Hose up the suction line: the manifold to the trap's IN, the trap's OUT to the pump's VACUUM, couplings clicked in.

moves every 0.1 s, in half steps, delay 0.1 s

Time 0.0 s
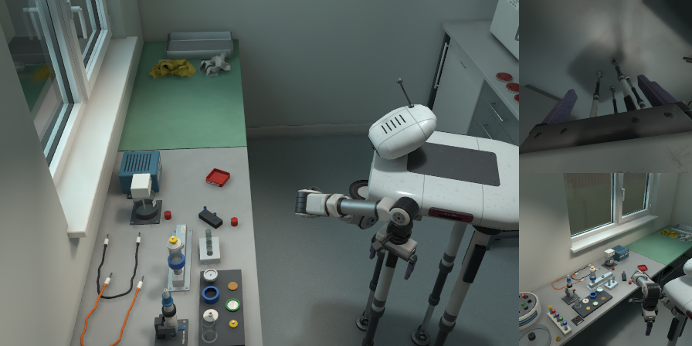C539 R599807506499600499425499566110e541790560

hold
R500498500
R500490500e500490500
R500478500e500478500
R500468500e500466500
R500460500e500460500
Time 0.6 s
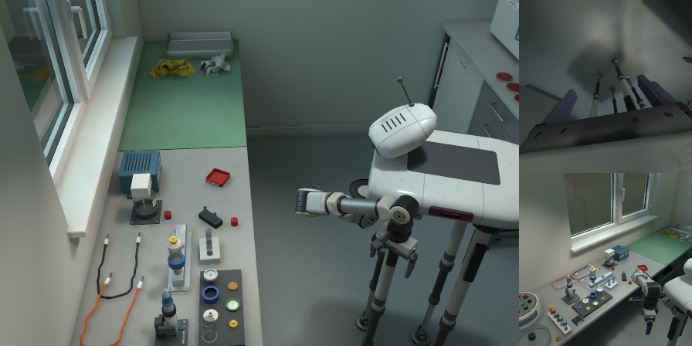C539 R599805506499600499425499566110e541788560

R500452500e503454501
R500448500e504454500
R500454500e502456499
R500456500e500456500
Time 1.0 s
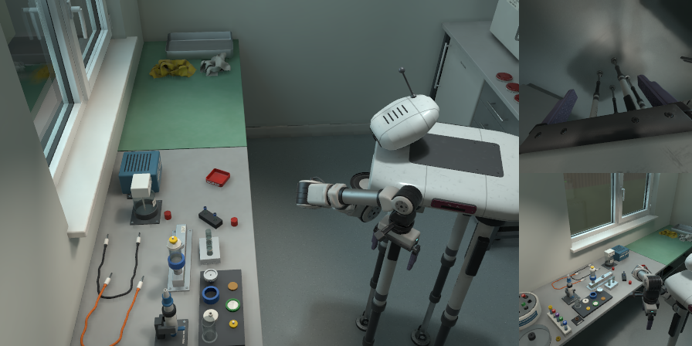C539 R599796506499600499425499566110e541779560

R500456500e500456500
R500456500e500456500
R500456500e500456500
R500458500e500456500
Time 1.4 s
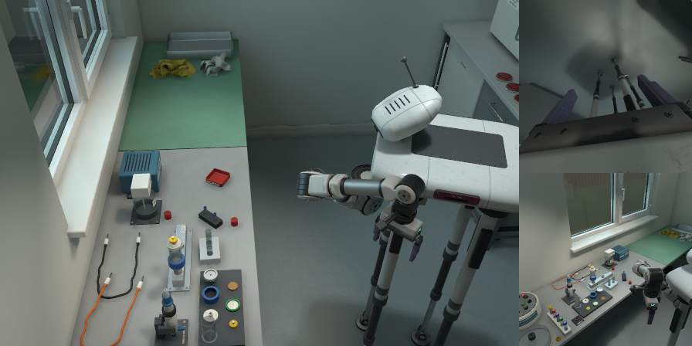C539 R599785506499600499425499566110e541770560

R500458500e500456500
R500456500e500456500
R500456500e500456500
R500458500e500458500
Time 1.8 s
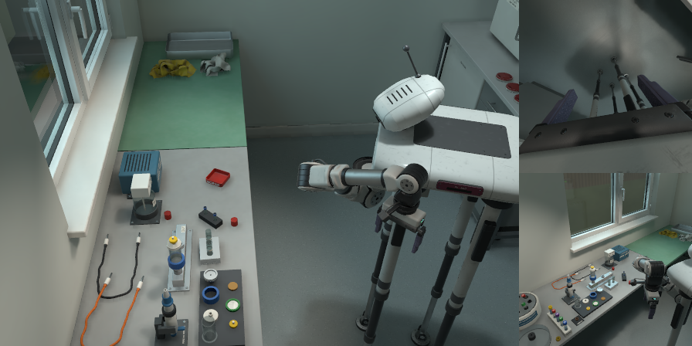C539 R599776506499600499425499566110e541760560

R500460500e500458500
R500460500e500458500
R500460500e500458500
R500458500e500458500
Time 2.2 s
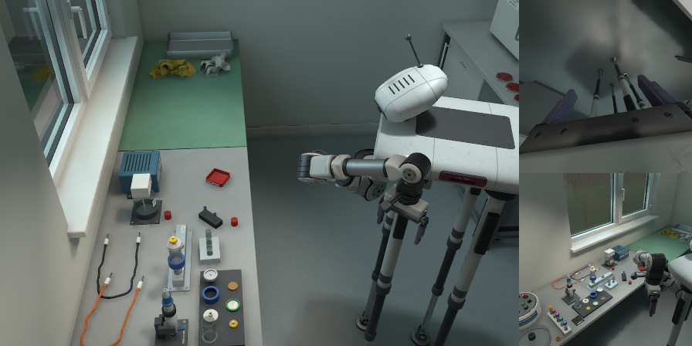C539 R599767506499600499425499566110e541752560

R500456500e500458500
R500456500e500458500
R500460500e500460500
R500464500e499462498
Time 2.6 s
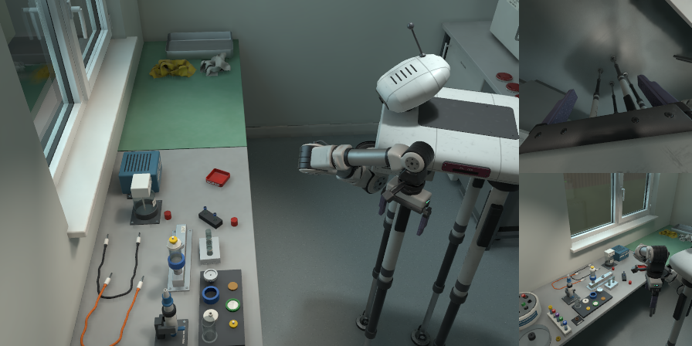C539 R599758506499600499425499566110e541743560

R500472500e495464499
R500480500e496474500
Re497488499
R500498500
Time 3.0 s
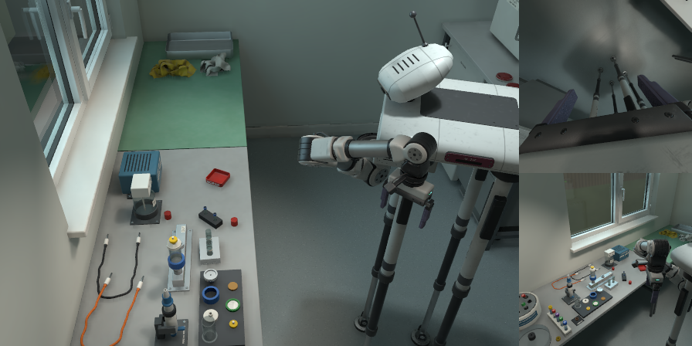C539 R599752506499600499425499566110e541735560

hold
hold
B500501501
B502505502
B505511505
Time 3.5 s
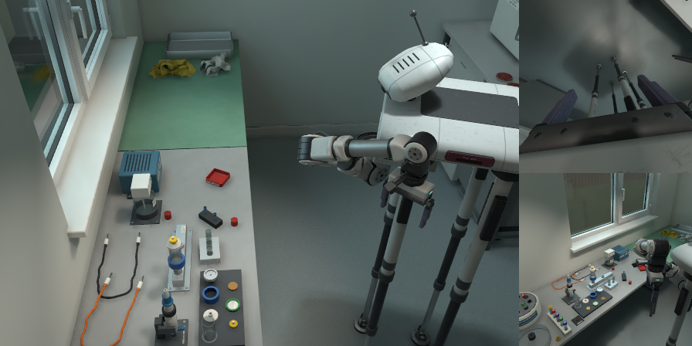C539 R599752506499600499425499566110e541735560

B508517508
B510523512
B512529514
B514533516
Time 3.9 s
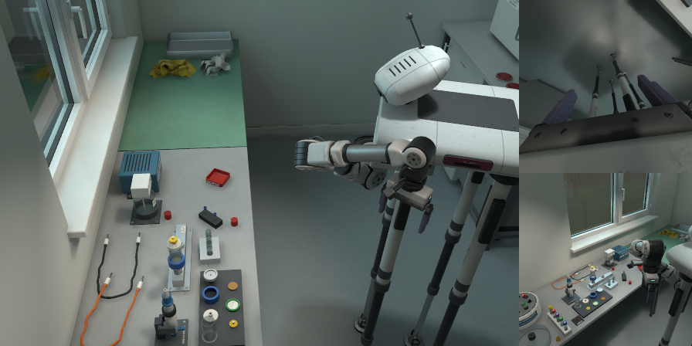C539 R597752501499600499424499565110e537735552

B516537518
B517540520
B517542520
B517543521
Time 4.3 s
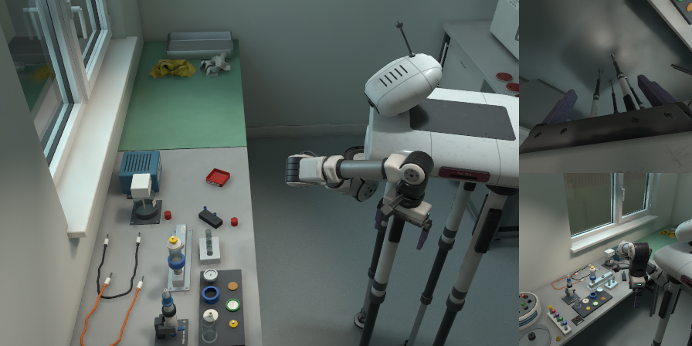C539 R592752485499600499421499561110e529735532

B518543521
B518542521
B517541520
B516538519
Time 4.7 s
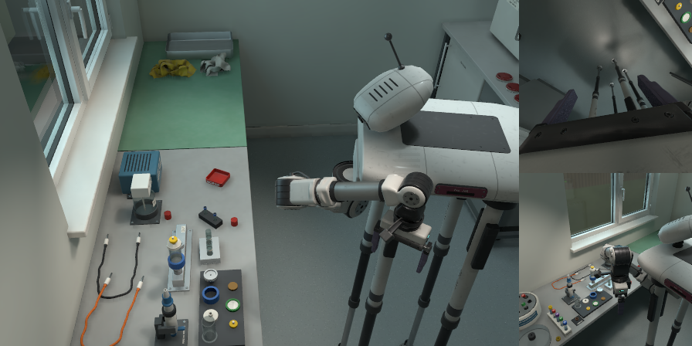C539 R586752463499600499417499555110e521735509

B515535517
B513531515
B511526513
B509520510
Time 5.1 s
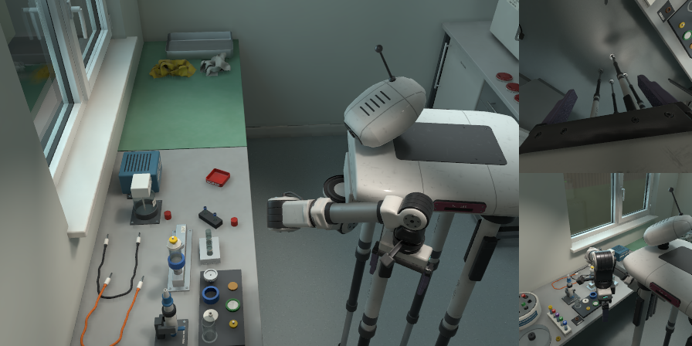C539 R583752447499600499414499551110e515735489

B506514507
B504508504
hold
hold
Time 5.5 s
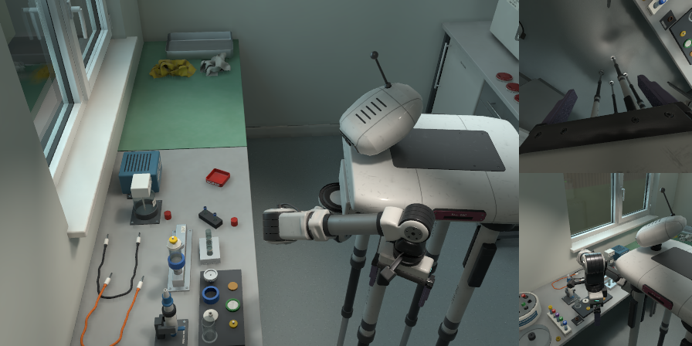C539 R581752440499600499413499549110e513735480

hold
hold
hold
hold
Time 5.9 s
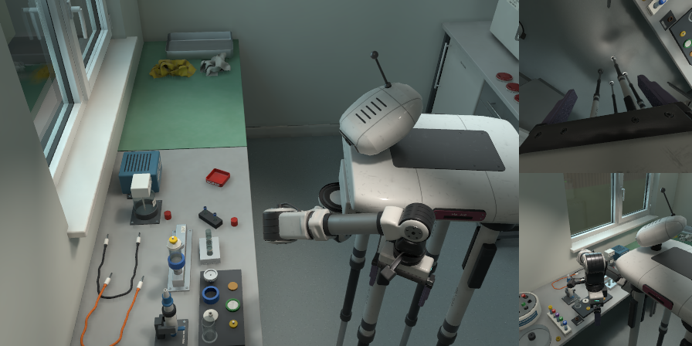C539 R582752440499600499413499549110e513735480

hold
R478510510498508501460
R452520521498518501460
R425526530497528499460
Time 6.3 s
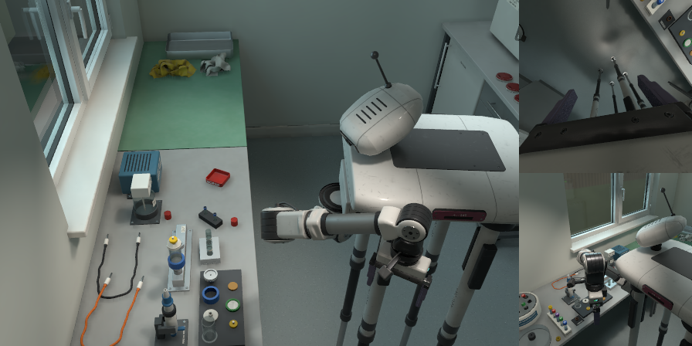C539 R580753440498600499414499550110e511735481

R409528534497532499500e424524565
R400530539498536501460e424528572
R398530539499538503460e430530578
R396528540499538503466e435530584
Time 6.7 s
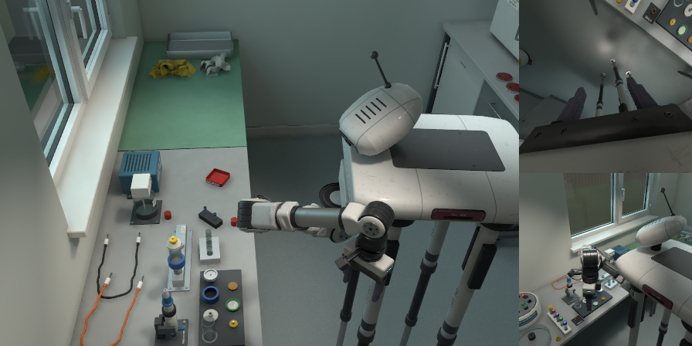C539 R559759448498600497430501571067e496740494

R396528540498538501500e442532587
R396526540500538500500e453516603
R395526538501536502500e467504614
R396526540501536502500e473510606
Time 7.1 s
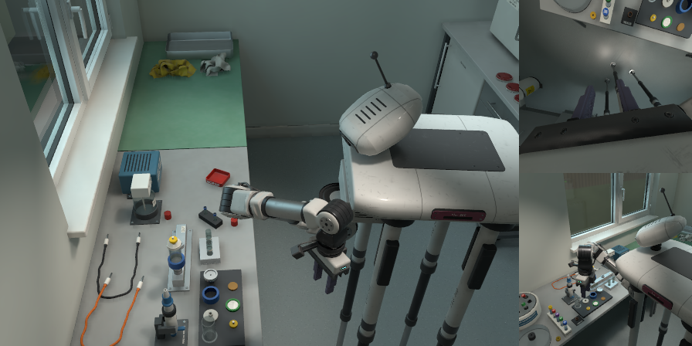C539 R537765457497600497452501588040e484746514

R398524539501538502500e482508605
R395524538501538502500e494500605
R395524538502538503500e499506593
R395524538502538503500e498514580
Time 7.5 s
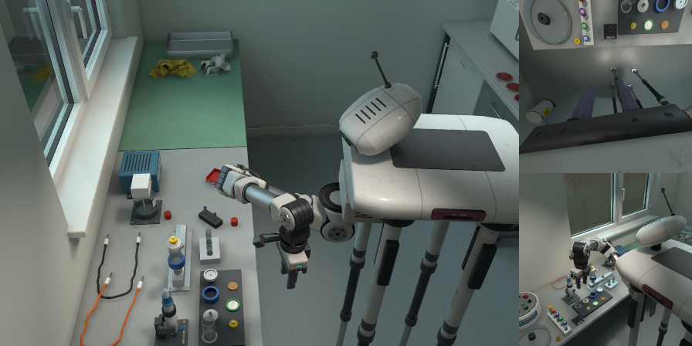C539 R515770465495600499477500597040e480747537

R395524538504538502500e512496581
R395522538503538501500e515494574
R396520540503536501500
R395520538505536501500
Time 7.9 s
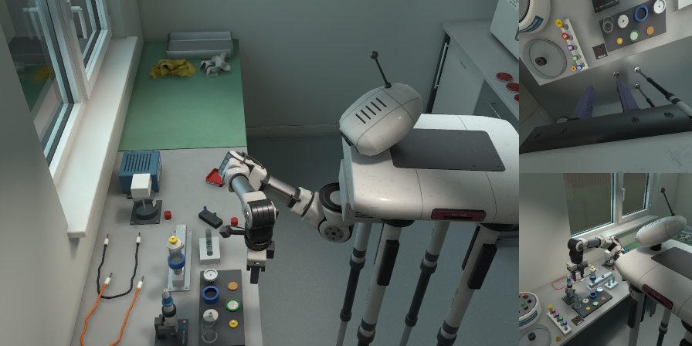C539 R493775473495600502505498600040e481748554

R395522538507538500500
R395520538509538499500
R395520538509536499500e499510510
R397520537511536498500e495510499
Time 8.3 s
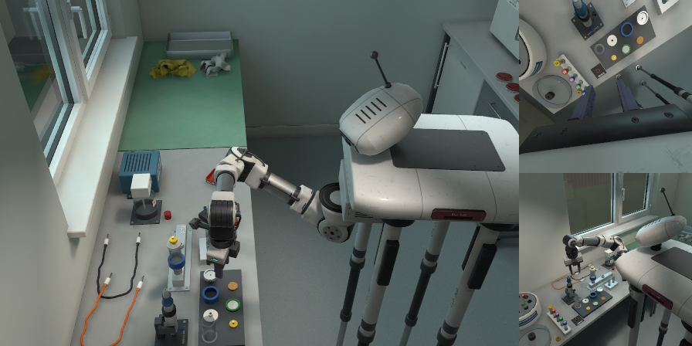C539 R471780482497600509532492594040e483750561

R397520537514536496500e497502490
R398520536515534494500e502482480
R401520537517534493500e501482469
R404522537517534493500e494490457
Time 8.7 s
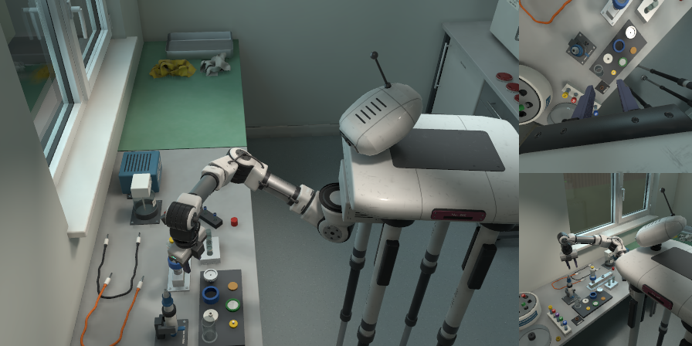C539 R449784490505598519554482582040e482750560

R404528537518532492500e491492445
R407536540521530492500e492494438
R411544542520528495500e488502435
R418558543517526502500e486520452
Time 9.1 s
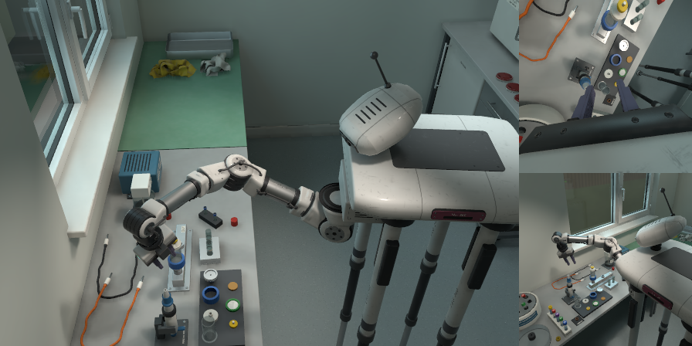C539 R429791499517594530570467563040e480748549

R424570544515524510500
R433582544513522515500
R439588542512520521500
R445592541511520526500
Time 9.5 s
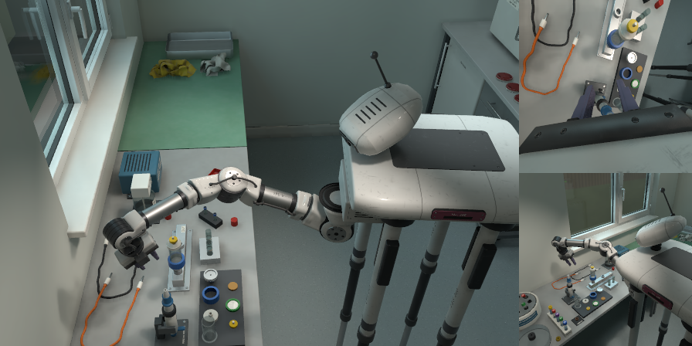C539 R414806509517591537582466546040e477755542

R448594542510520529500
R450596541510518529500
R454598540510518529500
R459598540510518529500
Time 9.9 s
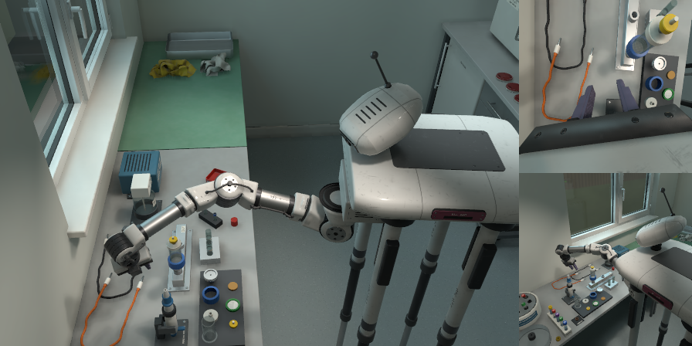C539 R405824517506591542592479533040e474763545

R460598539511516526500
R467594535509514523500e488558507
R474586531508512518500e491556505
R484566523505508513500e496540505
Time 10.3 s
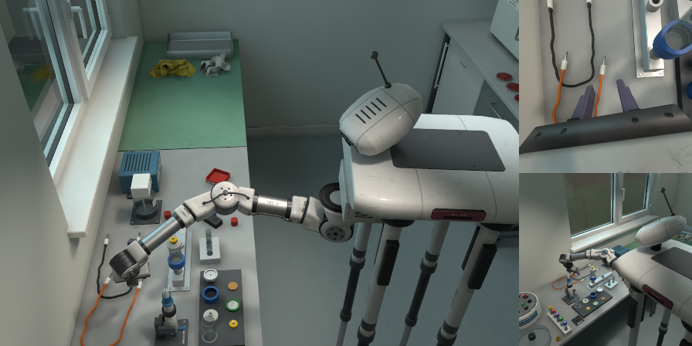C539 R396847526494587549598496519040e472773547

R492544514e496520498
R499522505e497510499
hold
R500500500
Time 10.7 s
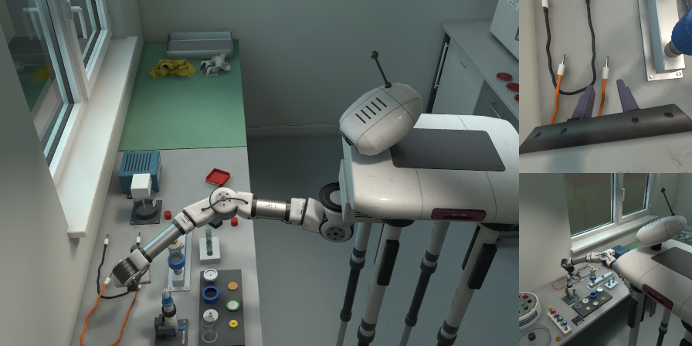C539 R394855529491586551599500517040e472779547

hold
R498502501500500500492
R498520508498504501500
R498538520496508500500
R495552528496510500500
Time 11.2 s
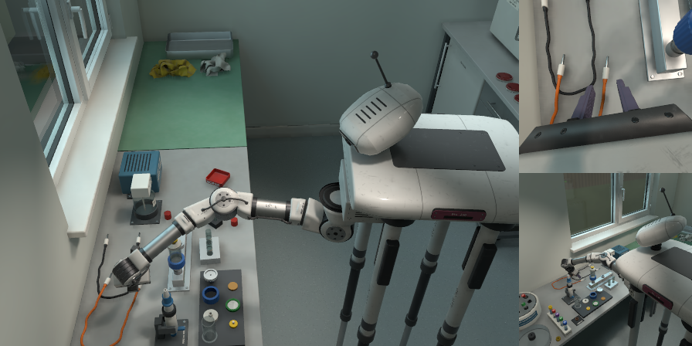C539 R394856530492586551599500516040e472780548

R495558531496508500500
R497554527497506499500
R497542523
R497530515
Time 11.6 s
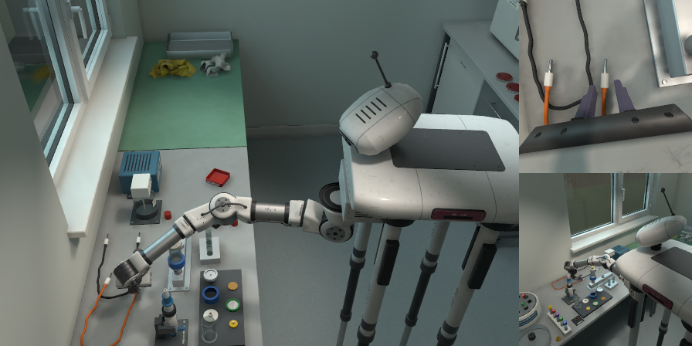C539 R393867536495587549599500510032e471787549

R498520513
hold
R499504503
R500500500
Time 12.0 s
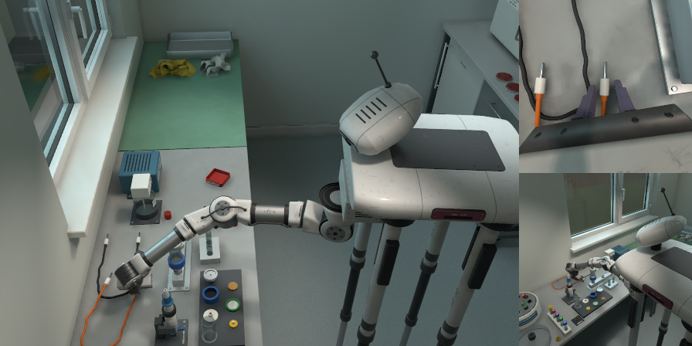C539 R393872538495587549600500510032e471790549

R500500500500500500468
hold
hold
hold
hold
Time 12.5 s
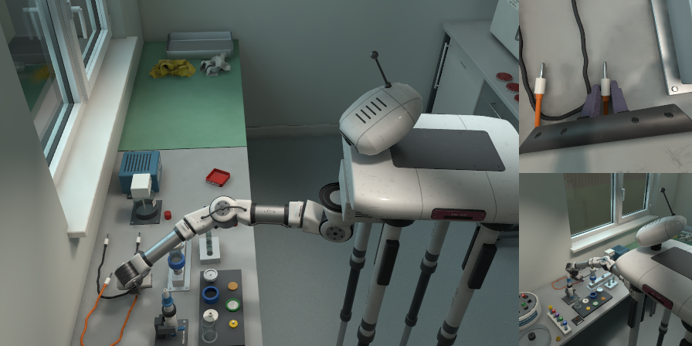C539 R393872538495587549600500510015e471790549

hold
hold
hold
hold
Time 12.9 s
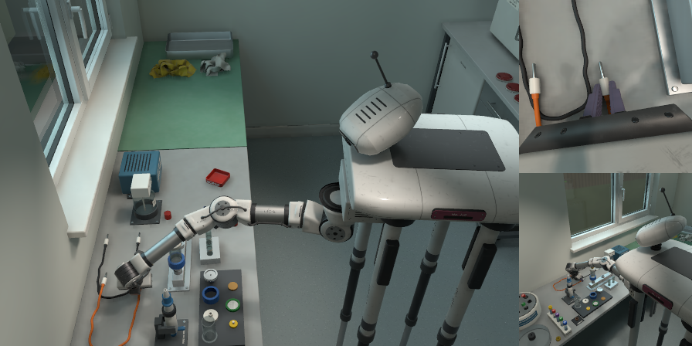C539 R393872538495587549600500510014e471790549

R498482504500494500500
R497460511500486500500
R492434526500486500500
R489416537502490499500
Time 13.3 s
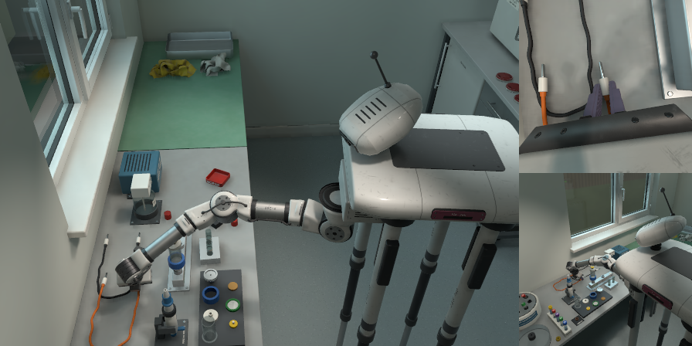C539 R392867540492587548599500516014e472787552

R486406547
R485404555
R485402562501500502500
R487404565
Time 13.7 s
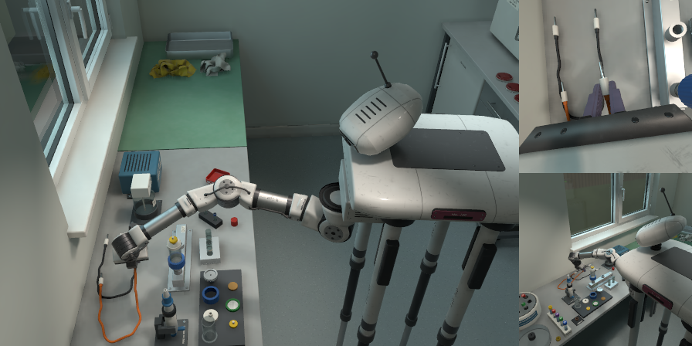C539 R389847550491587549598500519014e474776559

R490408566500502500500
R492410570
R494414573499500498500
R496416576497498499500
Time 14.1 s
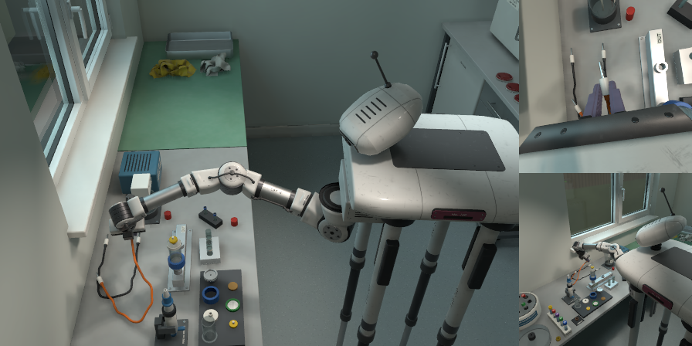C539 R387828565491587549598500518014e477767564

R499420582497496499500
R502424584496494500500
R508430586496490500500
R511434591496486500500
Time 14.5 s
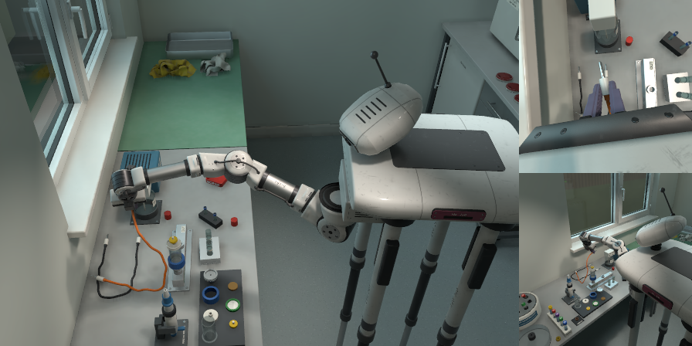C539 R387813579490588546598500521014e482760571

R515442593495482499500
R518450596494480497500
R522458598495474499500
R525468599495468499500
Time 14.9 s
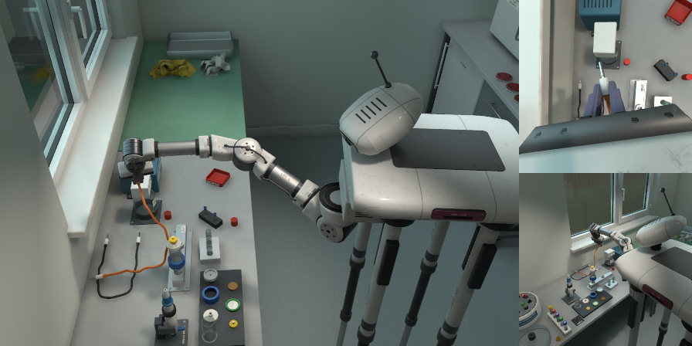C539 R390801599486590541594500533014e489755580

R530484591496464498500
R531498581497462499500
R528512565499460498500
R528522553500460500500
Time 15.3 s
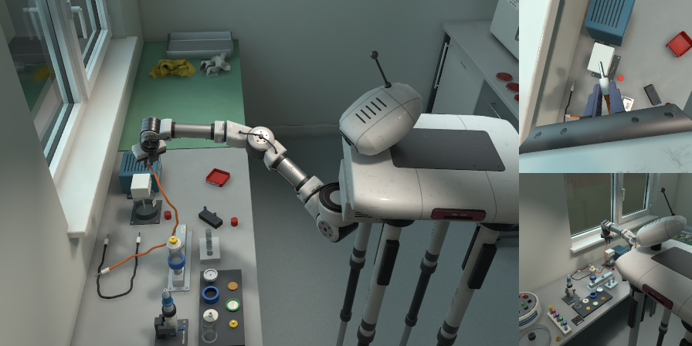C539 R397797620476591533581501558014e500753593

R526534541500460500500
R526540533501460502500
R524546525501462502500
R524550521502462503500
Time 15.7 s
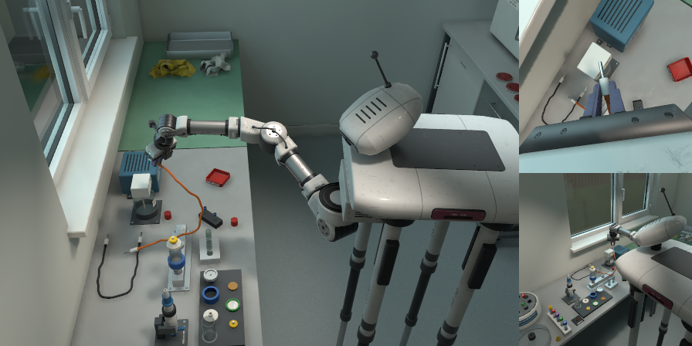C539 R403804628467591525561500579014e511756605

R522554515502462503500
R522558510502460503500
R520562507501460506500
R516564504501462506500
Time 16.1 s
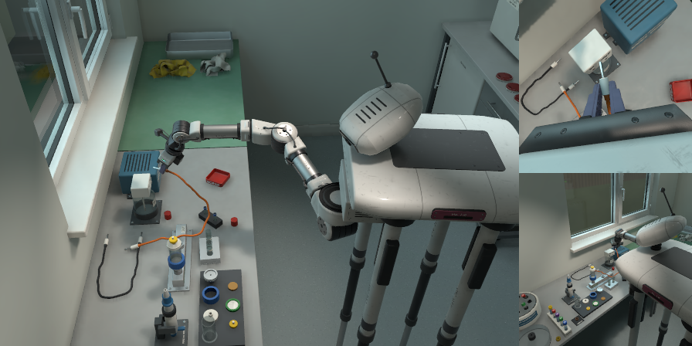C539 R407816631458589516536500593014e521762613

R514566501501462506500
R513566499501462506500
R508564498501466506500
R501556497500470504500
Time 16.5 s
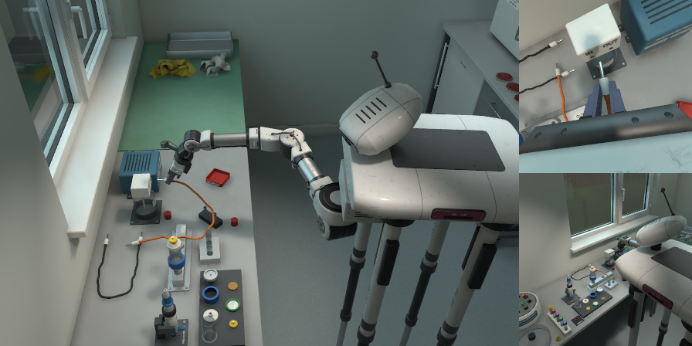C539 R410830631451587504509500600014e528773620

R493544495499478503500
R488530495499486503500
R491514496
R497504499
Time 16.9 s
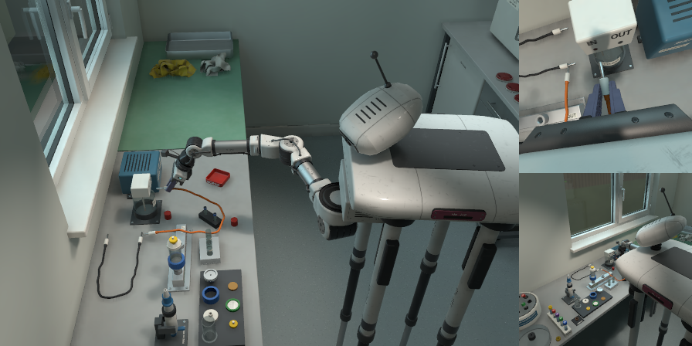C539 R409838630449586497495500600014e529781621

hold
hold
hold
hold
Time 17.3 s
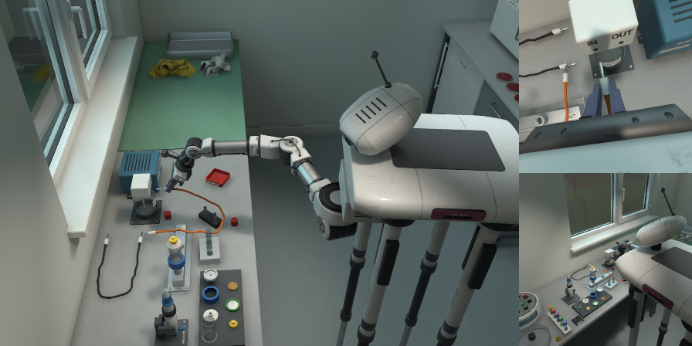C539 R408838630449586497495500600014e528782621

hold
hold
hold
R489498497500498500500
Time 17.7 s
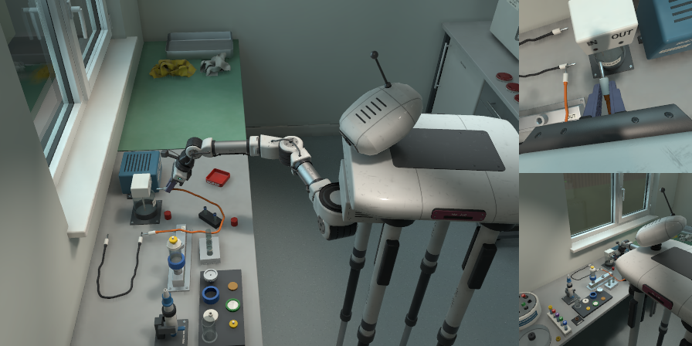C539 R409838630449586497495500600014e528782621

R478498494502496499500
R474500494
R476500495
R480502498
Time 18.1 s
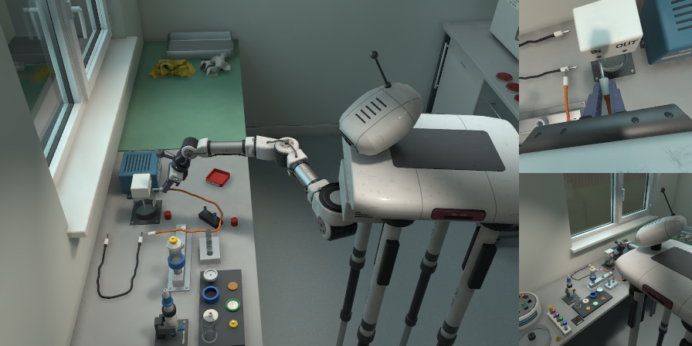C539 R405838629449586497493500600014e524782619

R482506497
R486506499
R487500498
hold
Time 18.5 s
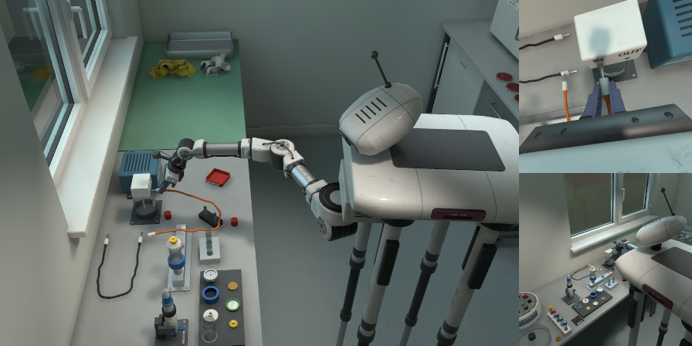C539 R401839629449586497493500600014e520783617

hold
hold
hold
hold
hold
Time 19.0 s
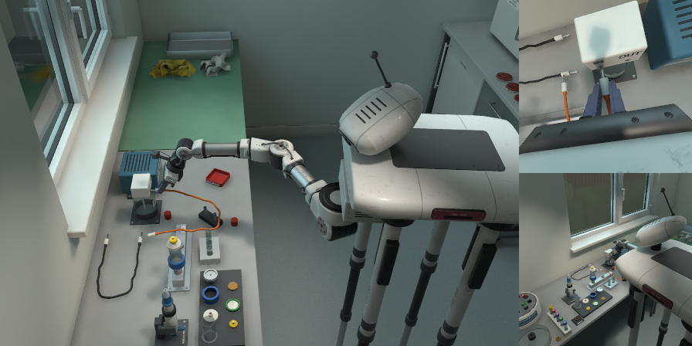C539 R400839629449586497493500600014e520783617

R498496501
hold
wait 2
R493496500
R483496498
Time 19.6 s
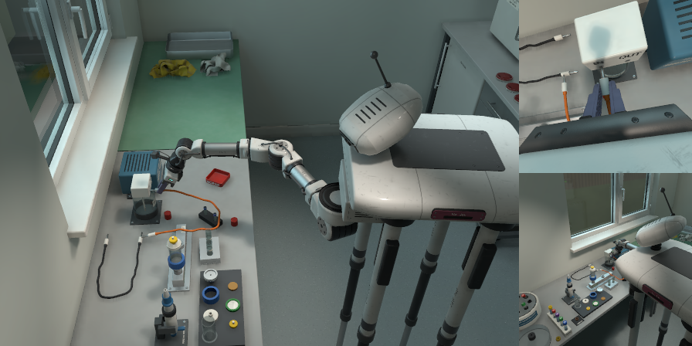C539 R400839629450586497493500600014e519783616

R477496500
R474498499
R471498498
R467498498
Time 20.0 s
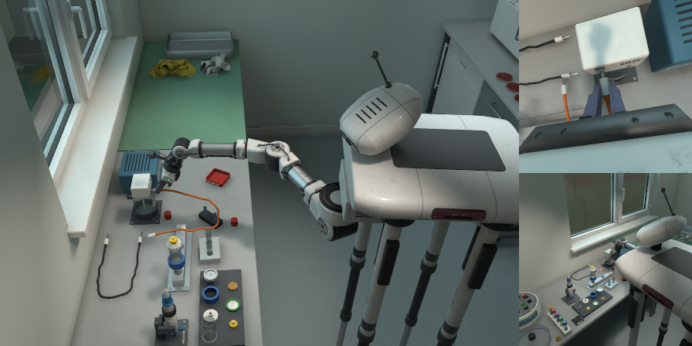C539 R398839629451587496493500600014e516783614

R461498497
R455500498
R457500497501502509500
hold
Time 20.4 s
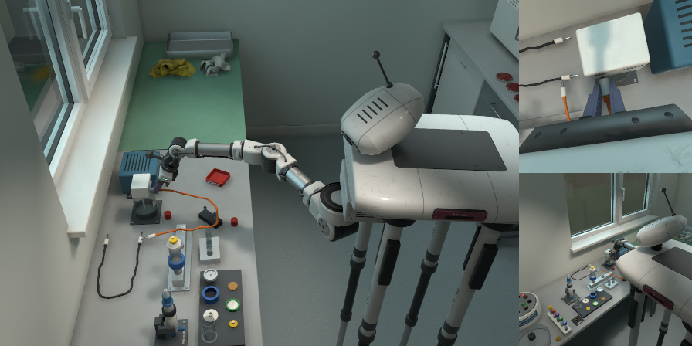C539 R395839629452588496493500600014e511784612

R469498499
hold
hold
hold
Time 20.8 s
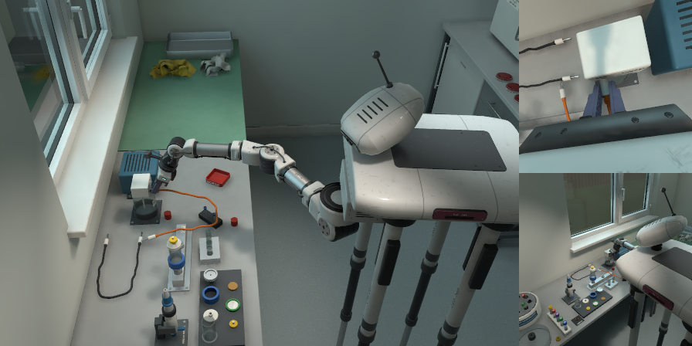C539 R395839629453588496493501600014e510784611

R483500498
R497500499
R500498500
R503498501
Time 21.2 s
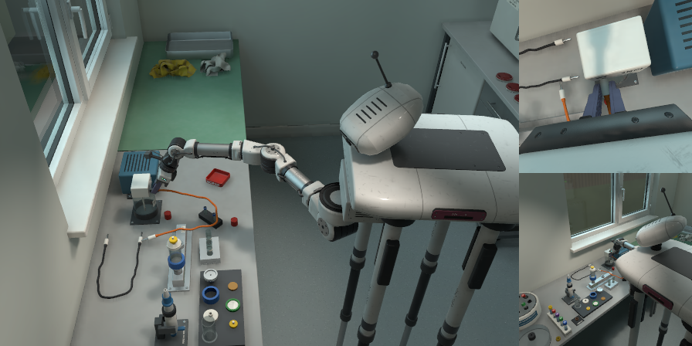C539 R395839629452588497493500600014e512784612

hold
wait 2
R503498501499500503512
hold
hold
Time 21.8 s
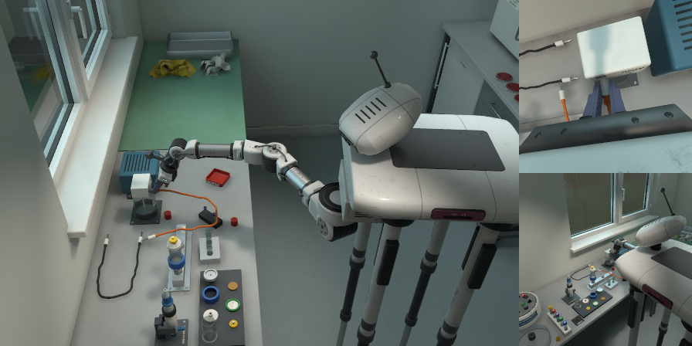C539 R395839629450587497493499600014e513784613

hold
hold
hold
R503490498500500500514
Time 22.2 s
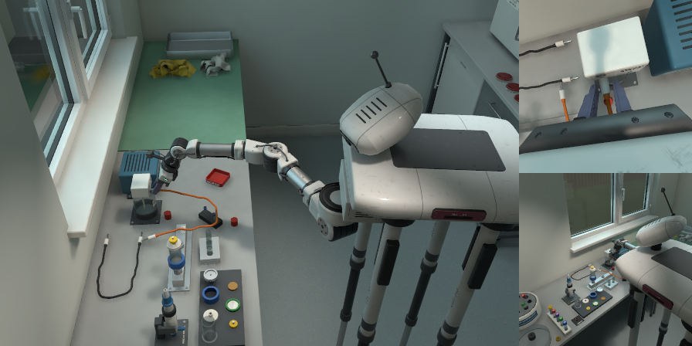C539 R395838629449586497493500600026e514784614

R511466496
R520454479500498496500
R526462450501496490500
R524484421501492486500
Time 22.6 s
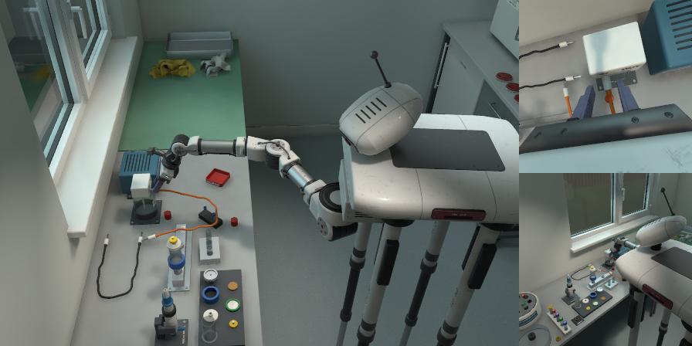C539 R398833627450587497493500600040e516780615

R519512406502490483500
R513534402501490481500
R508544403502492483500
R507550413503492485500
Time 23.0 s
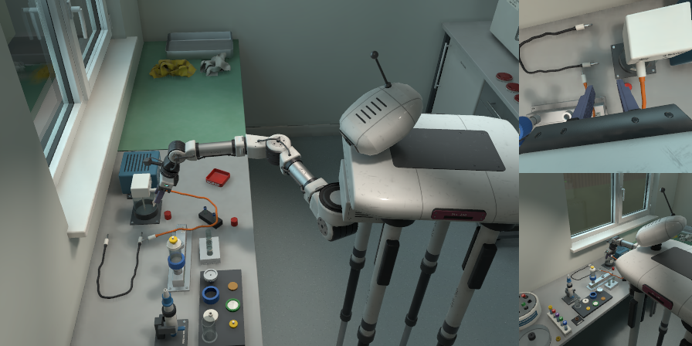C539 R402834609460592495487500599040e515775614

R504554426502492487500
R499552450501494490500
R493544472
R493528488
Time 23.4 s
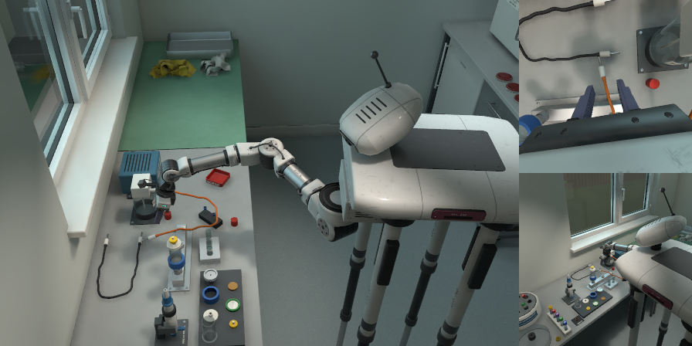C539 R402845593469595495482500598040e509777610

R498512497
R500500500500500500500
hold
hold
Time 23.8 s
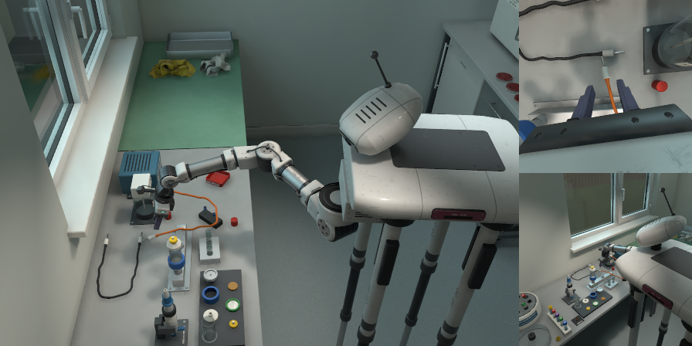C539 R402848592470595495481500598040e508779609

hold
R499500498 B500499500
R500500496 B500498500
R500500493 B500497500
R500500493 B501496500
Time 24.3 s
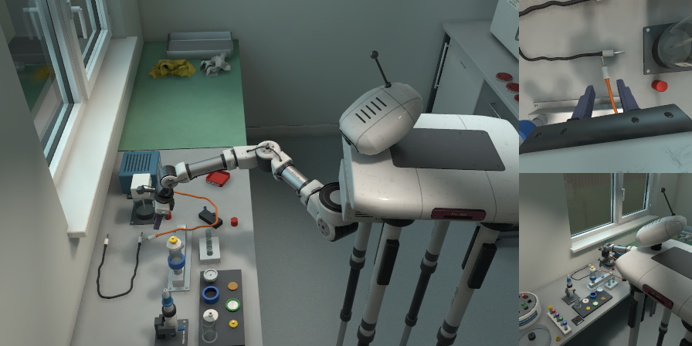C539 R402848592470595495481500598040e508779609

R501500490 B501494500
R502500487 B501493500
R501500486 B501493500
R502500483 B501492500
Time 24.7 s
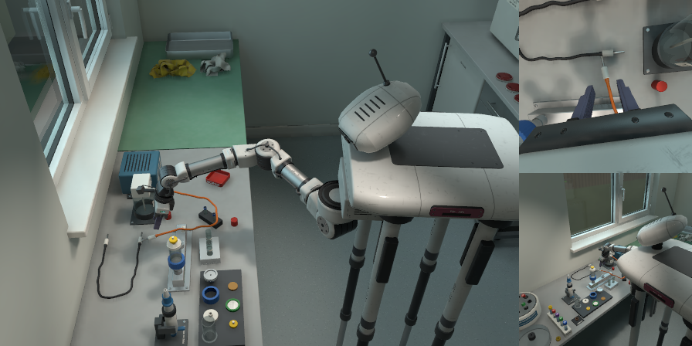C539 R402848592470595495481500598040e507779611

R501502481 B501491500
R501500481 B501490500
R502500480 B501489500
R502500476 B501488500
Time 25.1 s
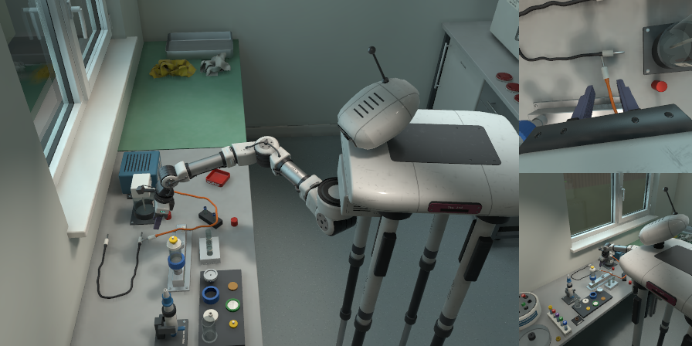C539 R402848592470595495481500598040e506778615

R502500476 B502488500
R503500473 B502487499
R502502471 B502486499
R502500471 B502485500
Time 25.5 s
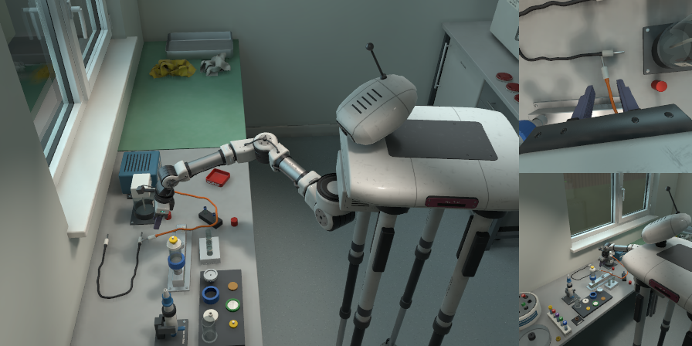C539 R402848592470595495481500598040e505777619

R502500471 B502485500
R503500468 B502485500
R503500468 B502484500
R502498467 B502483500
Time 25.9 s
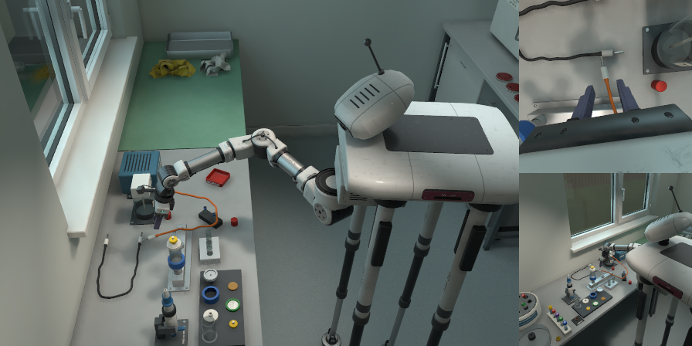C539 R402848592470595495482500598040e504776624

R502500467 B502483500
R503500466 B502483500
R504500463 B502483500
R502500464 B502483500
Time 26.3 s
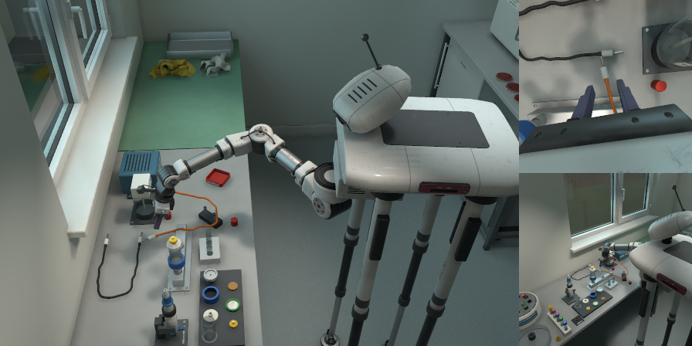C539 R402848592470595495482500598040e501775630

R502500467 B502482500
R502500464 B502482500
R502500464 B502482500
R502500464 B502483499
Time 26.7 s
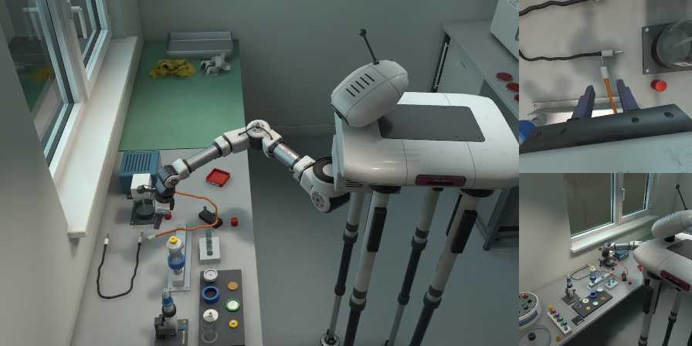C539 R402848592470595495481500598040e499775635

R503500466 B502483499
R503500466 B503483500
R502500467 B503483500
R502500467 B502483500
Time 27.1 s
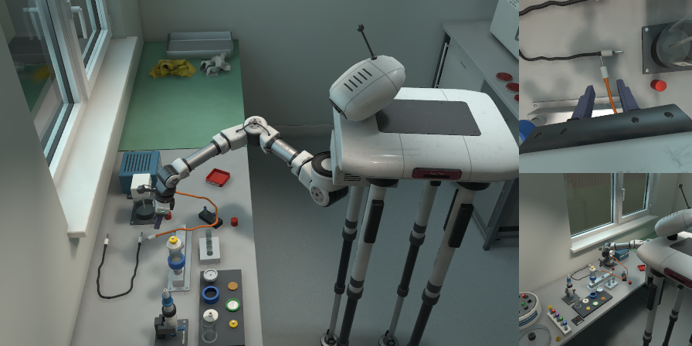C539 R402848592470595495482500598040e496774640

R503500468 B502484500
R503498468 B502484500
R502500471 B502485500
R502502471 B501485500
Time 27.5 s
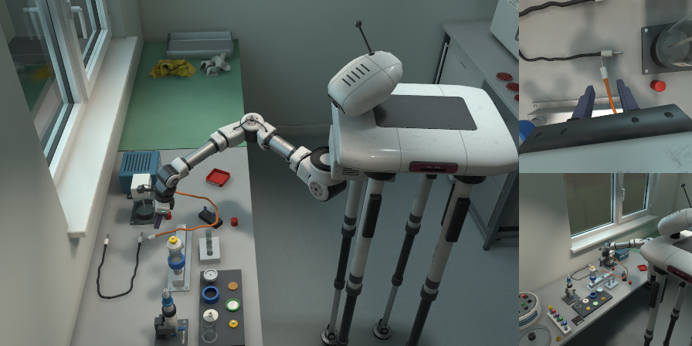C539 R402848593470595495482500598040e493773645

R503500473 B502486500
R503500473 B502487500
R502500476 B502488500
R502502476 B501488500
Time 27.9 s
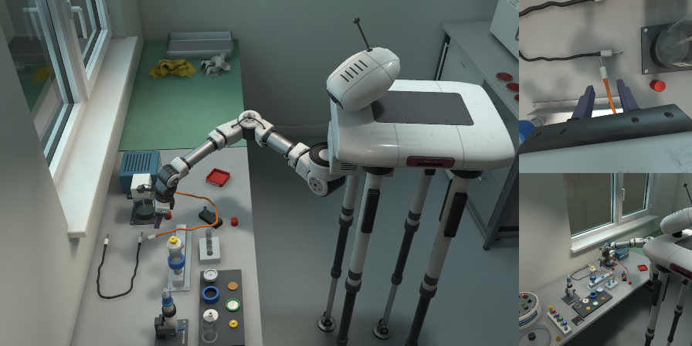C539 R402848593470595495482500598040e490773649

R501500478 B501489500
R502500480 B501490499
R502500483 B501491499
R502500483 B501492500
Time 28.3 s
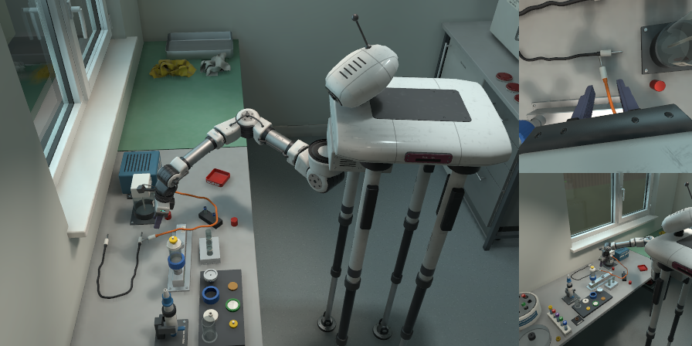C539 R402848593470595495482500598040e489773651

R501500486 B501493500
R502500487 B501494500
R501500490 B501495500
R500500493 B501496500
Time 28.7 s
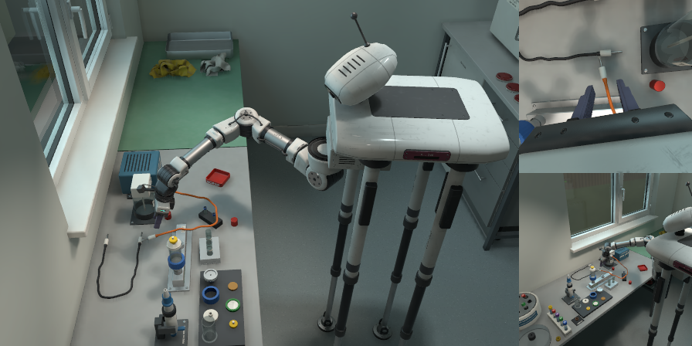C539 R402848593470595495482500598040e487772653

R499500494 B500497500
R500500496 B500498500
hold
hold
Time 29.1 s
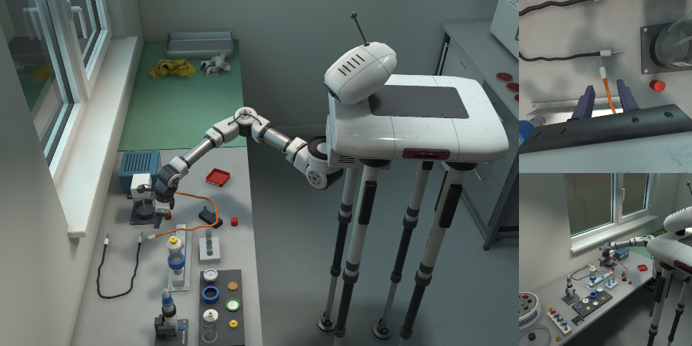C539 R402848593470595495482500598040e487772654

hold
R493518495502498492494
R486538492503496485500
R482554489503496482500
R483558491503496485500
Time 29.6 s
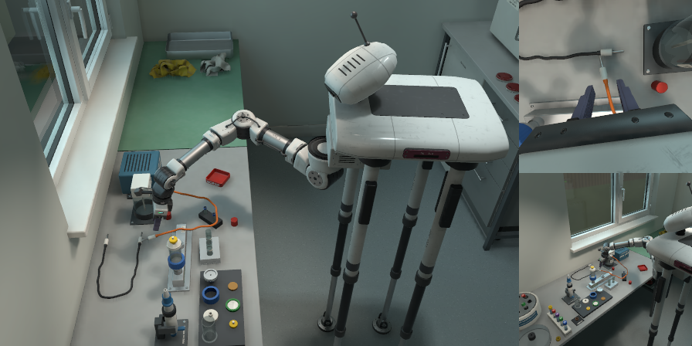C539 R400852592476597495480500598040e484775650

R486552492501498490500
R489544497501498495500
R493532500
R496522498
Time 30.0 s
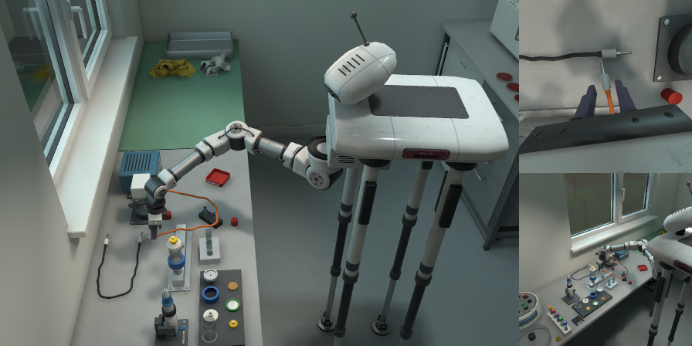C539 R397863591484599496478500598034e478782644

R497510499500500500500
hold
hold
R500500500500500500466
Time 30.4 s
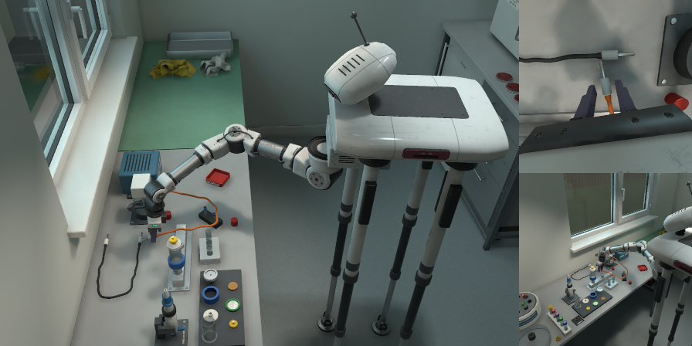C539 R397866591484599497478500598034e478784643

hold
hold
hold
hold
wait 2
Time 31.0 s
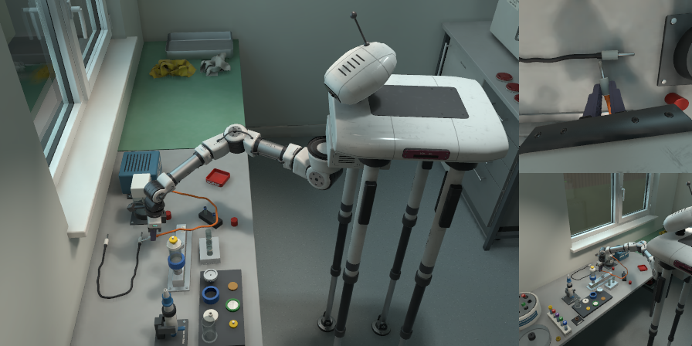C539 R397866591485599496478500598014e478784643

hold
hold
hold
R500502500
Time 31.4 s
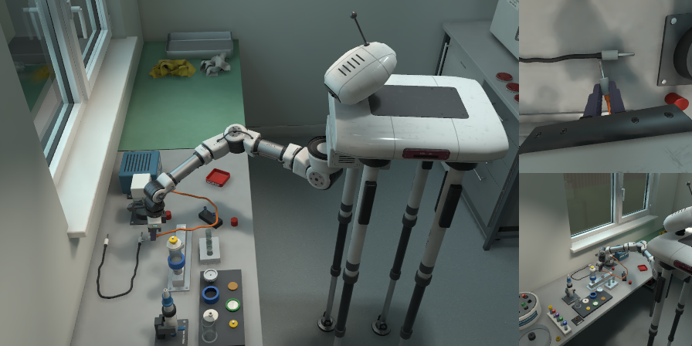C539 R397866591485599496478500598014e478784643

hold
hold
hold
hold
R509482504497502502500
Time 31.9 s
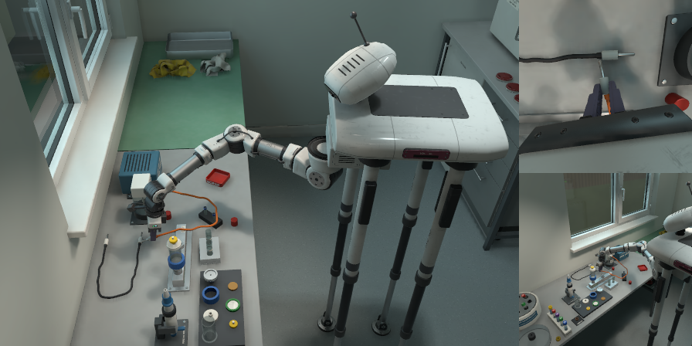C539 R397866591485599497478500598014e478784643

R523462508494502501500
R544448516493502500500
R562448519493500500500
R580454526491500501500
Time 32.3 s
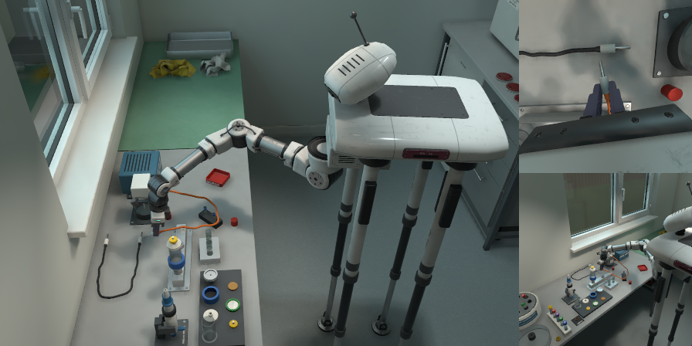C539 R401860592484598493479503598014e482780649

R590460528490500499500
R598470529489500502500
R600484525489502504500
R602502520489504509500
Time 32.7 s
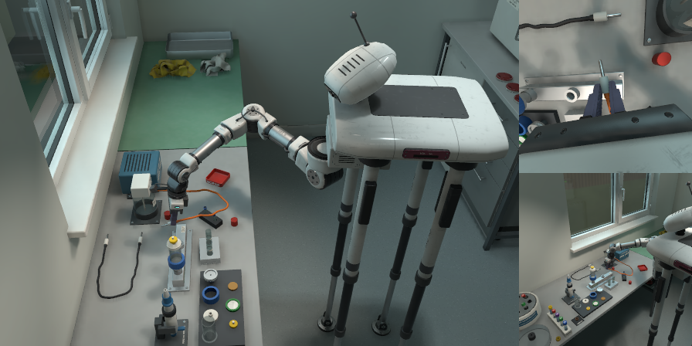C539 R420851598482598487479509597014e496773664

R600520516488508511500
R589540511486512515500
R576556504484516516500
R555560498486518515500
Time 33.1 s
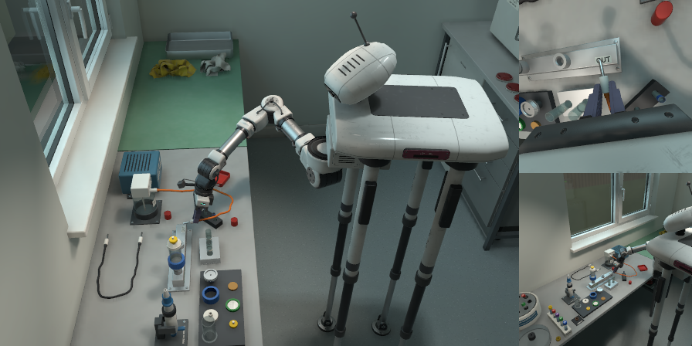C539 R438853601474595481483515597014e515774677

R529556495487518514500
R503542494489514509500
R486526496493508504500
R486512499
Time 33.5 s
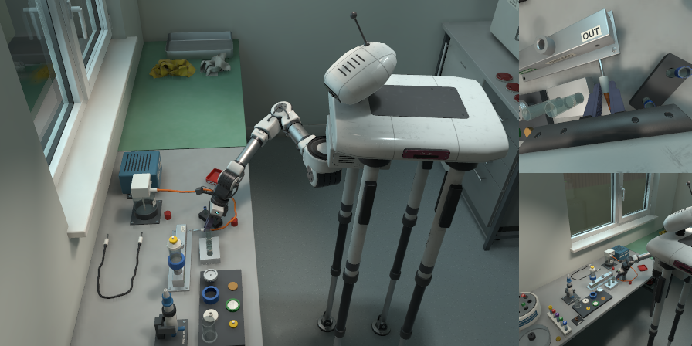C539 R447866600461588475493525597014e524785683

hold
R498500501498500501500
hold
hold
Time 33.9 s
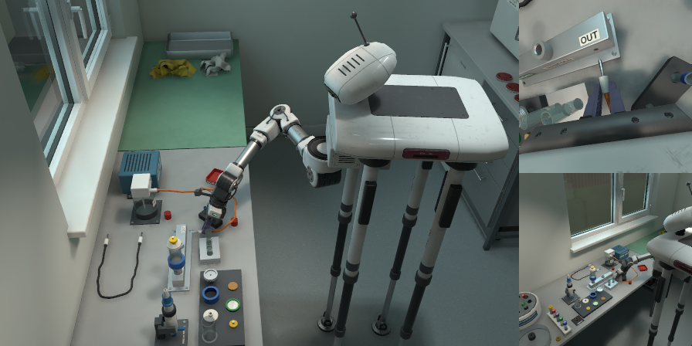C539 R445867600460588474494526596014e523787682

R494498497501502502500
R488494495
R484494496
R483498498501500502500
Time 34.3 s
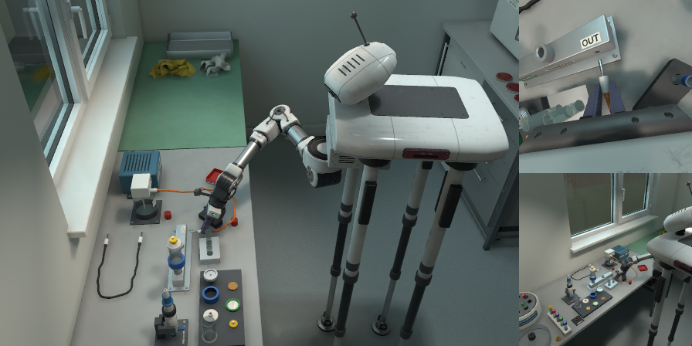C539 R444867600459587474495526596014e522787682

R485504497
R486506499
R486504499
R488500500
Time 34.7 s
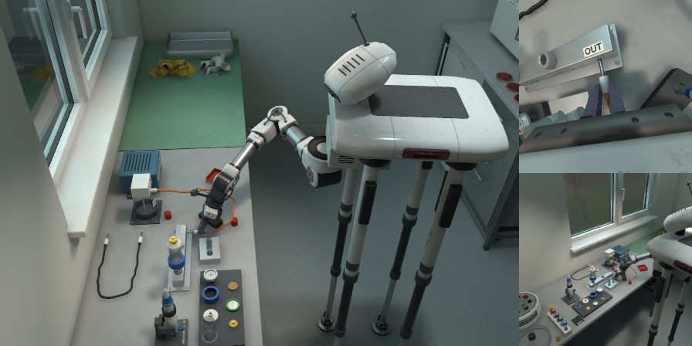C539 R441867599458587475494525597014e520788681

hold
hold
R498500501
hold
hold
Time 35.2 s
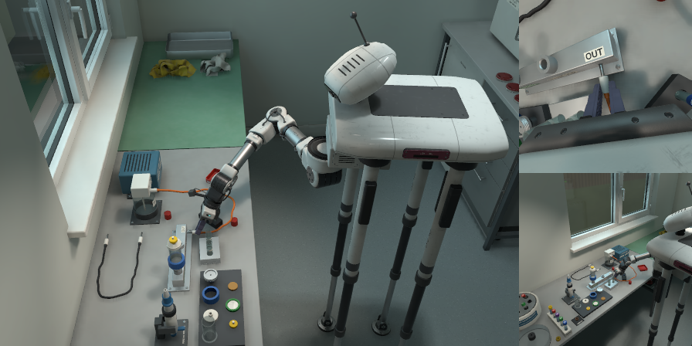C539 R439867599458587474494525597014e519788681

R491500501
R483498498
R476498498
R471500498
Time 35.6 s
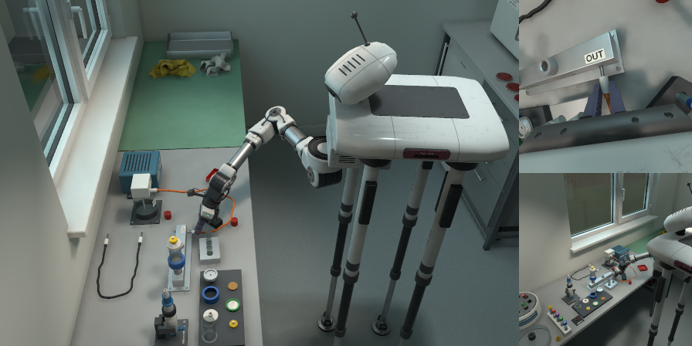C539 R438867599459588474494526597014e518788680

R467502498
R464502498
R461504497499502505500
R457504497
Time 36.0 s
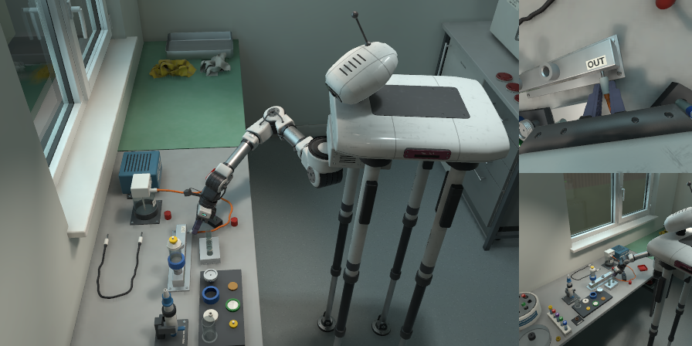C539 R436867599461589474494525597014e515787679

R457504497
R460504498
hold
hold
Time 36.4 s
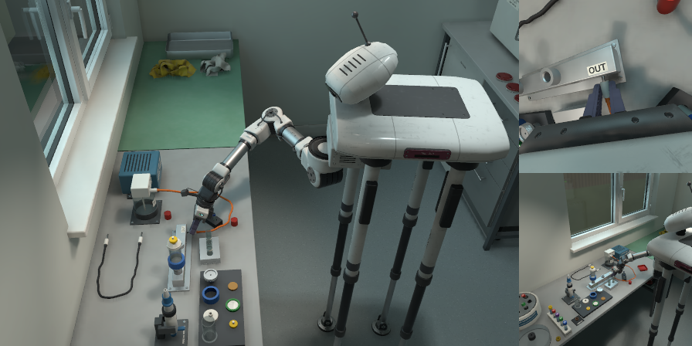C539 R434867599462589474495526597014e514787678

hold
hold
R466502497
R463502496
R461502497
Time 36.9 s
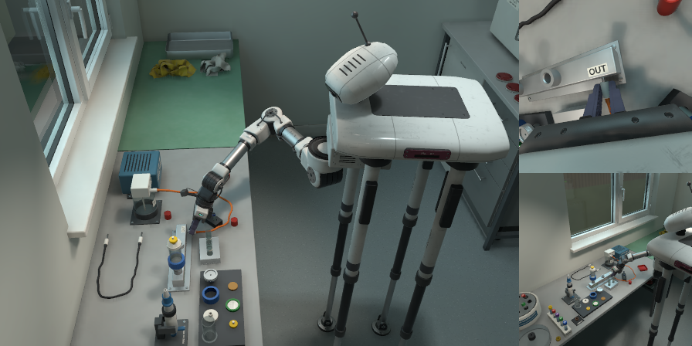C539 R433867599462589474495526597014e513787678

R464502498
R467502498
hold
hold
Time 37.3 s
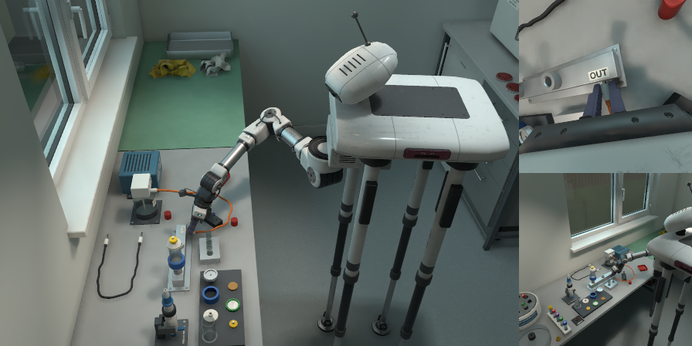C539 R431867599462589474495526597014e512788677

hold
R486500499
R498500501500502507510
R502500499500502507508
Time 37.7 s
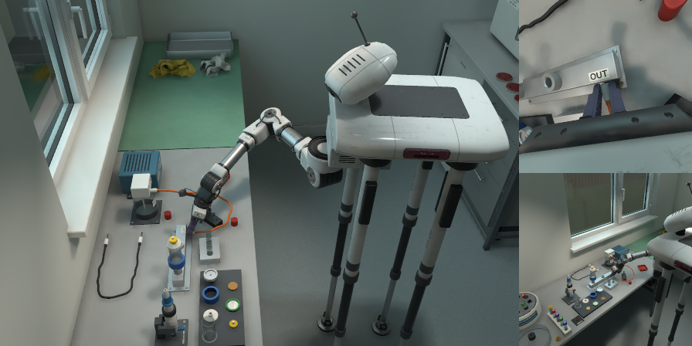C539 R431867599461588474495526597014e512788677

hold
hold
hold
hold
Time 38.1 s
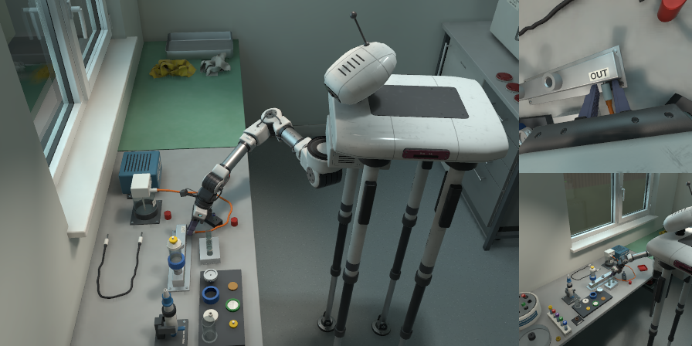C539 R431867599459587475495526597023e513789678

R503500501
R515500503
R533500504
R540504505
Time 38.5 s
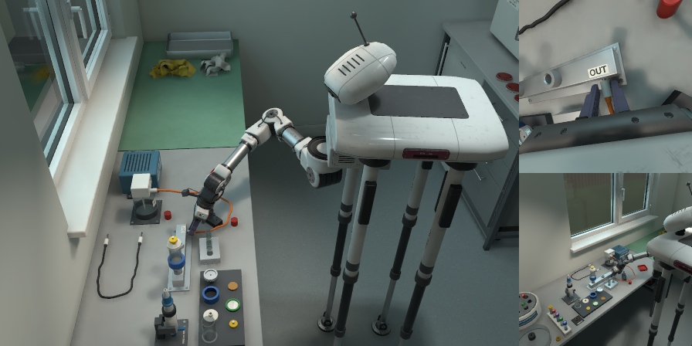C539 R433867599458587475495526597022e515789679

R539506503
R524506502
hold
hold
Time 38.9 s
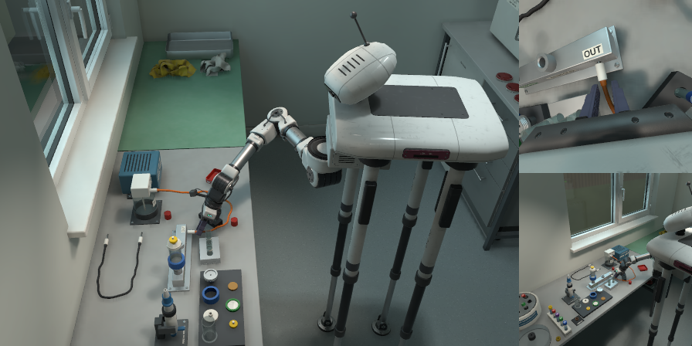C539 R440868600458587475495526597022e520790681

R499500498500500500478
hold
R500500500
hold
hold
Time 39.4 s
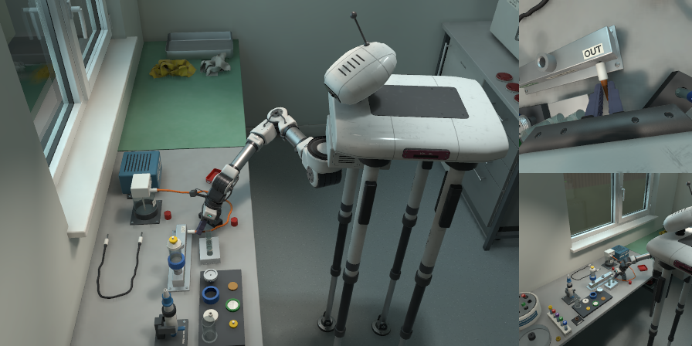C539 R440868599458587474495526597010e520790681

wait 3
R488500500
R477500500e481494490
R467500498
R460500498
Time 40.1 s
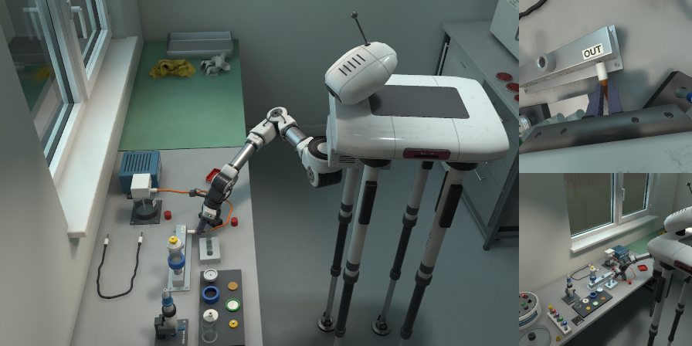C539 R440868599459588474495526596009e519789681

R458500499
R461500500
hold
hold
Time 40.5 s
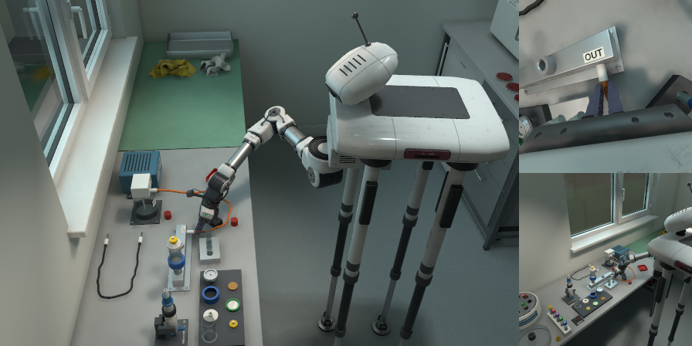C539 R439868599462589474495526597009e517788680

hold
R480500502
R497500502
R501502502500502507500
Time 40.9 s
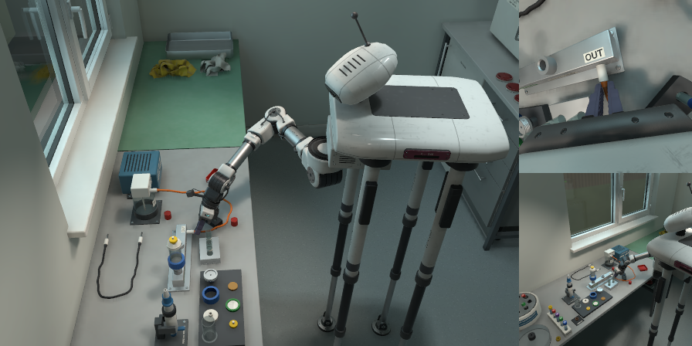C539 R439868599460588474494526597009e517788680

R504500502
hold
hold
R505500501
hold
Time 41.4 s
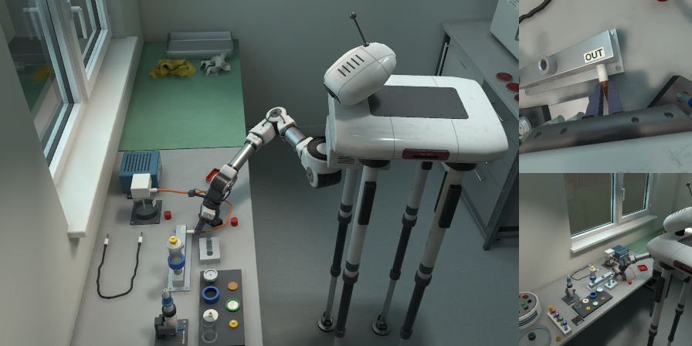C539 R439868599458587474494526596009e519789681

R505500501
hold
R500500500500500500500
hold
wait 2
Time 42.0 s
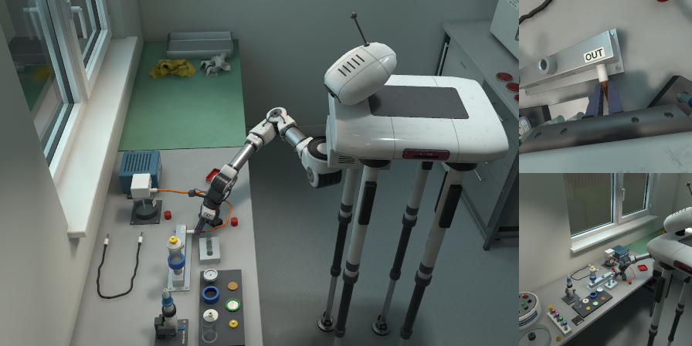C539 R439868599458587474494526596009e519790681

R501500502500500500516
hold
hold
hold
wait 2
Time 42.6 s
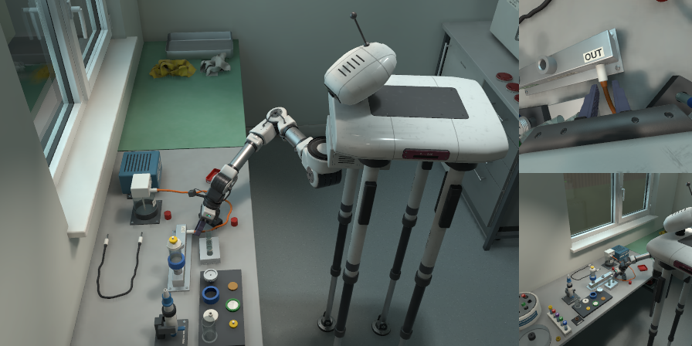C539 R439868599458587474494526596025e519789681

R499498498500500500515
R503478501502504499500
R503454505502508499500
R486442504503518501500
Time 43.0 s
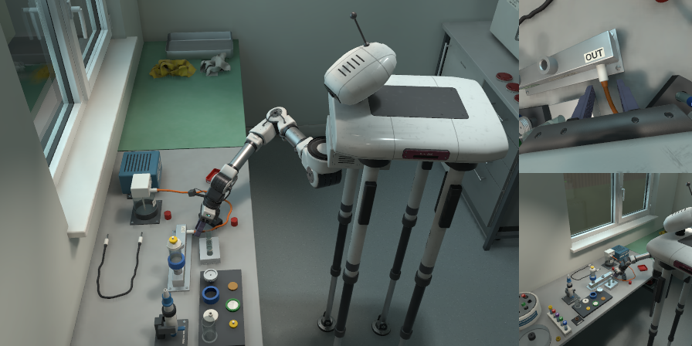C539 R439866599458587475495526597040e519788681

R461442497505530504500
R441456490507538505500
R435470487507538505500
R434480485507538505500e426492453
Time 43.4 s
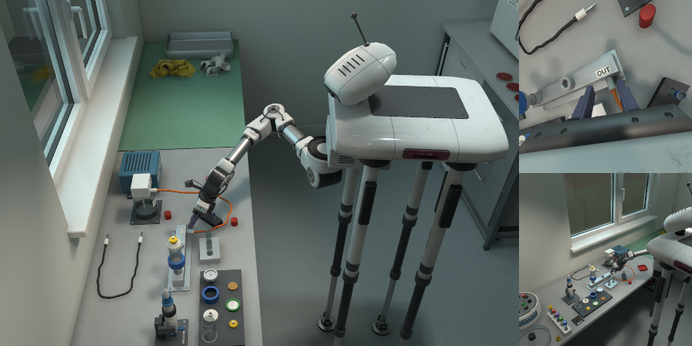C539 R434856600453587484509523597040e513784678

R434484485508540502500
R433486484508540502500
R434486483508538502500
R439488482508538502500
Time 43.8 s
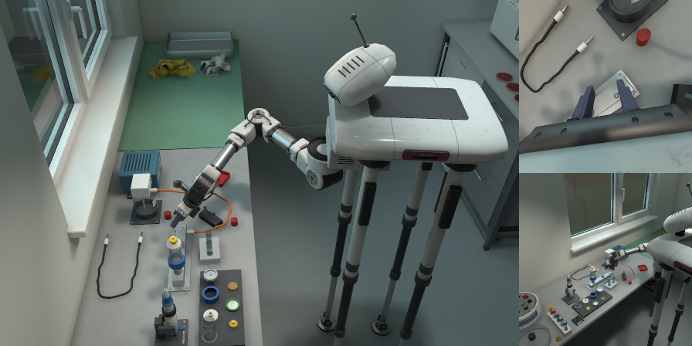C539 R420852597450586503536518592040e497783666

R442490483510538501500
R442494480509538499500
R446498478509540499500
R449502476509540499500
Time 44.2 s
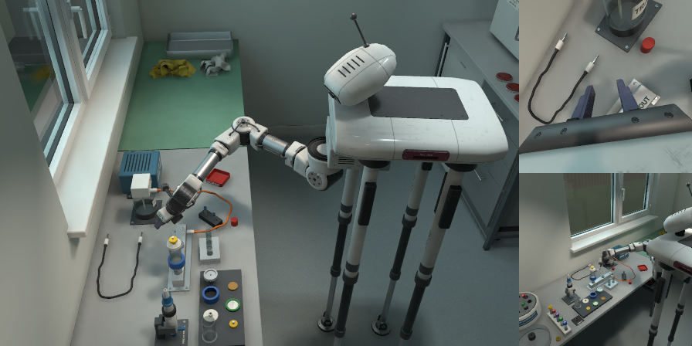C539 R407849593453585523560512579040e483783651

R452506473511538498500
R459512468510538497500
R464516465510538497500
R466524469512534497500
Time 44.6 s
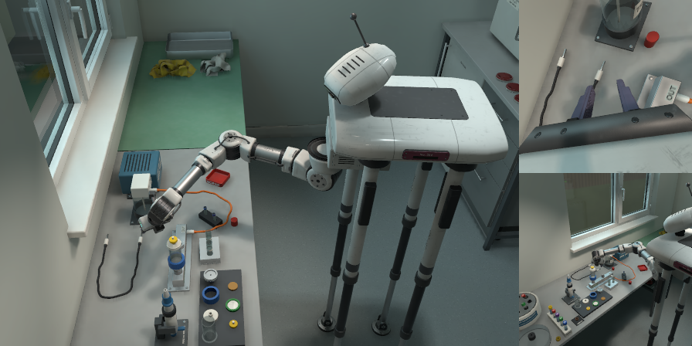C539 R395850587465583543582506556040e472785630

R470530471512532497500
R478534485508524498500
R484530500504514500500
R489522509503506501500
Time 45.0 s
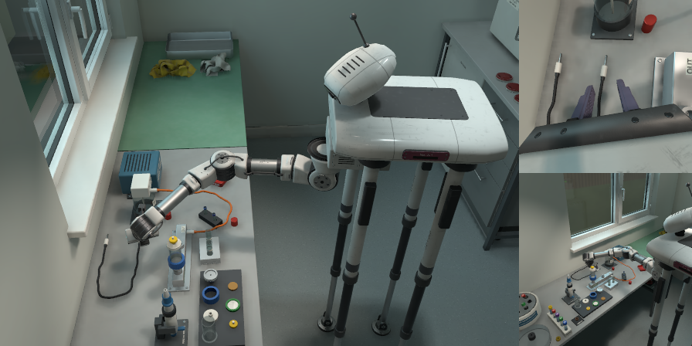C539 R389856581478580556593500536040e467791609

hold
hold
hold
R495514515498498501497
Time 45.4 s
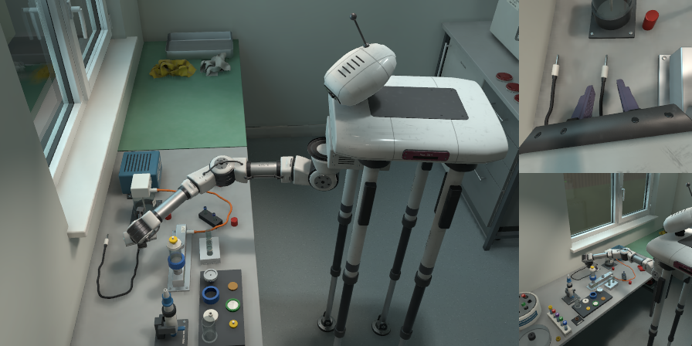C539 R387859582480579557594500534040e467793606

R490530527497498499500
R485542534497498499500
R485542534497498499500
R486540531
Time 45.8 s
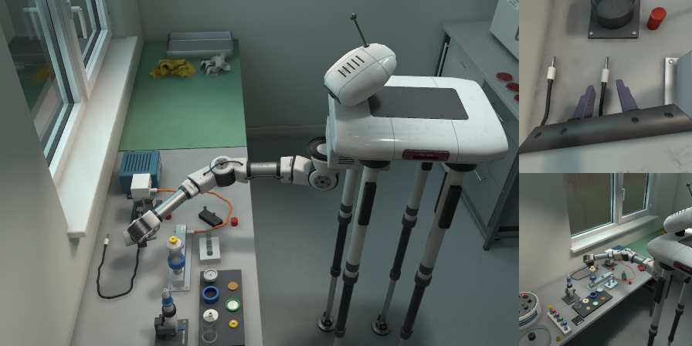C539 R386864587479580556594500535037e467796608

R490534527
R494524517
R495516512
R498510504
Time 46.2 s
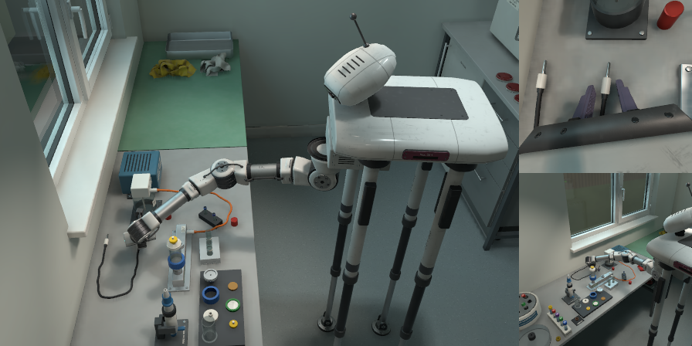C539 R383871592479581555594500535037e467799609

hold
R500502500
R500502500498500501462
hold
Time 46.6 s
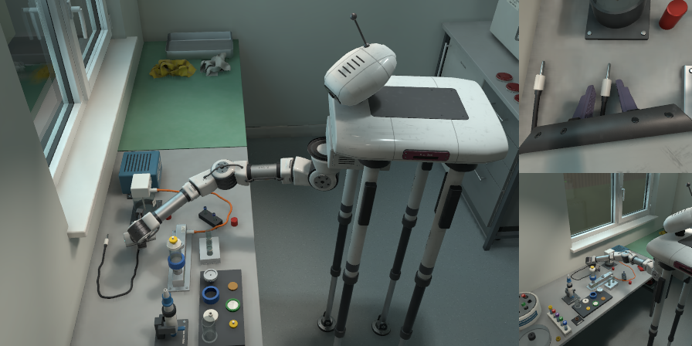C539 R383872593479581556594500535037e468800609

hold
hold
hold
hold
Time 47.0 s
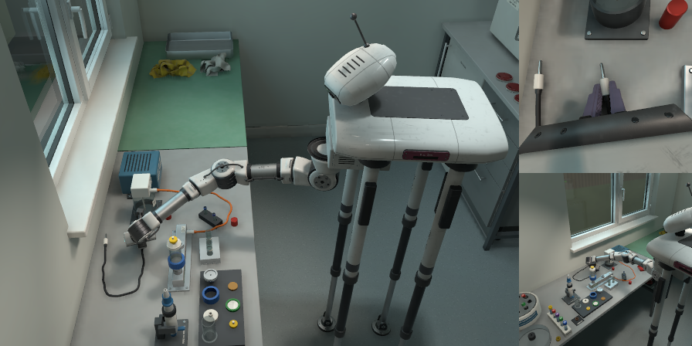C539 R383872593479581555594501535014e468800610

hold
hold
R498486501499492498500
R496464505496484498500
R492434514494478497500
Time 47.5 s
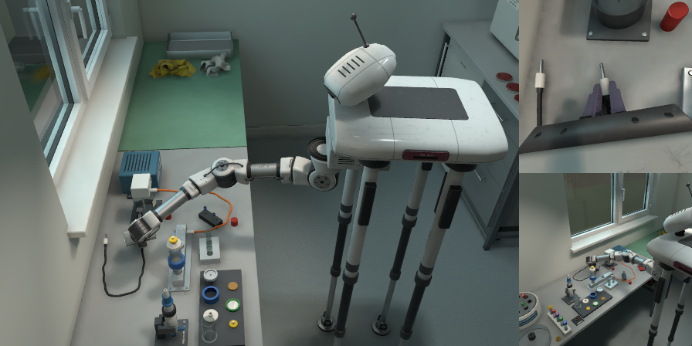C539 R383871593478581554593500537014e468799611

R490412519491476496500
R489400525491476496500
R491396528493476495500
R493396532492478493500
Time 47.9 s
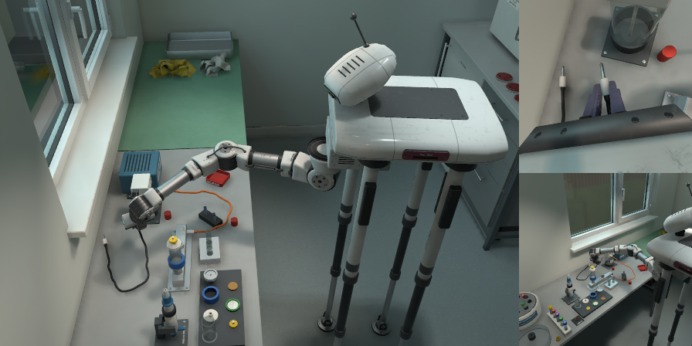C539 R381852597471585544584501554014e469789623

R495398535492478493500
R498400540492478493500
R502400543491478492500
R506402547491478492500
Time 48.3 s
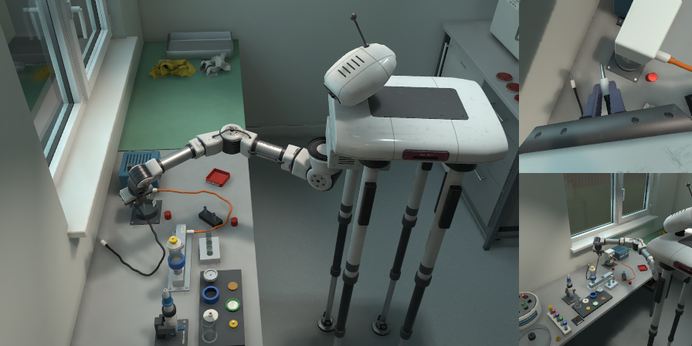C539 R380833604469588536576500565014e474778633

R511406551492478491500
R517412557491478489500
R523416563491478489500
R533424569491478489500
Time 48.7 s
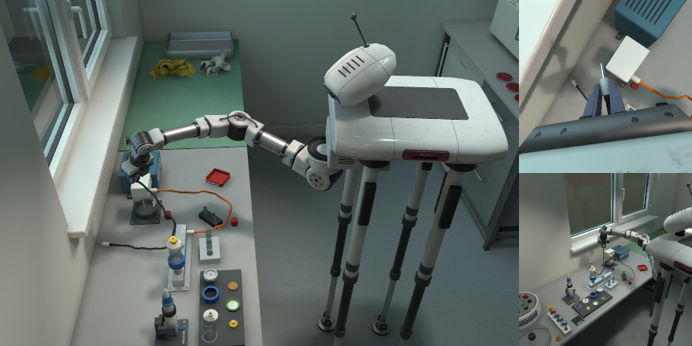C539 R382813615470592525564500577014e480769642

R541434575492478486500
R549448580492478486500
R555458584493478488500
R559470586493478488500
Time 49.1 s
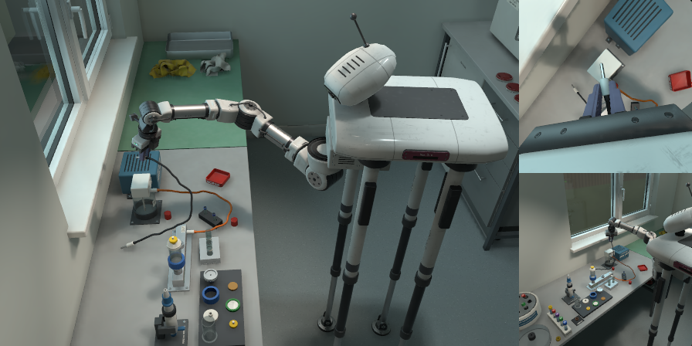C539 R390799630475596514551500586014e488763652

R563482588495478487500
R562496591496478489500
R562508591497480490500
R558522589498480492500
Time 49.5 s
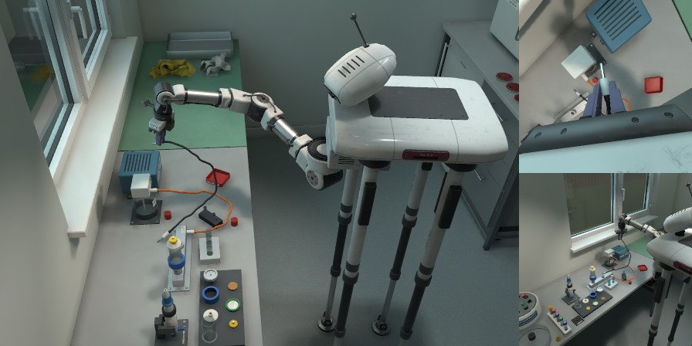C539 R405795651482598506534500594014e499762663

R554534589500480496500
R546550587501480497500
R536562583500480500500
R524576574500480504500
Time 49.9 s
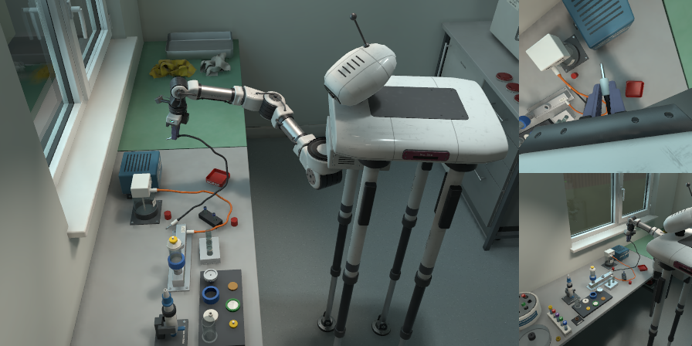C539 R415801667484599504522500598014e511767674

R513584566502482508500
R500590560502484511500
R492596553501484513500
R482600545501486513500
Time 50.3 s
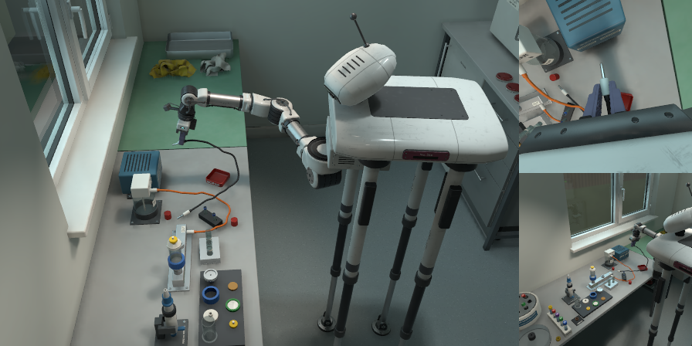C539 R418821683477597501507500600014e520778680

R475598540502486515500
R467598535500488516500
R464598530500490516500
R462588522501492513500
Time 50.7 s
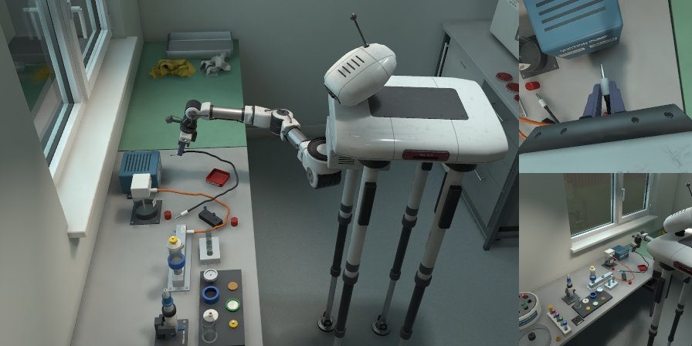C539 R412842691467594498497501600014e522791682

R462572515500494512500
R466552508501496509500
R472534504500498504500
R485516502
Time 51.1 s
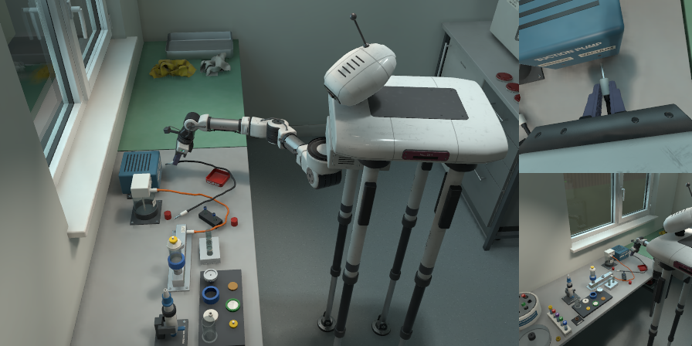C539 R405857694460592497493500600014e518801679

hold
hold
hold
R496506498499498503500
R495514496500498504500
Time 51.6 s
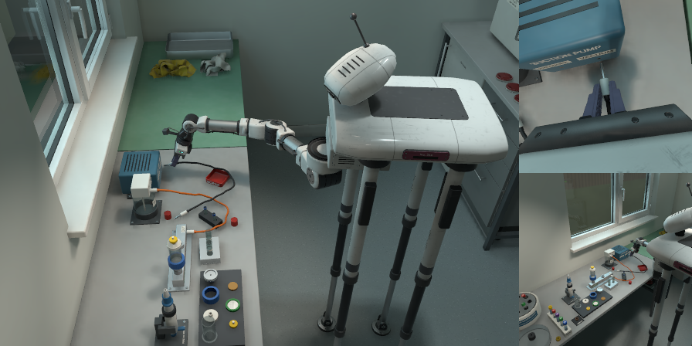C539 R404858694460591497493500600014e516802678

R494518497500500507500
R491514496500500512500
R490512499498500513500
R490510499498500513500
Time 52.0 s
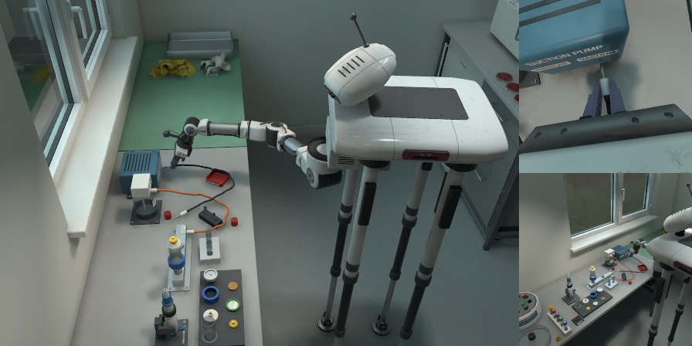C539 R402861694456590497492500600014e517805678

R488510500499500514500
R486514499499500514500
R487510501499500514500e509528495
R489504502498500513500
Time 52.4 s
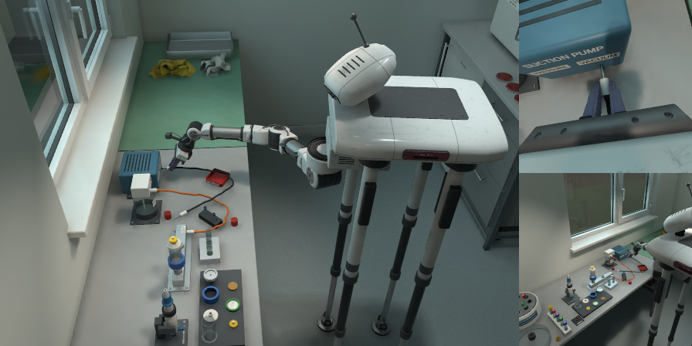C539 R399863693446584496492500600014e520810678

R494502501500500507500
hold
R498500501
hold
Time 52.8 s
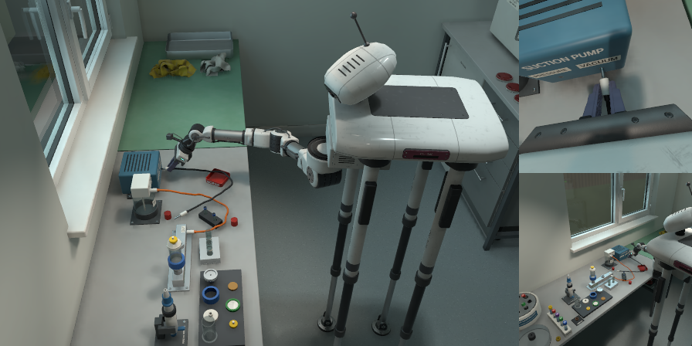C539 R398864693441581495492500600014e521813678

hold
R491500501
R481500499
R476500498
R468500497
R467500498
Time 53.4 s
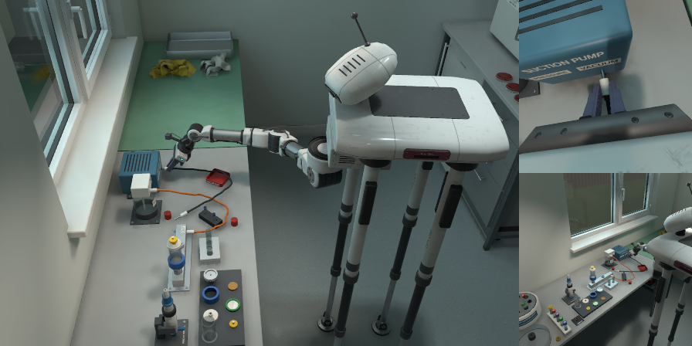C539 R397864693442581495492501600014e519812677

R464500498
R457500497
R451500496
R450500497
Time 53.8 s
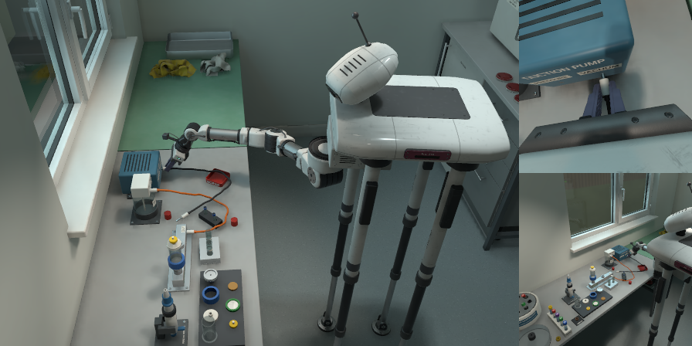C539 R395864693445583494492501600015e515811675

hold
hold
R464500498
hold
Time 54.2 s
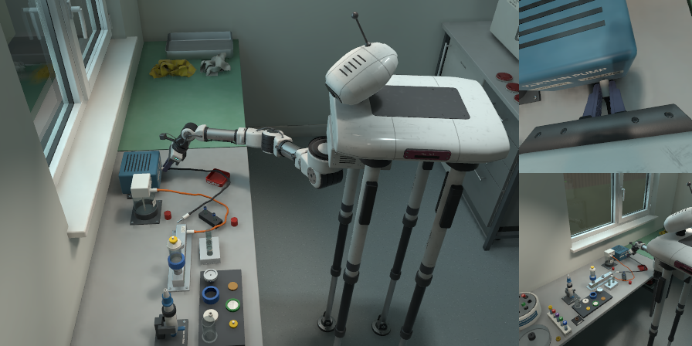C539 R393864693445584495492501600014e512810674

hold
R483498498
R497498499503500512510
R501498497502500511508
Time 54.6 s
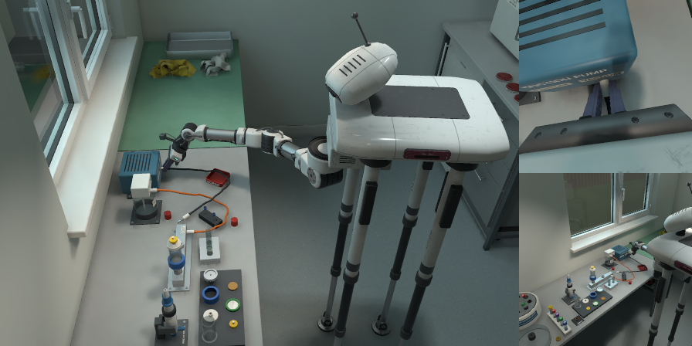C539 R393864693445583495492501600014e513810674

R501498497
hold
R503500501499500503500
R513502502
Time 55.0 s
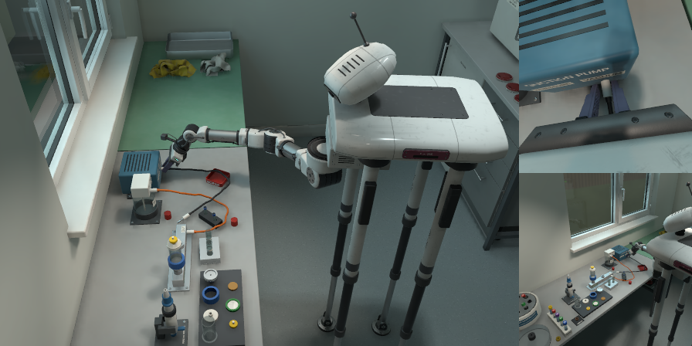C539 R393864692441581496492500600022e515811675

R527504503
R534508503
R532510503
R519508501
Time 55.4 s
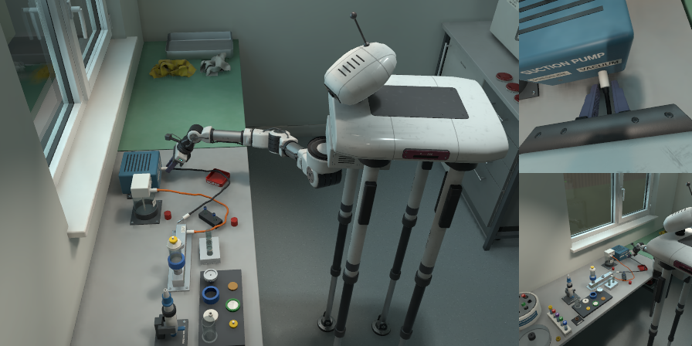C539 R397864693441581496492500600022e521813678

hold
hold
R500500500500500500478
hold
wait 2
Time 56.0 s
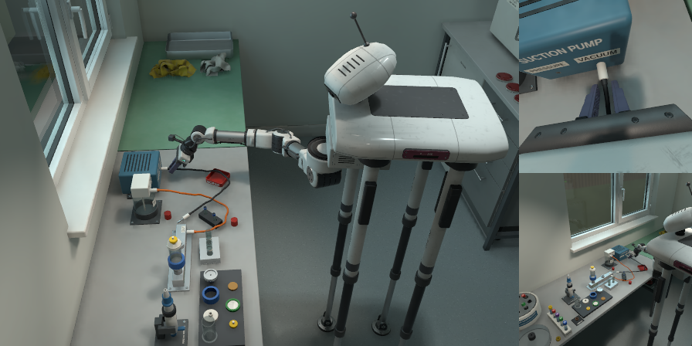C539 R400866693441580495492500600022e523814678

hold
hold
hold
hold
R488500500
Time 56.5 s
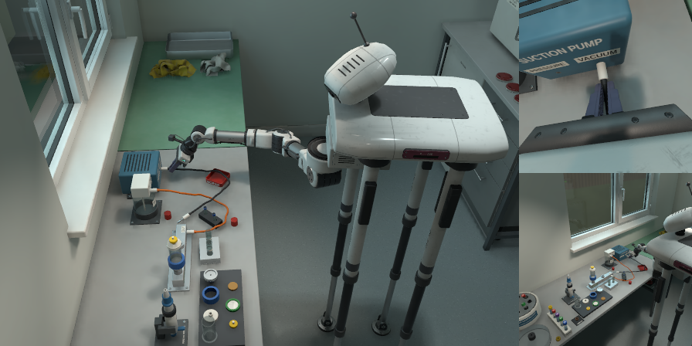C539 R400866693441580495492500600009e523814678

R476500498
R466500497
R457500497
R454502497
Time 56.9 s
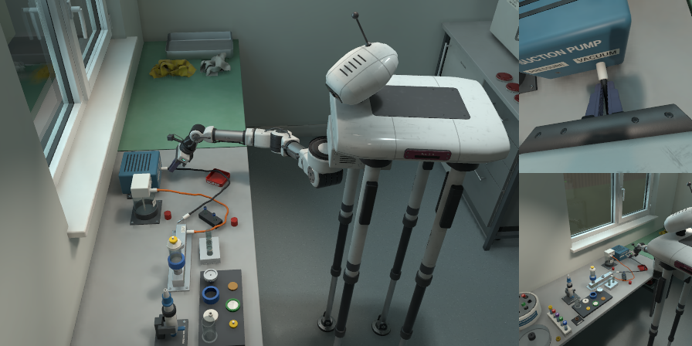C539 R400865693443582495492501600009e521813678

hold
hold
hold
R480500498
R497500499
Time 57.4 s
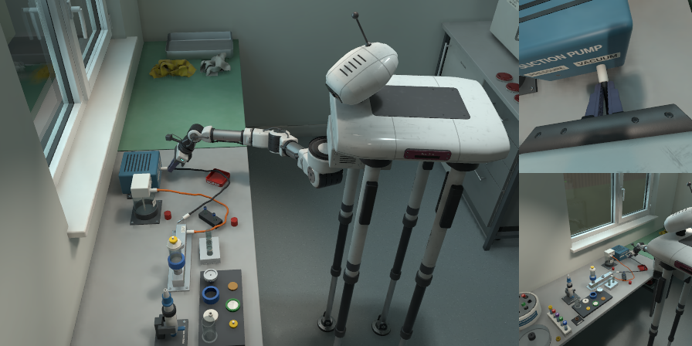C539 R399865693444583495492501600010e519812677

R502500499
R503500498
R503500498
hold
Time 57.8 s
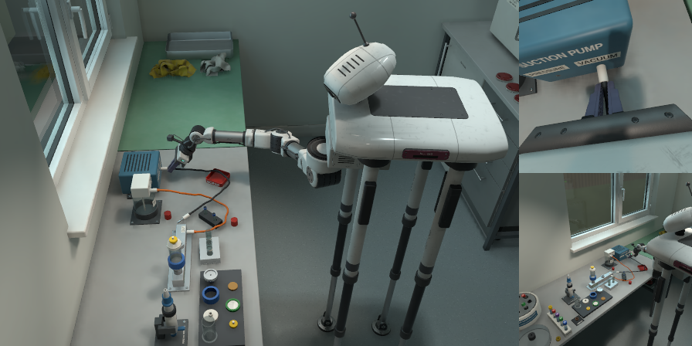C539 R399866693441580496492500600010e522813678

hold
R500500500500500500500
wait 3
R500500500
hold
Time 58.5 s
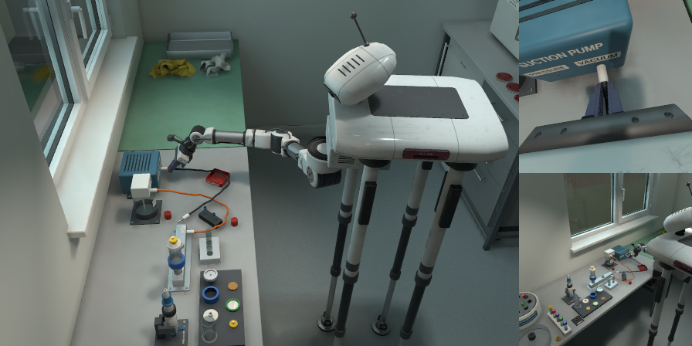C539 R399866693440580496492500600010e522814678

hold
hold
R500500500500500500516
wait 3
R502496499500500500514
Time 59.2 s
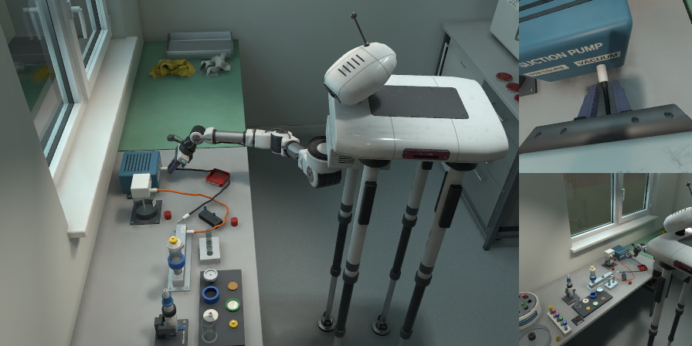C539 R399866693441580496492500600026e522814678

R512476497499498498500
R525454490
R532436472501494497500
R535432449501492495500
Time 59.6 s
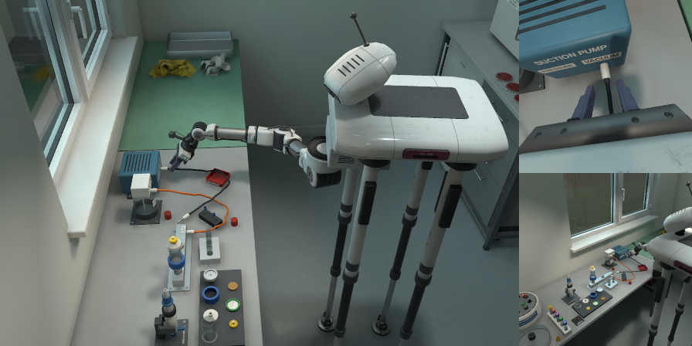C539 R402859691441581495491500600040e525812680

R536434431500488493500
R536442419499486491500
R537450412501486490500
R537454409501486490500
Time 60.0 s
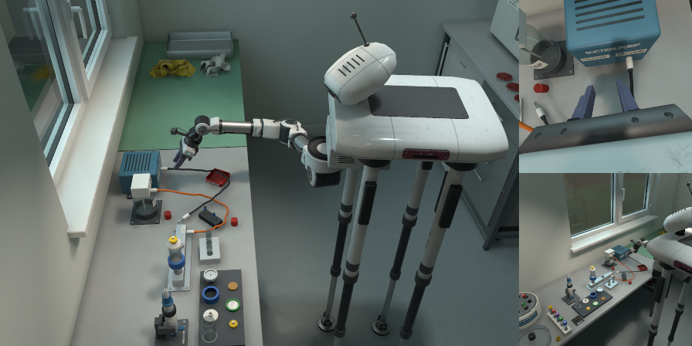C539 R408847679445583491484500599040e531805683

R537458405501484490500
R537462405501484490500
R539468404501484490500
R539474404503484489500
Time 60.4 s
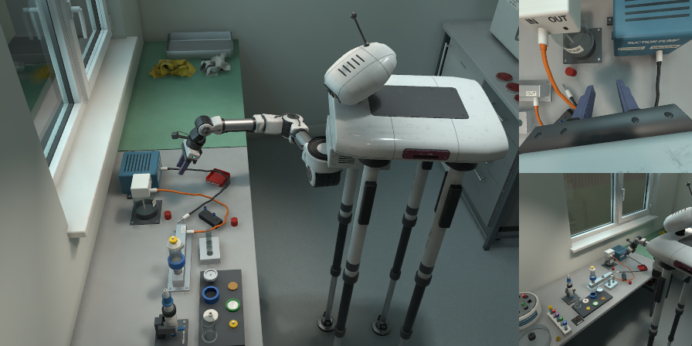C539 R417837657453587487473500596040e533799685

R537486400503484489500
R536500398503484489500
R532524403505480488500
R527544415506480487500
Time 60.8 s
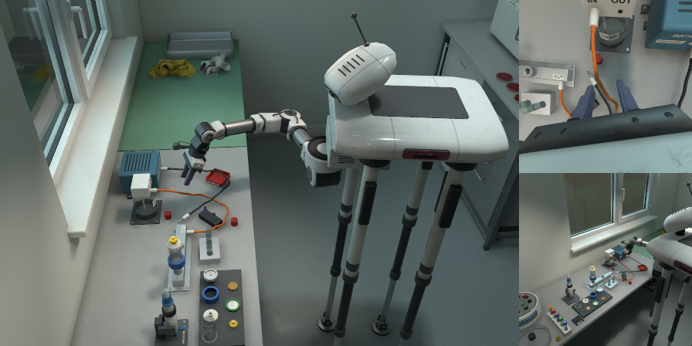C539 R424835639460590484463500593040e530794685

R518560432505482488500
R506564450504486491500e468530484
R499554470501492495500e476530486
R495538484501496497500e486518492
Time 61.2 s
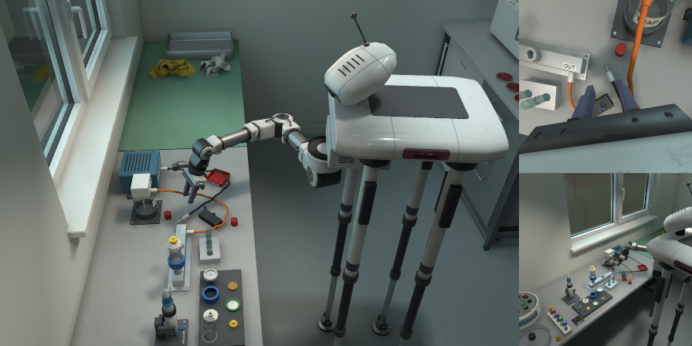C539 R428846624470594484451500587040e523797682

R497518495
hold
hold
R498522508502500499491
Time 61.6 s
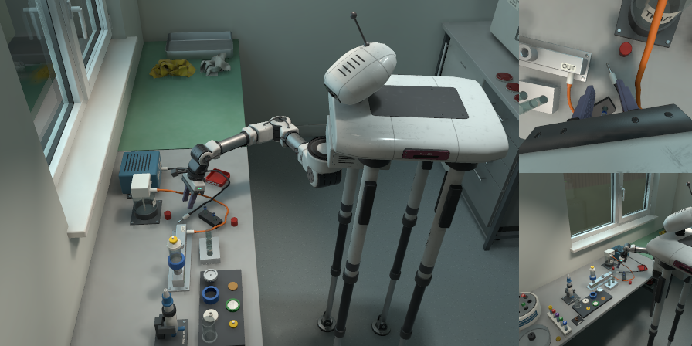C539 R428851622471594483450500586040e521799681

R496546514502498496500
R493564516503498494500
R492568514503498494500
R491564508502500496500
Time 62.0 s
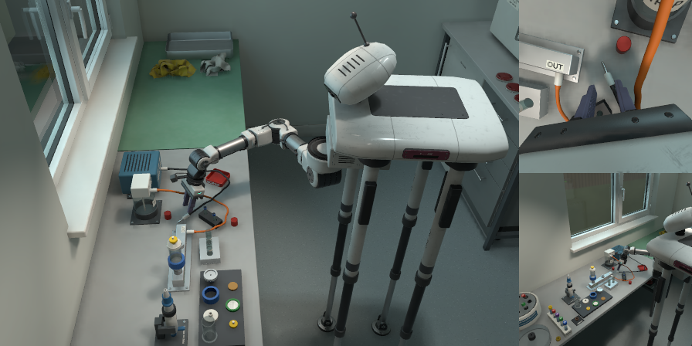C539 R427861624475596485449500586031e520802680

R490554503502500499500
R492538498
R495526496
hold
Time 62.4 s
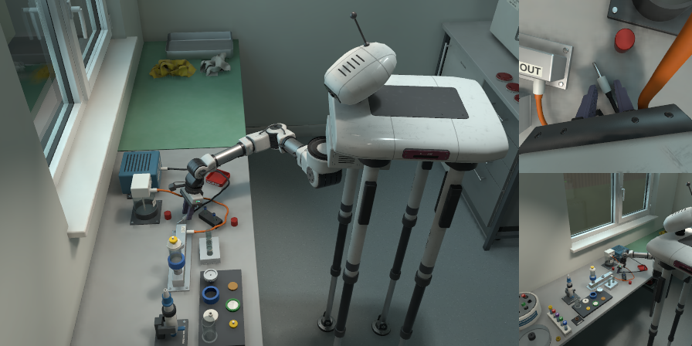C539 R425871625476596486449500586031e518806678

R498504501
hold
R500500500500500500469
hold
hold
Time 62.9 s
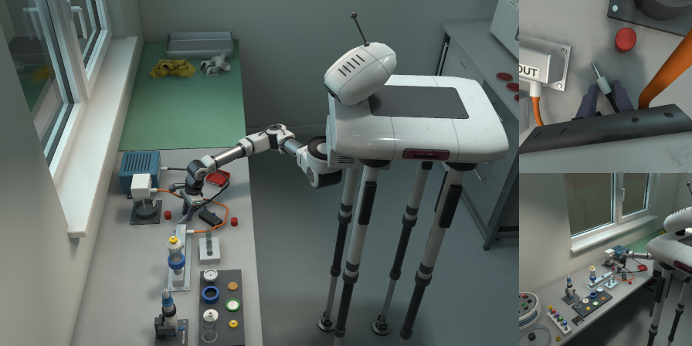C539 R425872625476596486449500586031e518807678

hold
hold
hold
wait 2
R497480499500504500500
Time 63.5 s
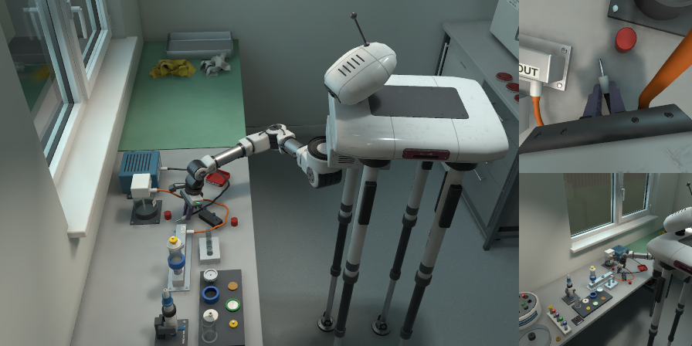C539 R425872625476596486449500586014e518807678

R496456498498510501500
R493430495498514504500
R490416494498514504500
R486402496498514504500
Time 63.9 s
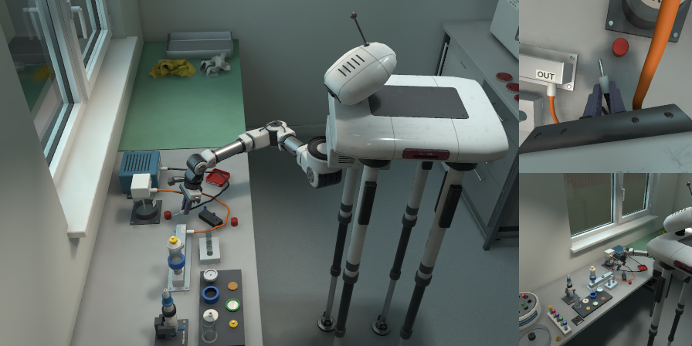C539 R424862624473595487455500589014e518803678

R484396496498516504500
R483394498499518505500e487456498
R481396504499518505500
R479406519497524506500
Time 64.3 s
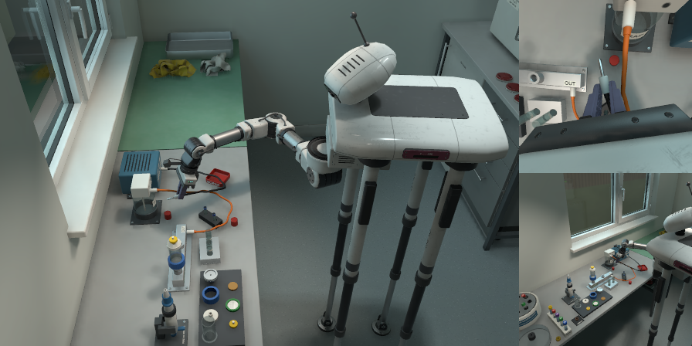C539 R420840624468594489466500594014e515794679

R476426535496528509500
R471476554498530513500
R465526567498526513500
R461552560497520511500
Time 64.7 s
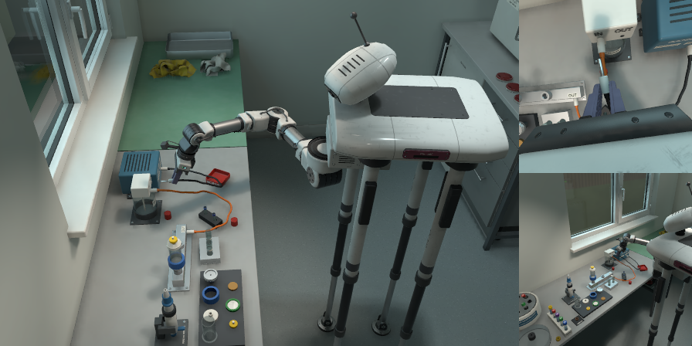C539 R415829632460591494485500599014e516788679

R461552544499514510500
R463536524501508506500
R469520511501504502500
R483508503
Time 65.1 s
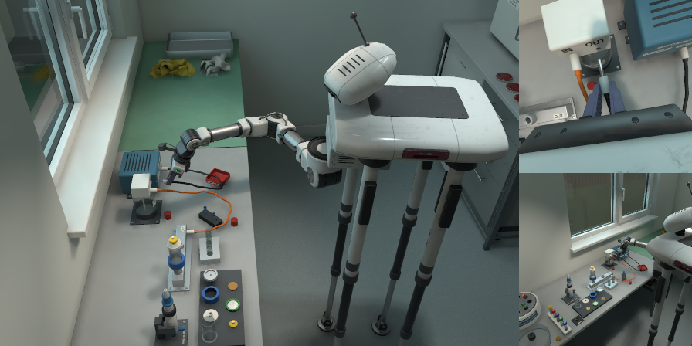C539 R407838640455589497494500600014e516794679

hold
R500500500
hold
hold
R494498497
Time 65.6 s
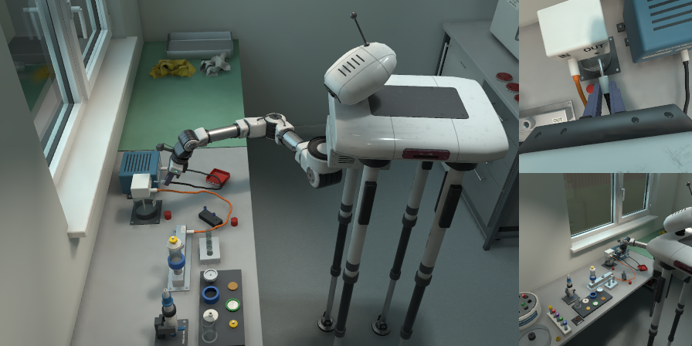C539 R405839641455589498494500600014e515794678

R486496496499502503500
R482500497
R483506498
R486504499
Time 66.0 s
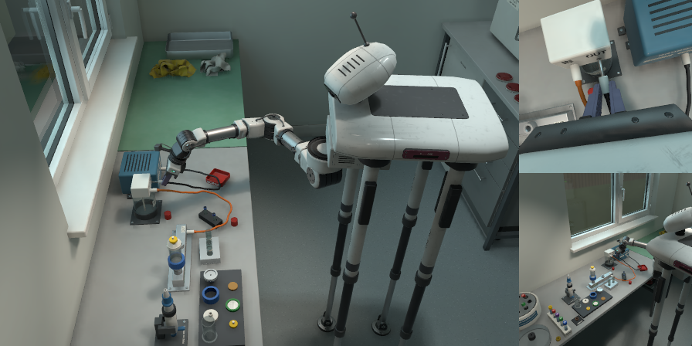C539 R403839640454589498495500600014e513794678

R486500499500500500500
R486498499
hold
hold
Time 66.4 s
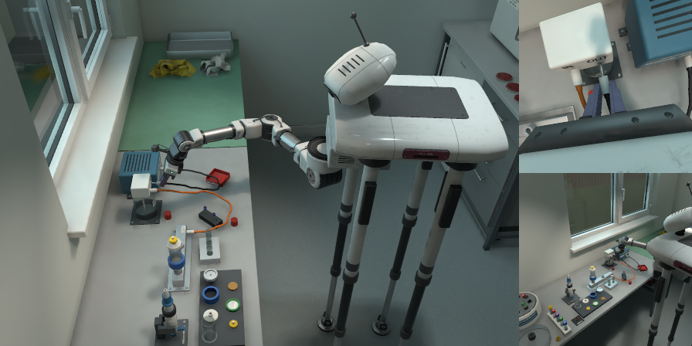C539 R401840640455589497495500600014e511794676

hold
R491496501
R482496501
R474496499
R471498498
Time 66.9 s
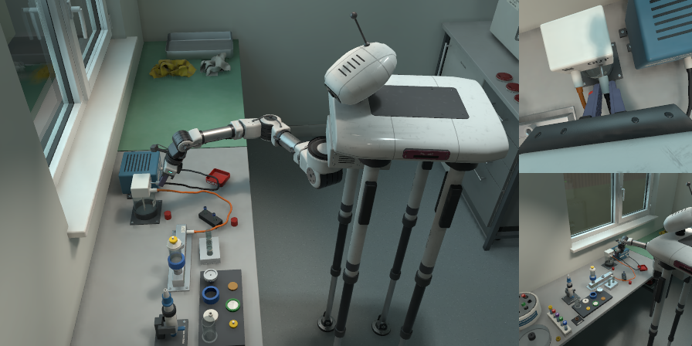C539 R400839640455589497495500600015e509794675

R469500499500500504500
R465502499501502509500
R462502499500502512500
R462502499500502512500
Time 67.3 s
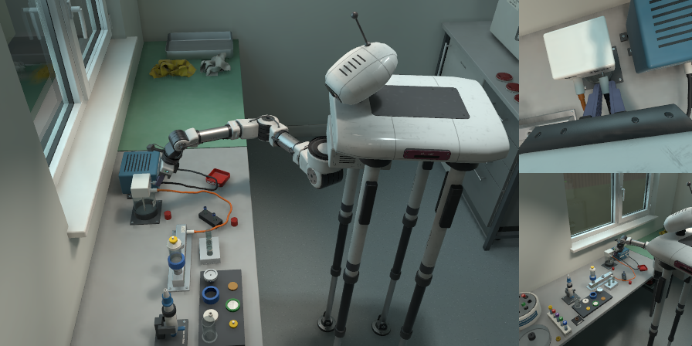C539 R397839640455589497494500600014e507794674

R467502498
R471502498
hold
R469502499499502510500
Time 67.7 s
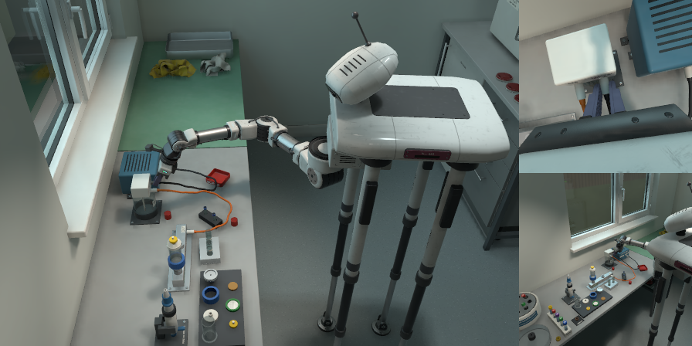C539 R395839640454589497494500600014e506794673

hold
hold
R486502499500502504500
R498502501501502502500
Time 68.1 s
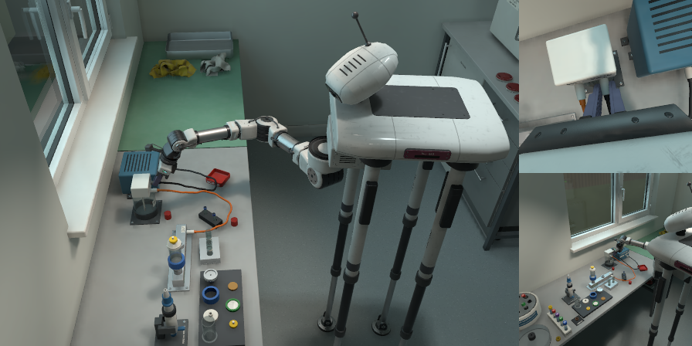C539 R394839640454589497494500600014e506794673

R503502501500502500500
R504502500
hold
hold
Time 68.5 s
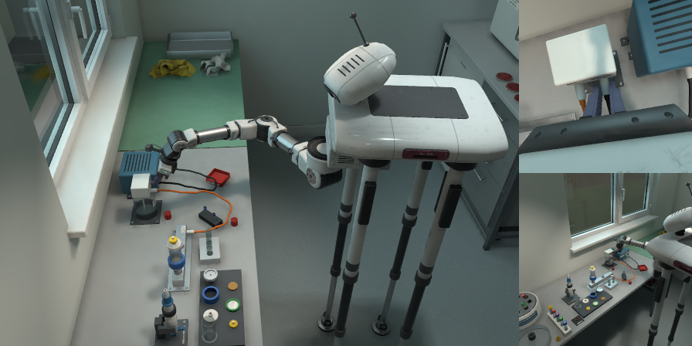C539 R394839640453588497494500600014e506794673

hold
R500500500500500500500
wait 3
R503500501500500500512
hold
hold
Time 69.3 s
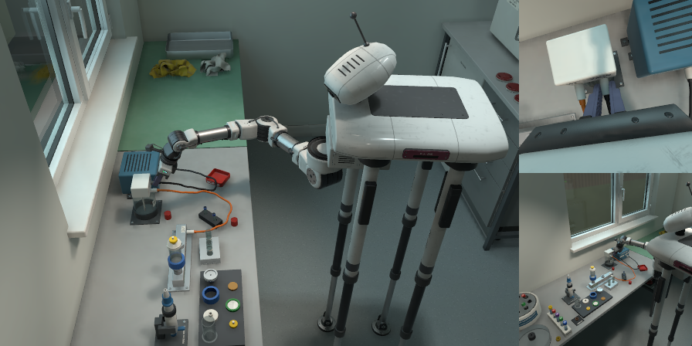C539 R394839640453588497494500600014e506794673

hold
R503494501500502500514
R514478501501502497500
R524458502
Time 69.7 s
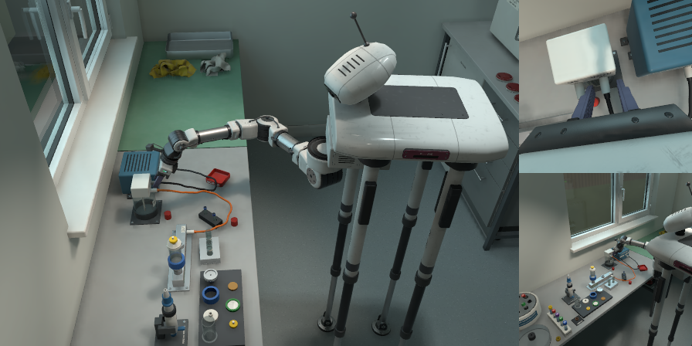C539 R395839640453588497494500600040e507794674

R529438502
R528424500
R528414500
R526414501
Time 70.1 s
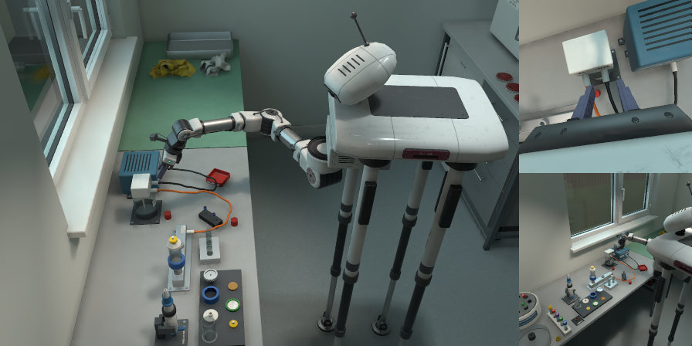C539 R400827640454589498495500600040e510787676

R522422501
R514434501
R510450501
R507466500
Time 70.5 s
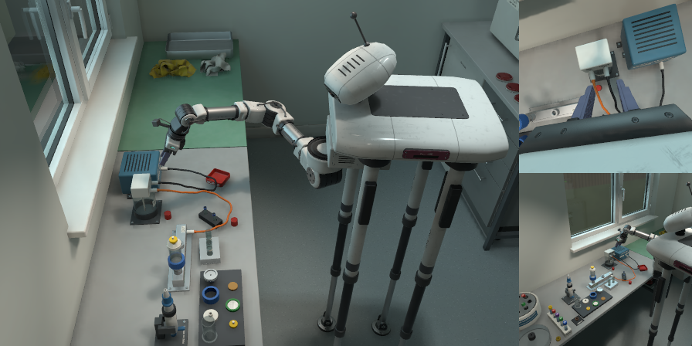C539 R405809640454589498495500600040e513779677

R503484501
R500496500
hold
hold
hold
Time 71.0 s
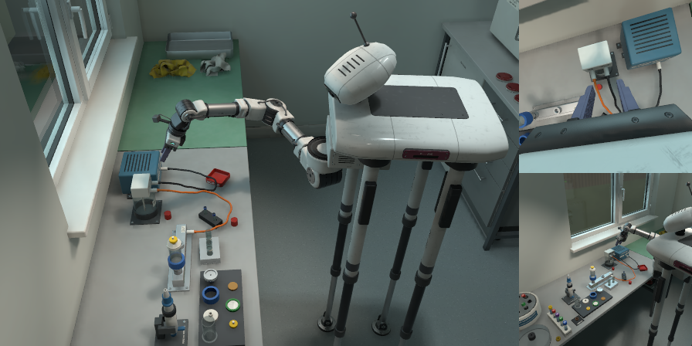C539 R406806640454589498495500600040e513777677

hold
R499500498
hold
hold
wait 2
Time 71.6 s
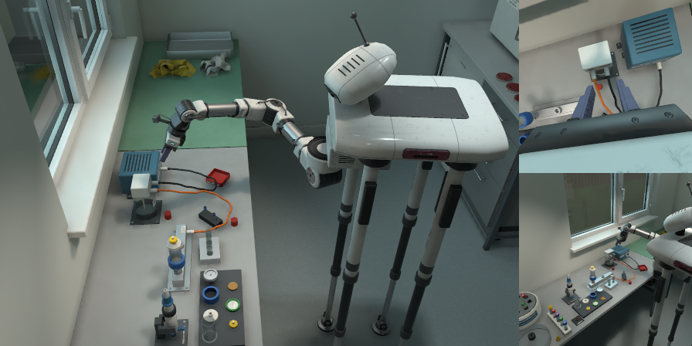C539 R406806640454589498495500600040e513777677

hold
hold
hold
hold
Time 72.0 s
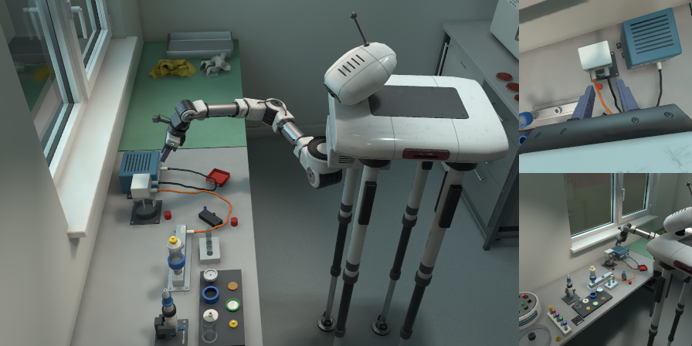C539 R406806640454589498495500600040e513777677

hold
hold
hold
hold
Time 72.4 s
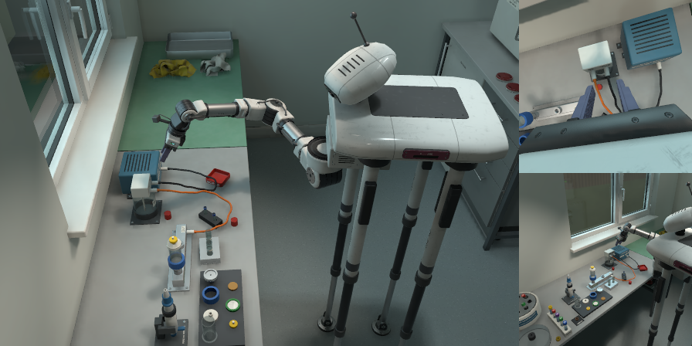C539 R406806640454589498495500600040e513777677

done
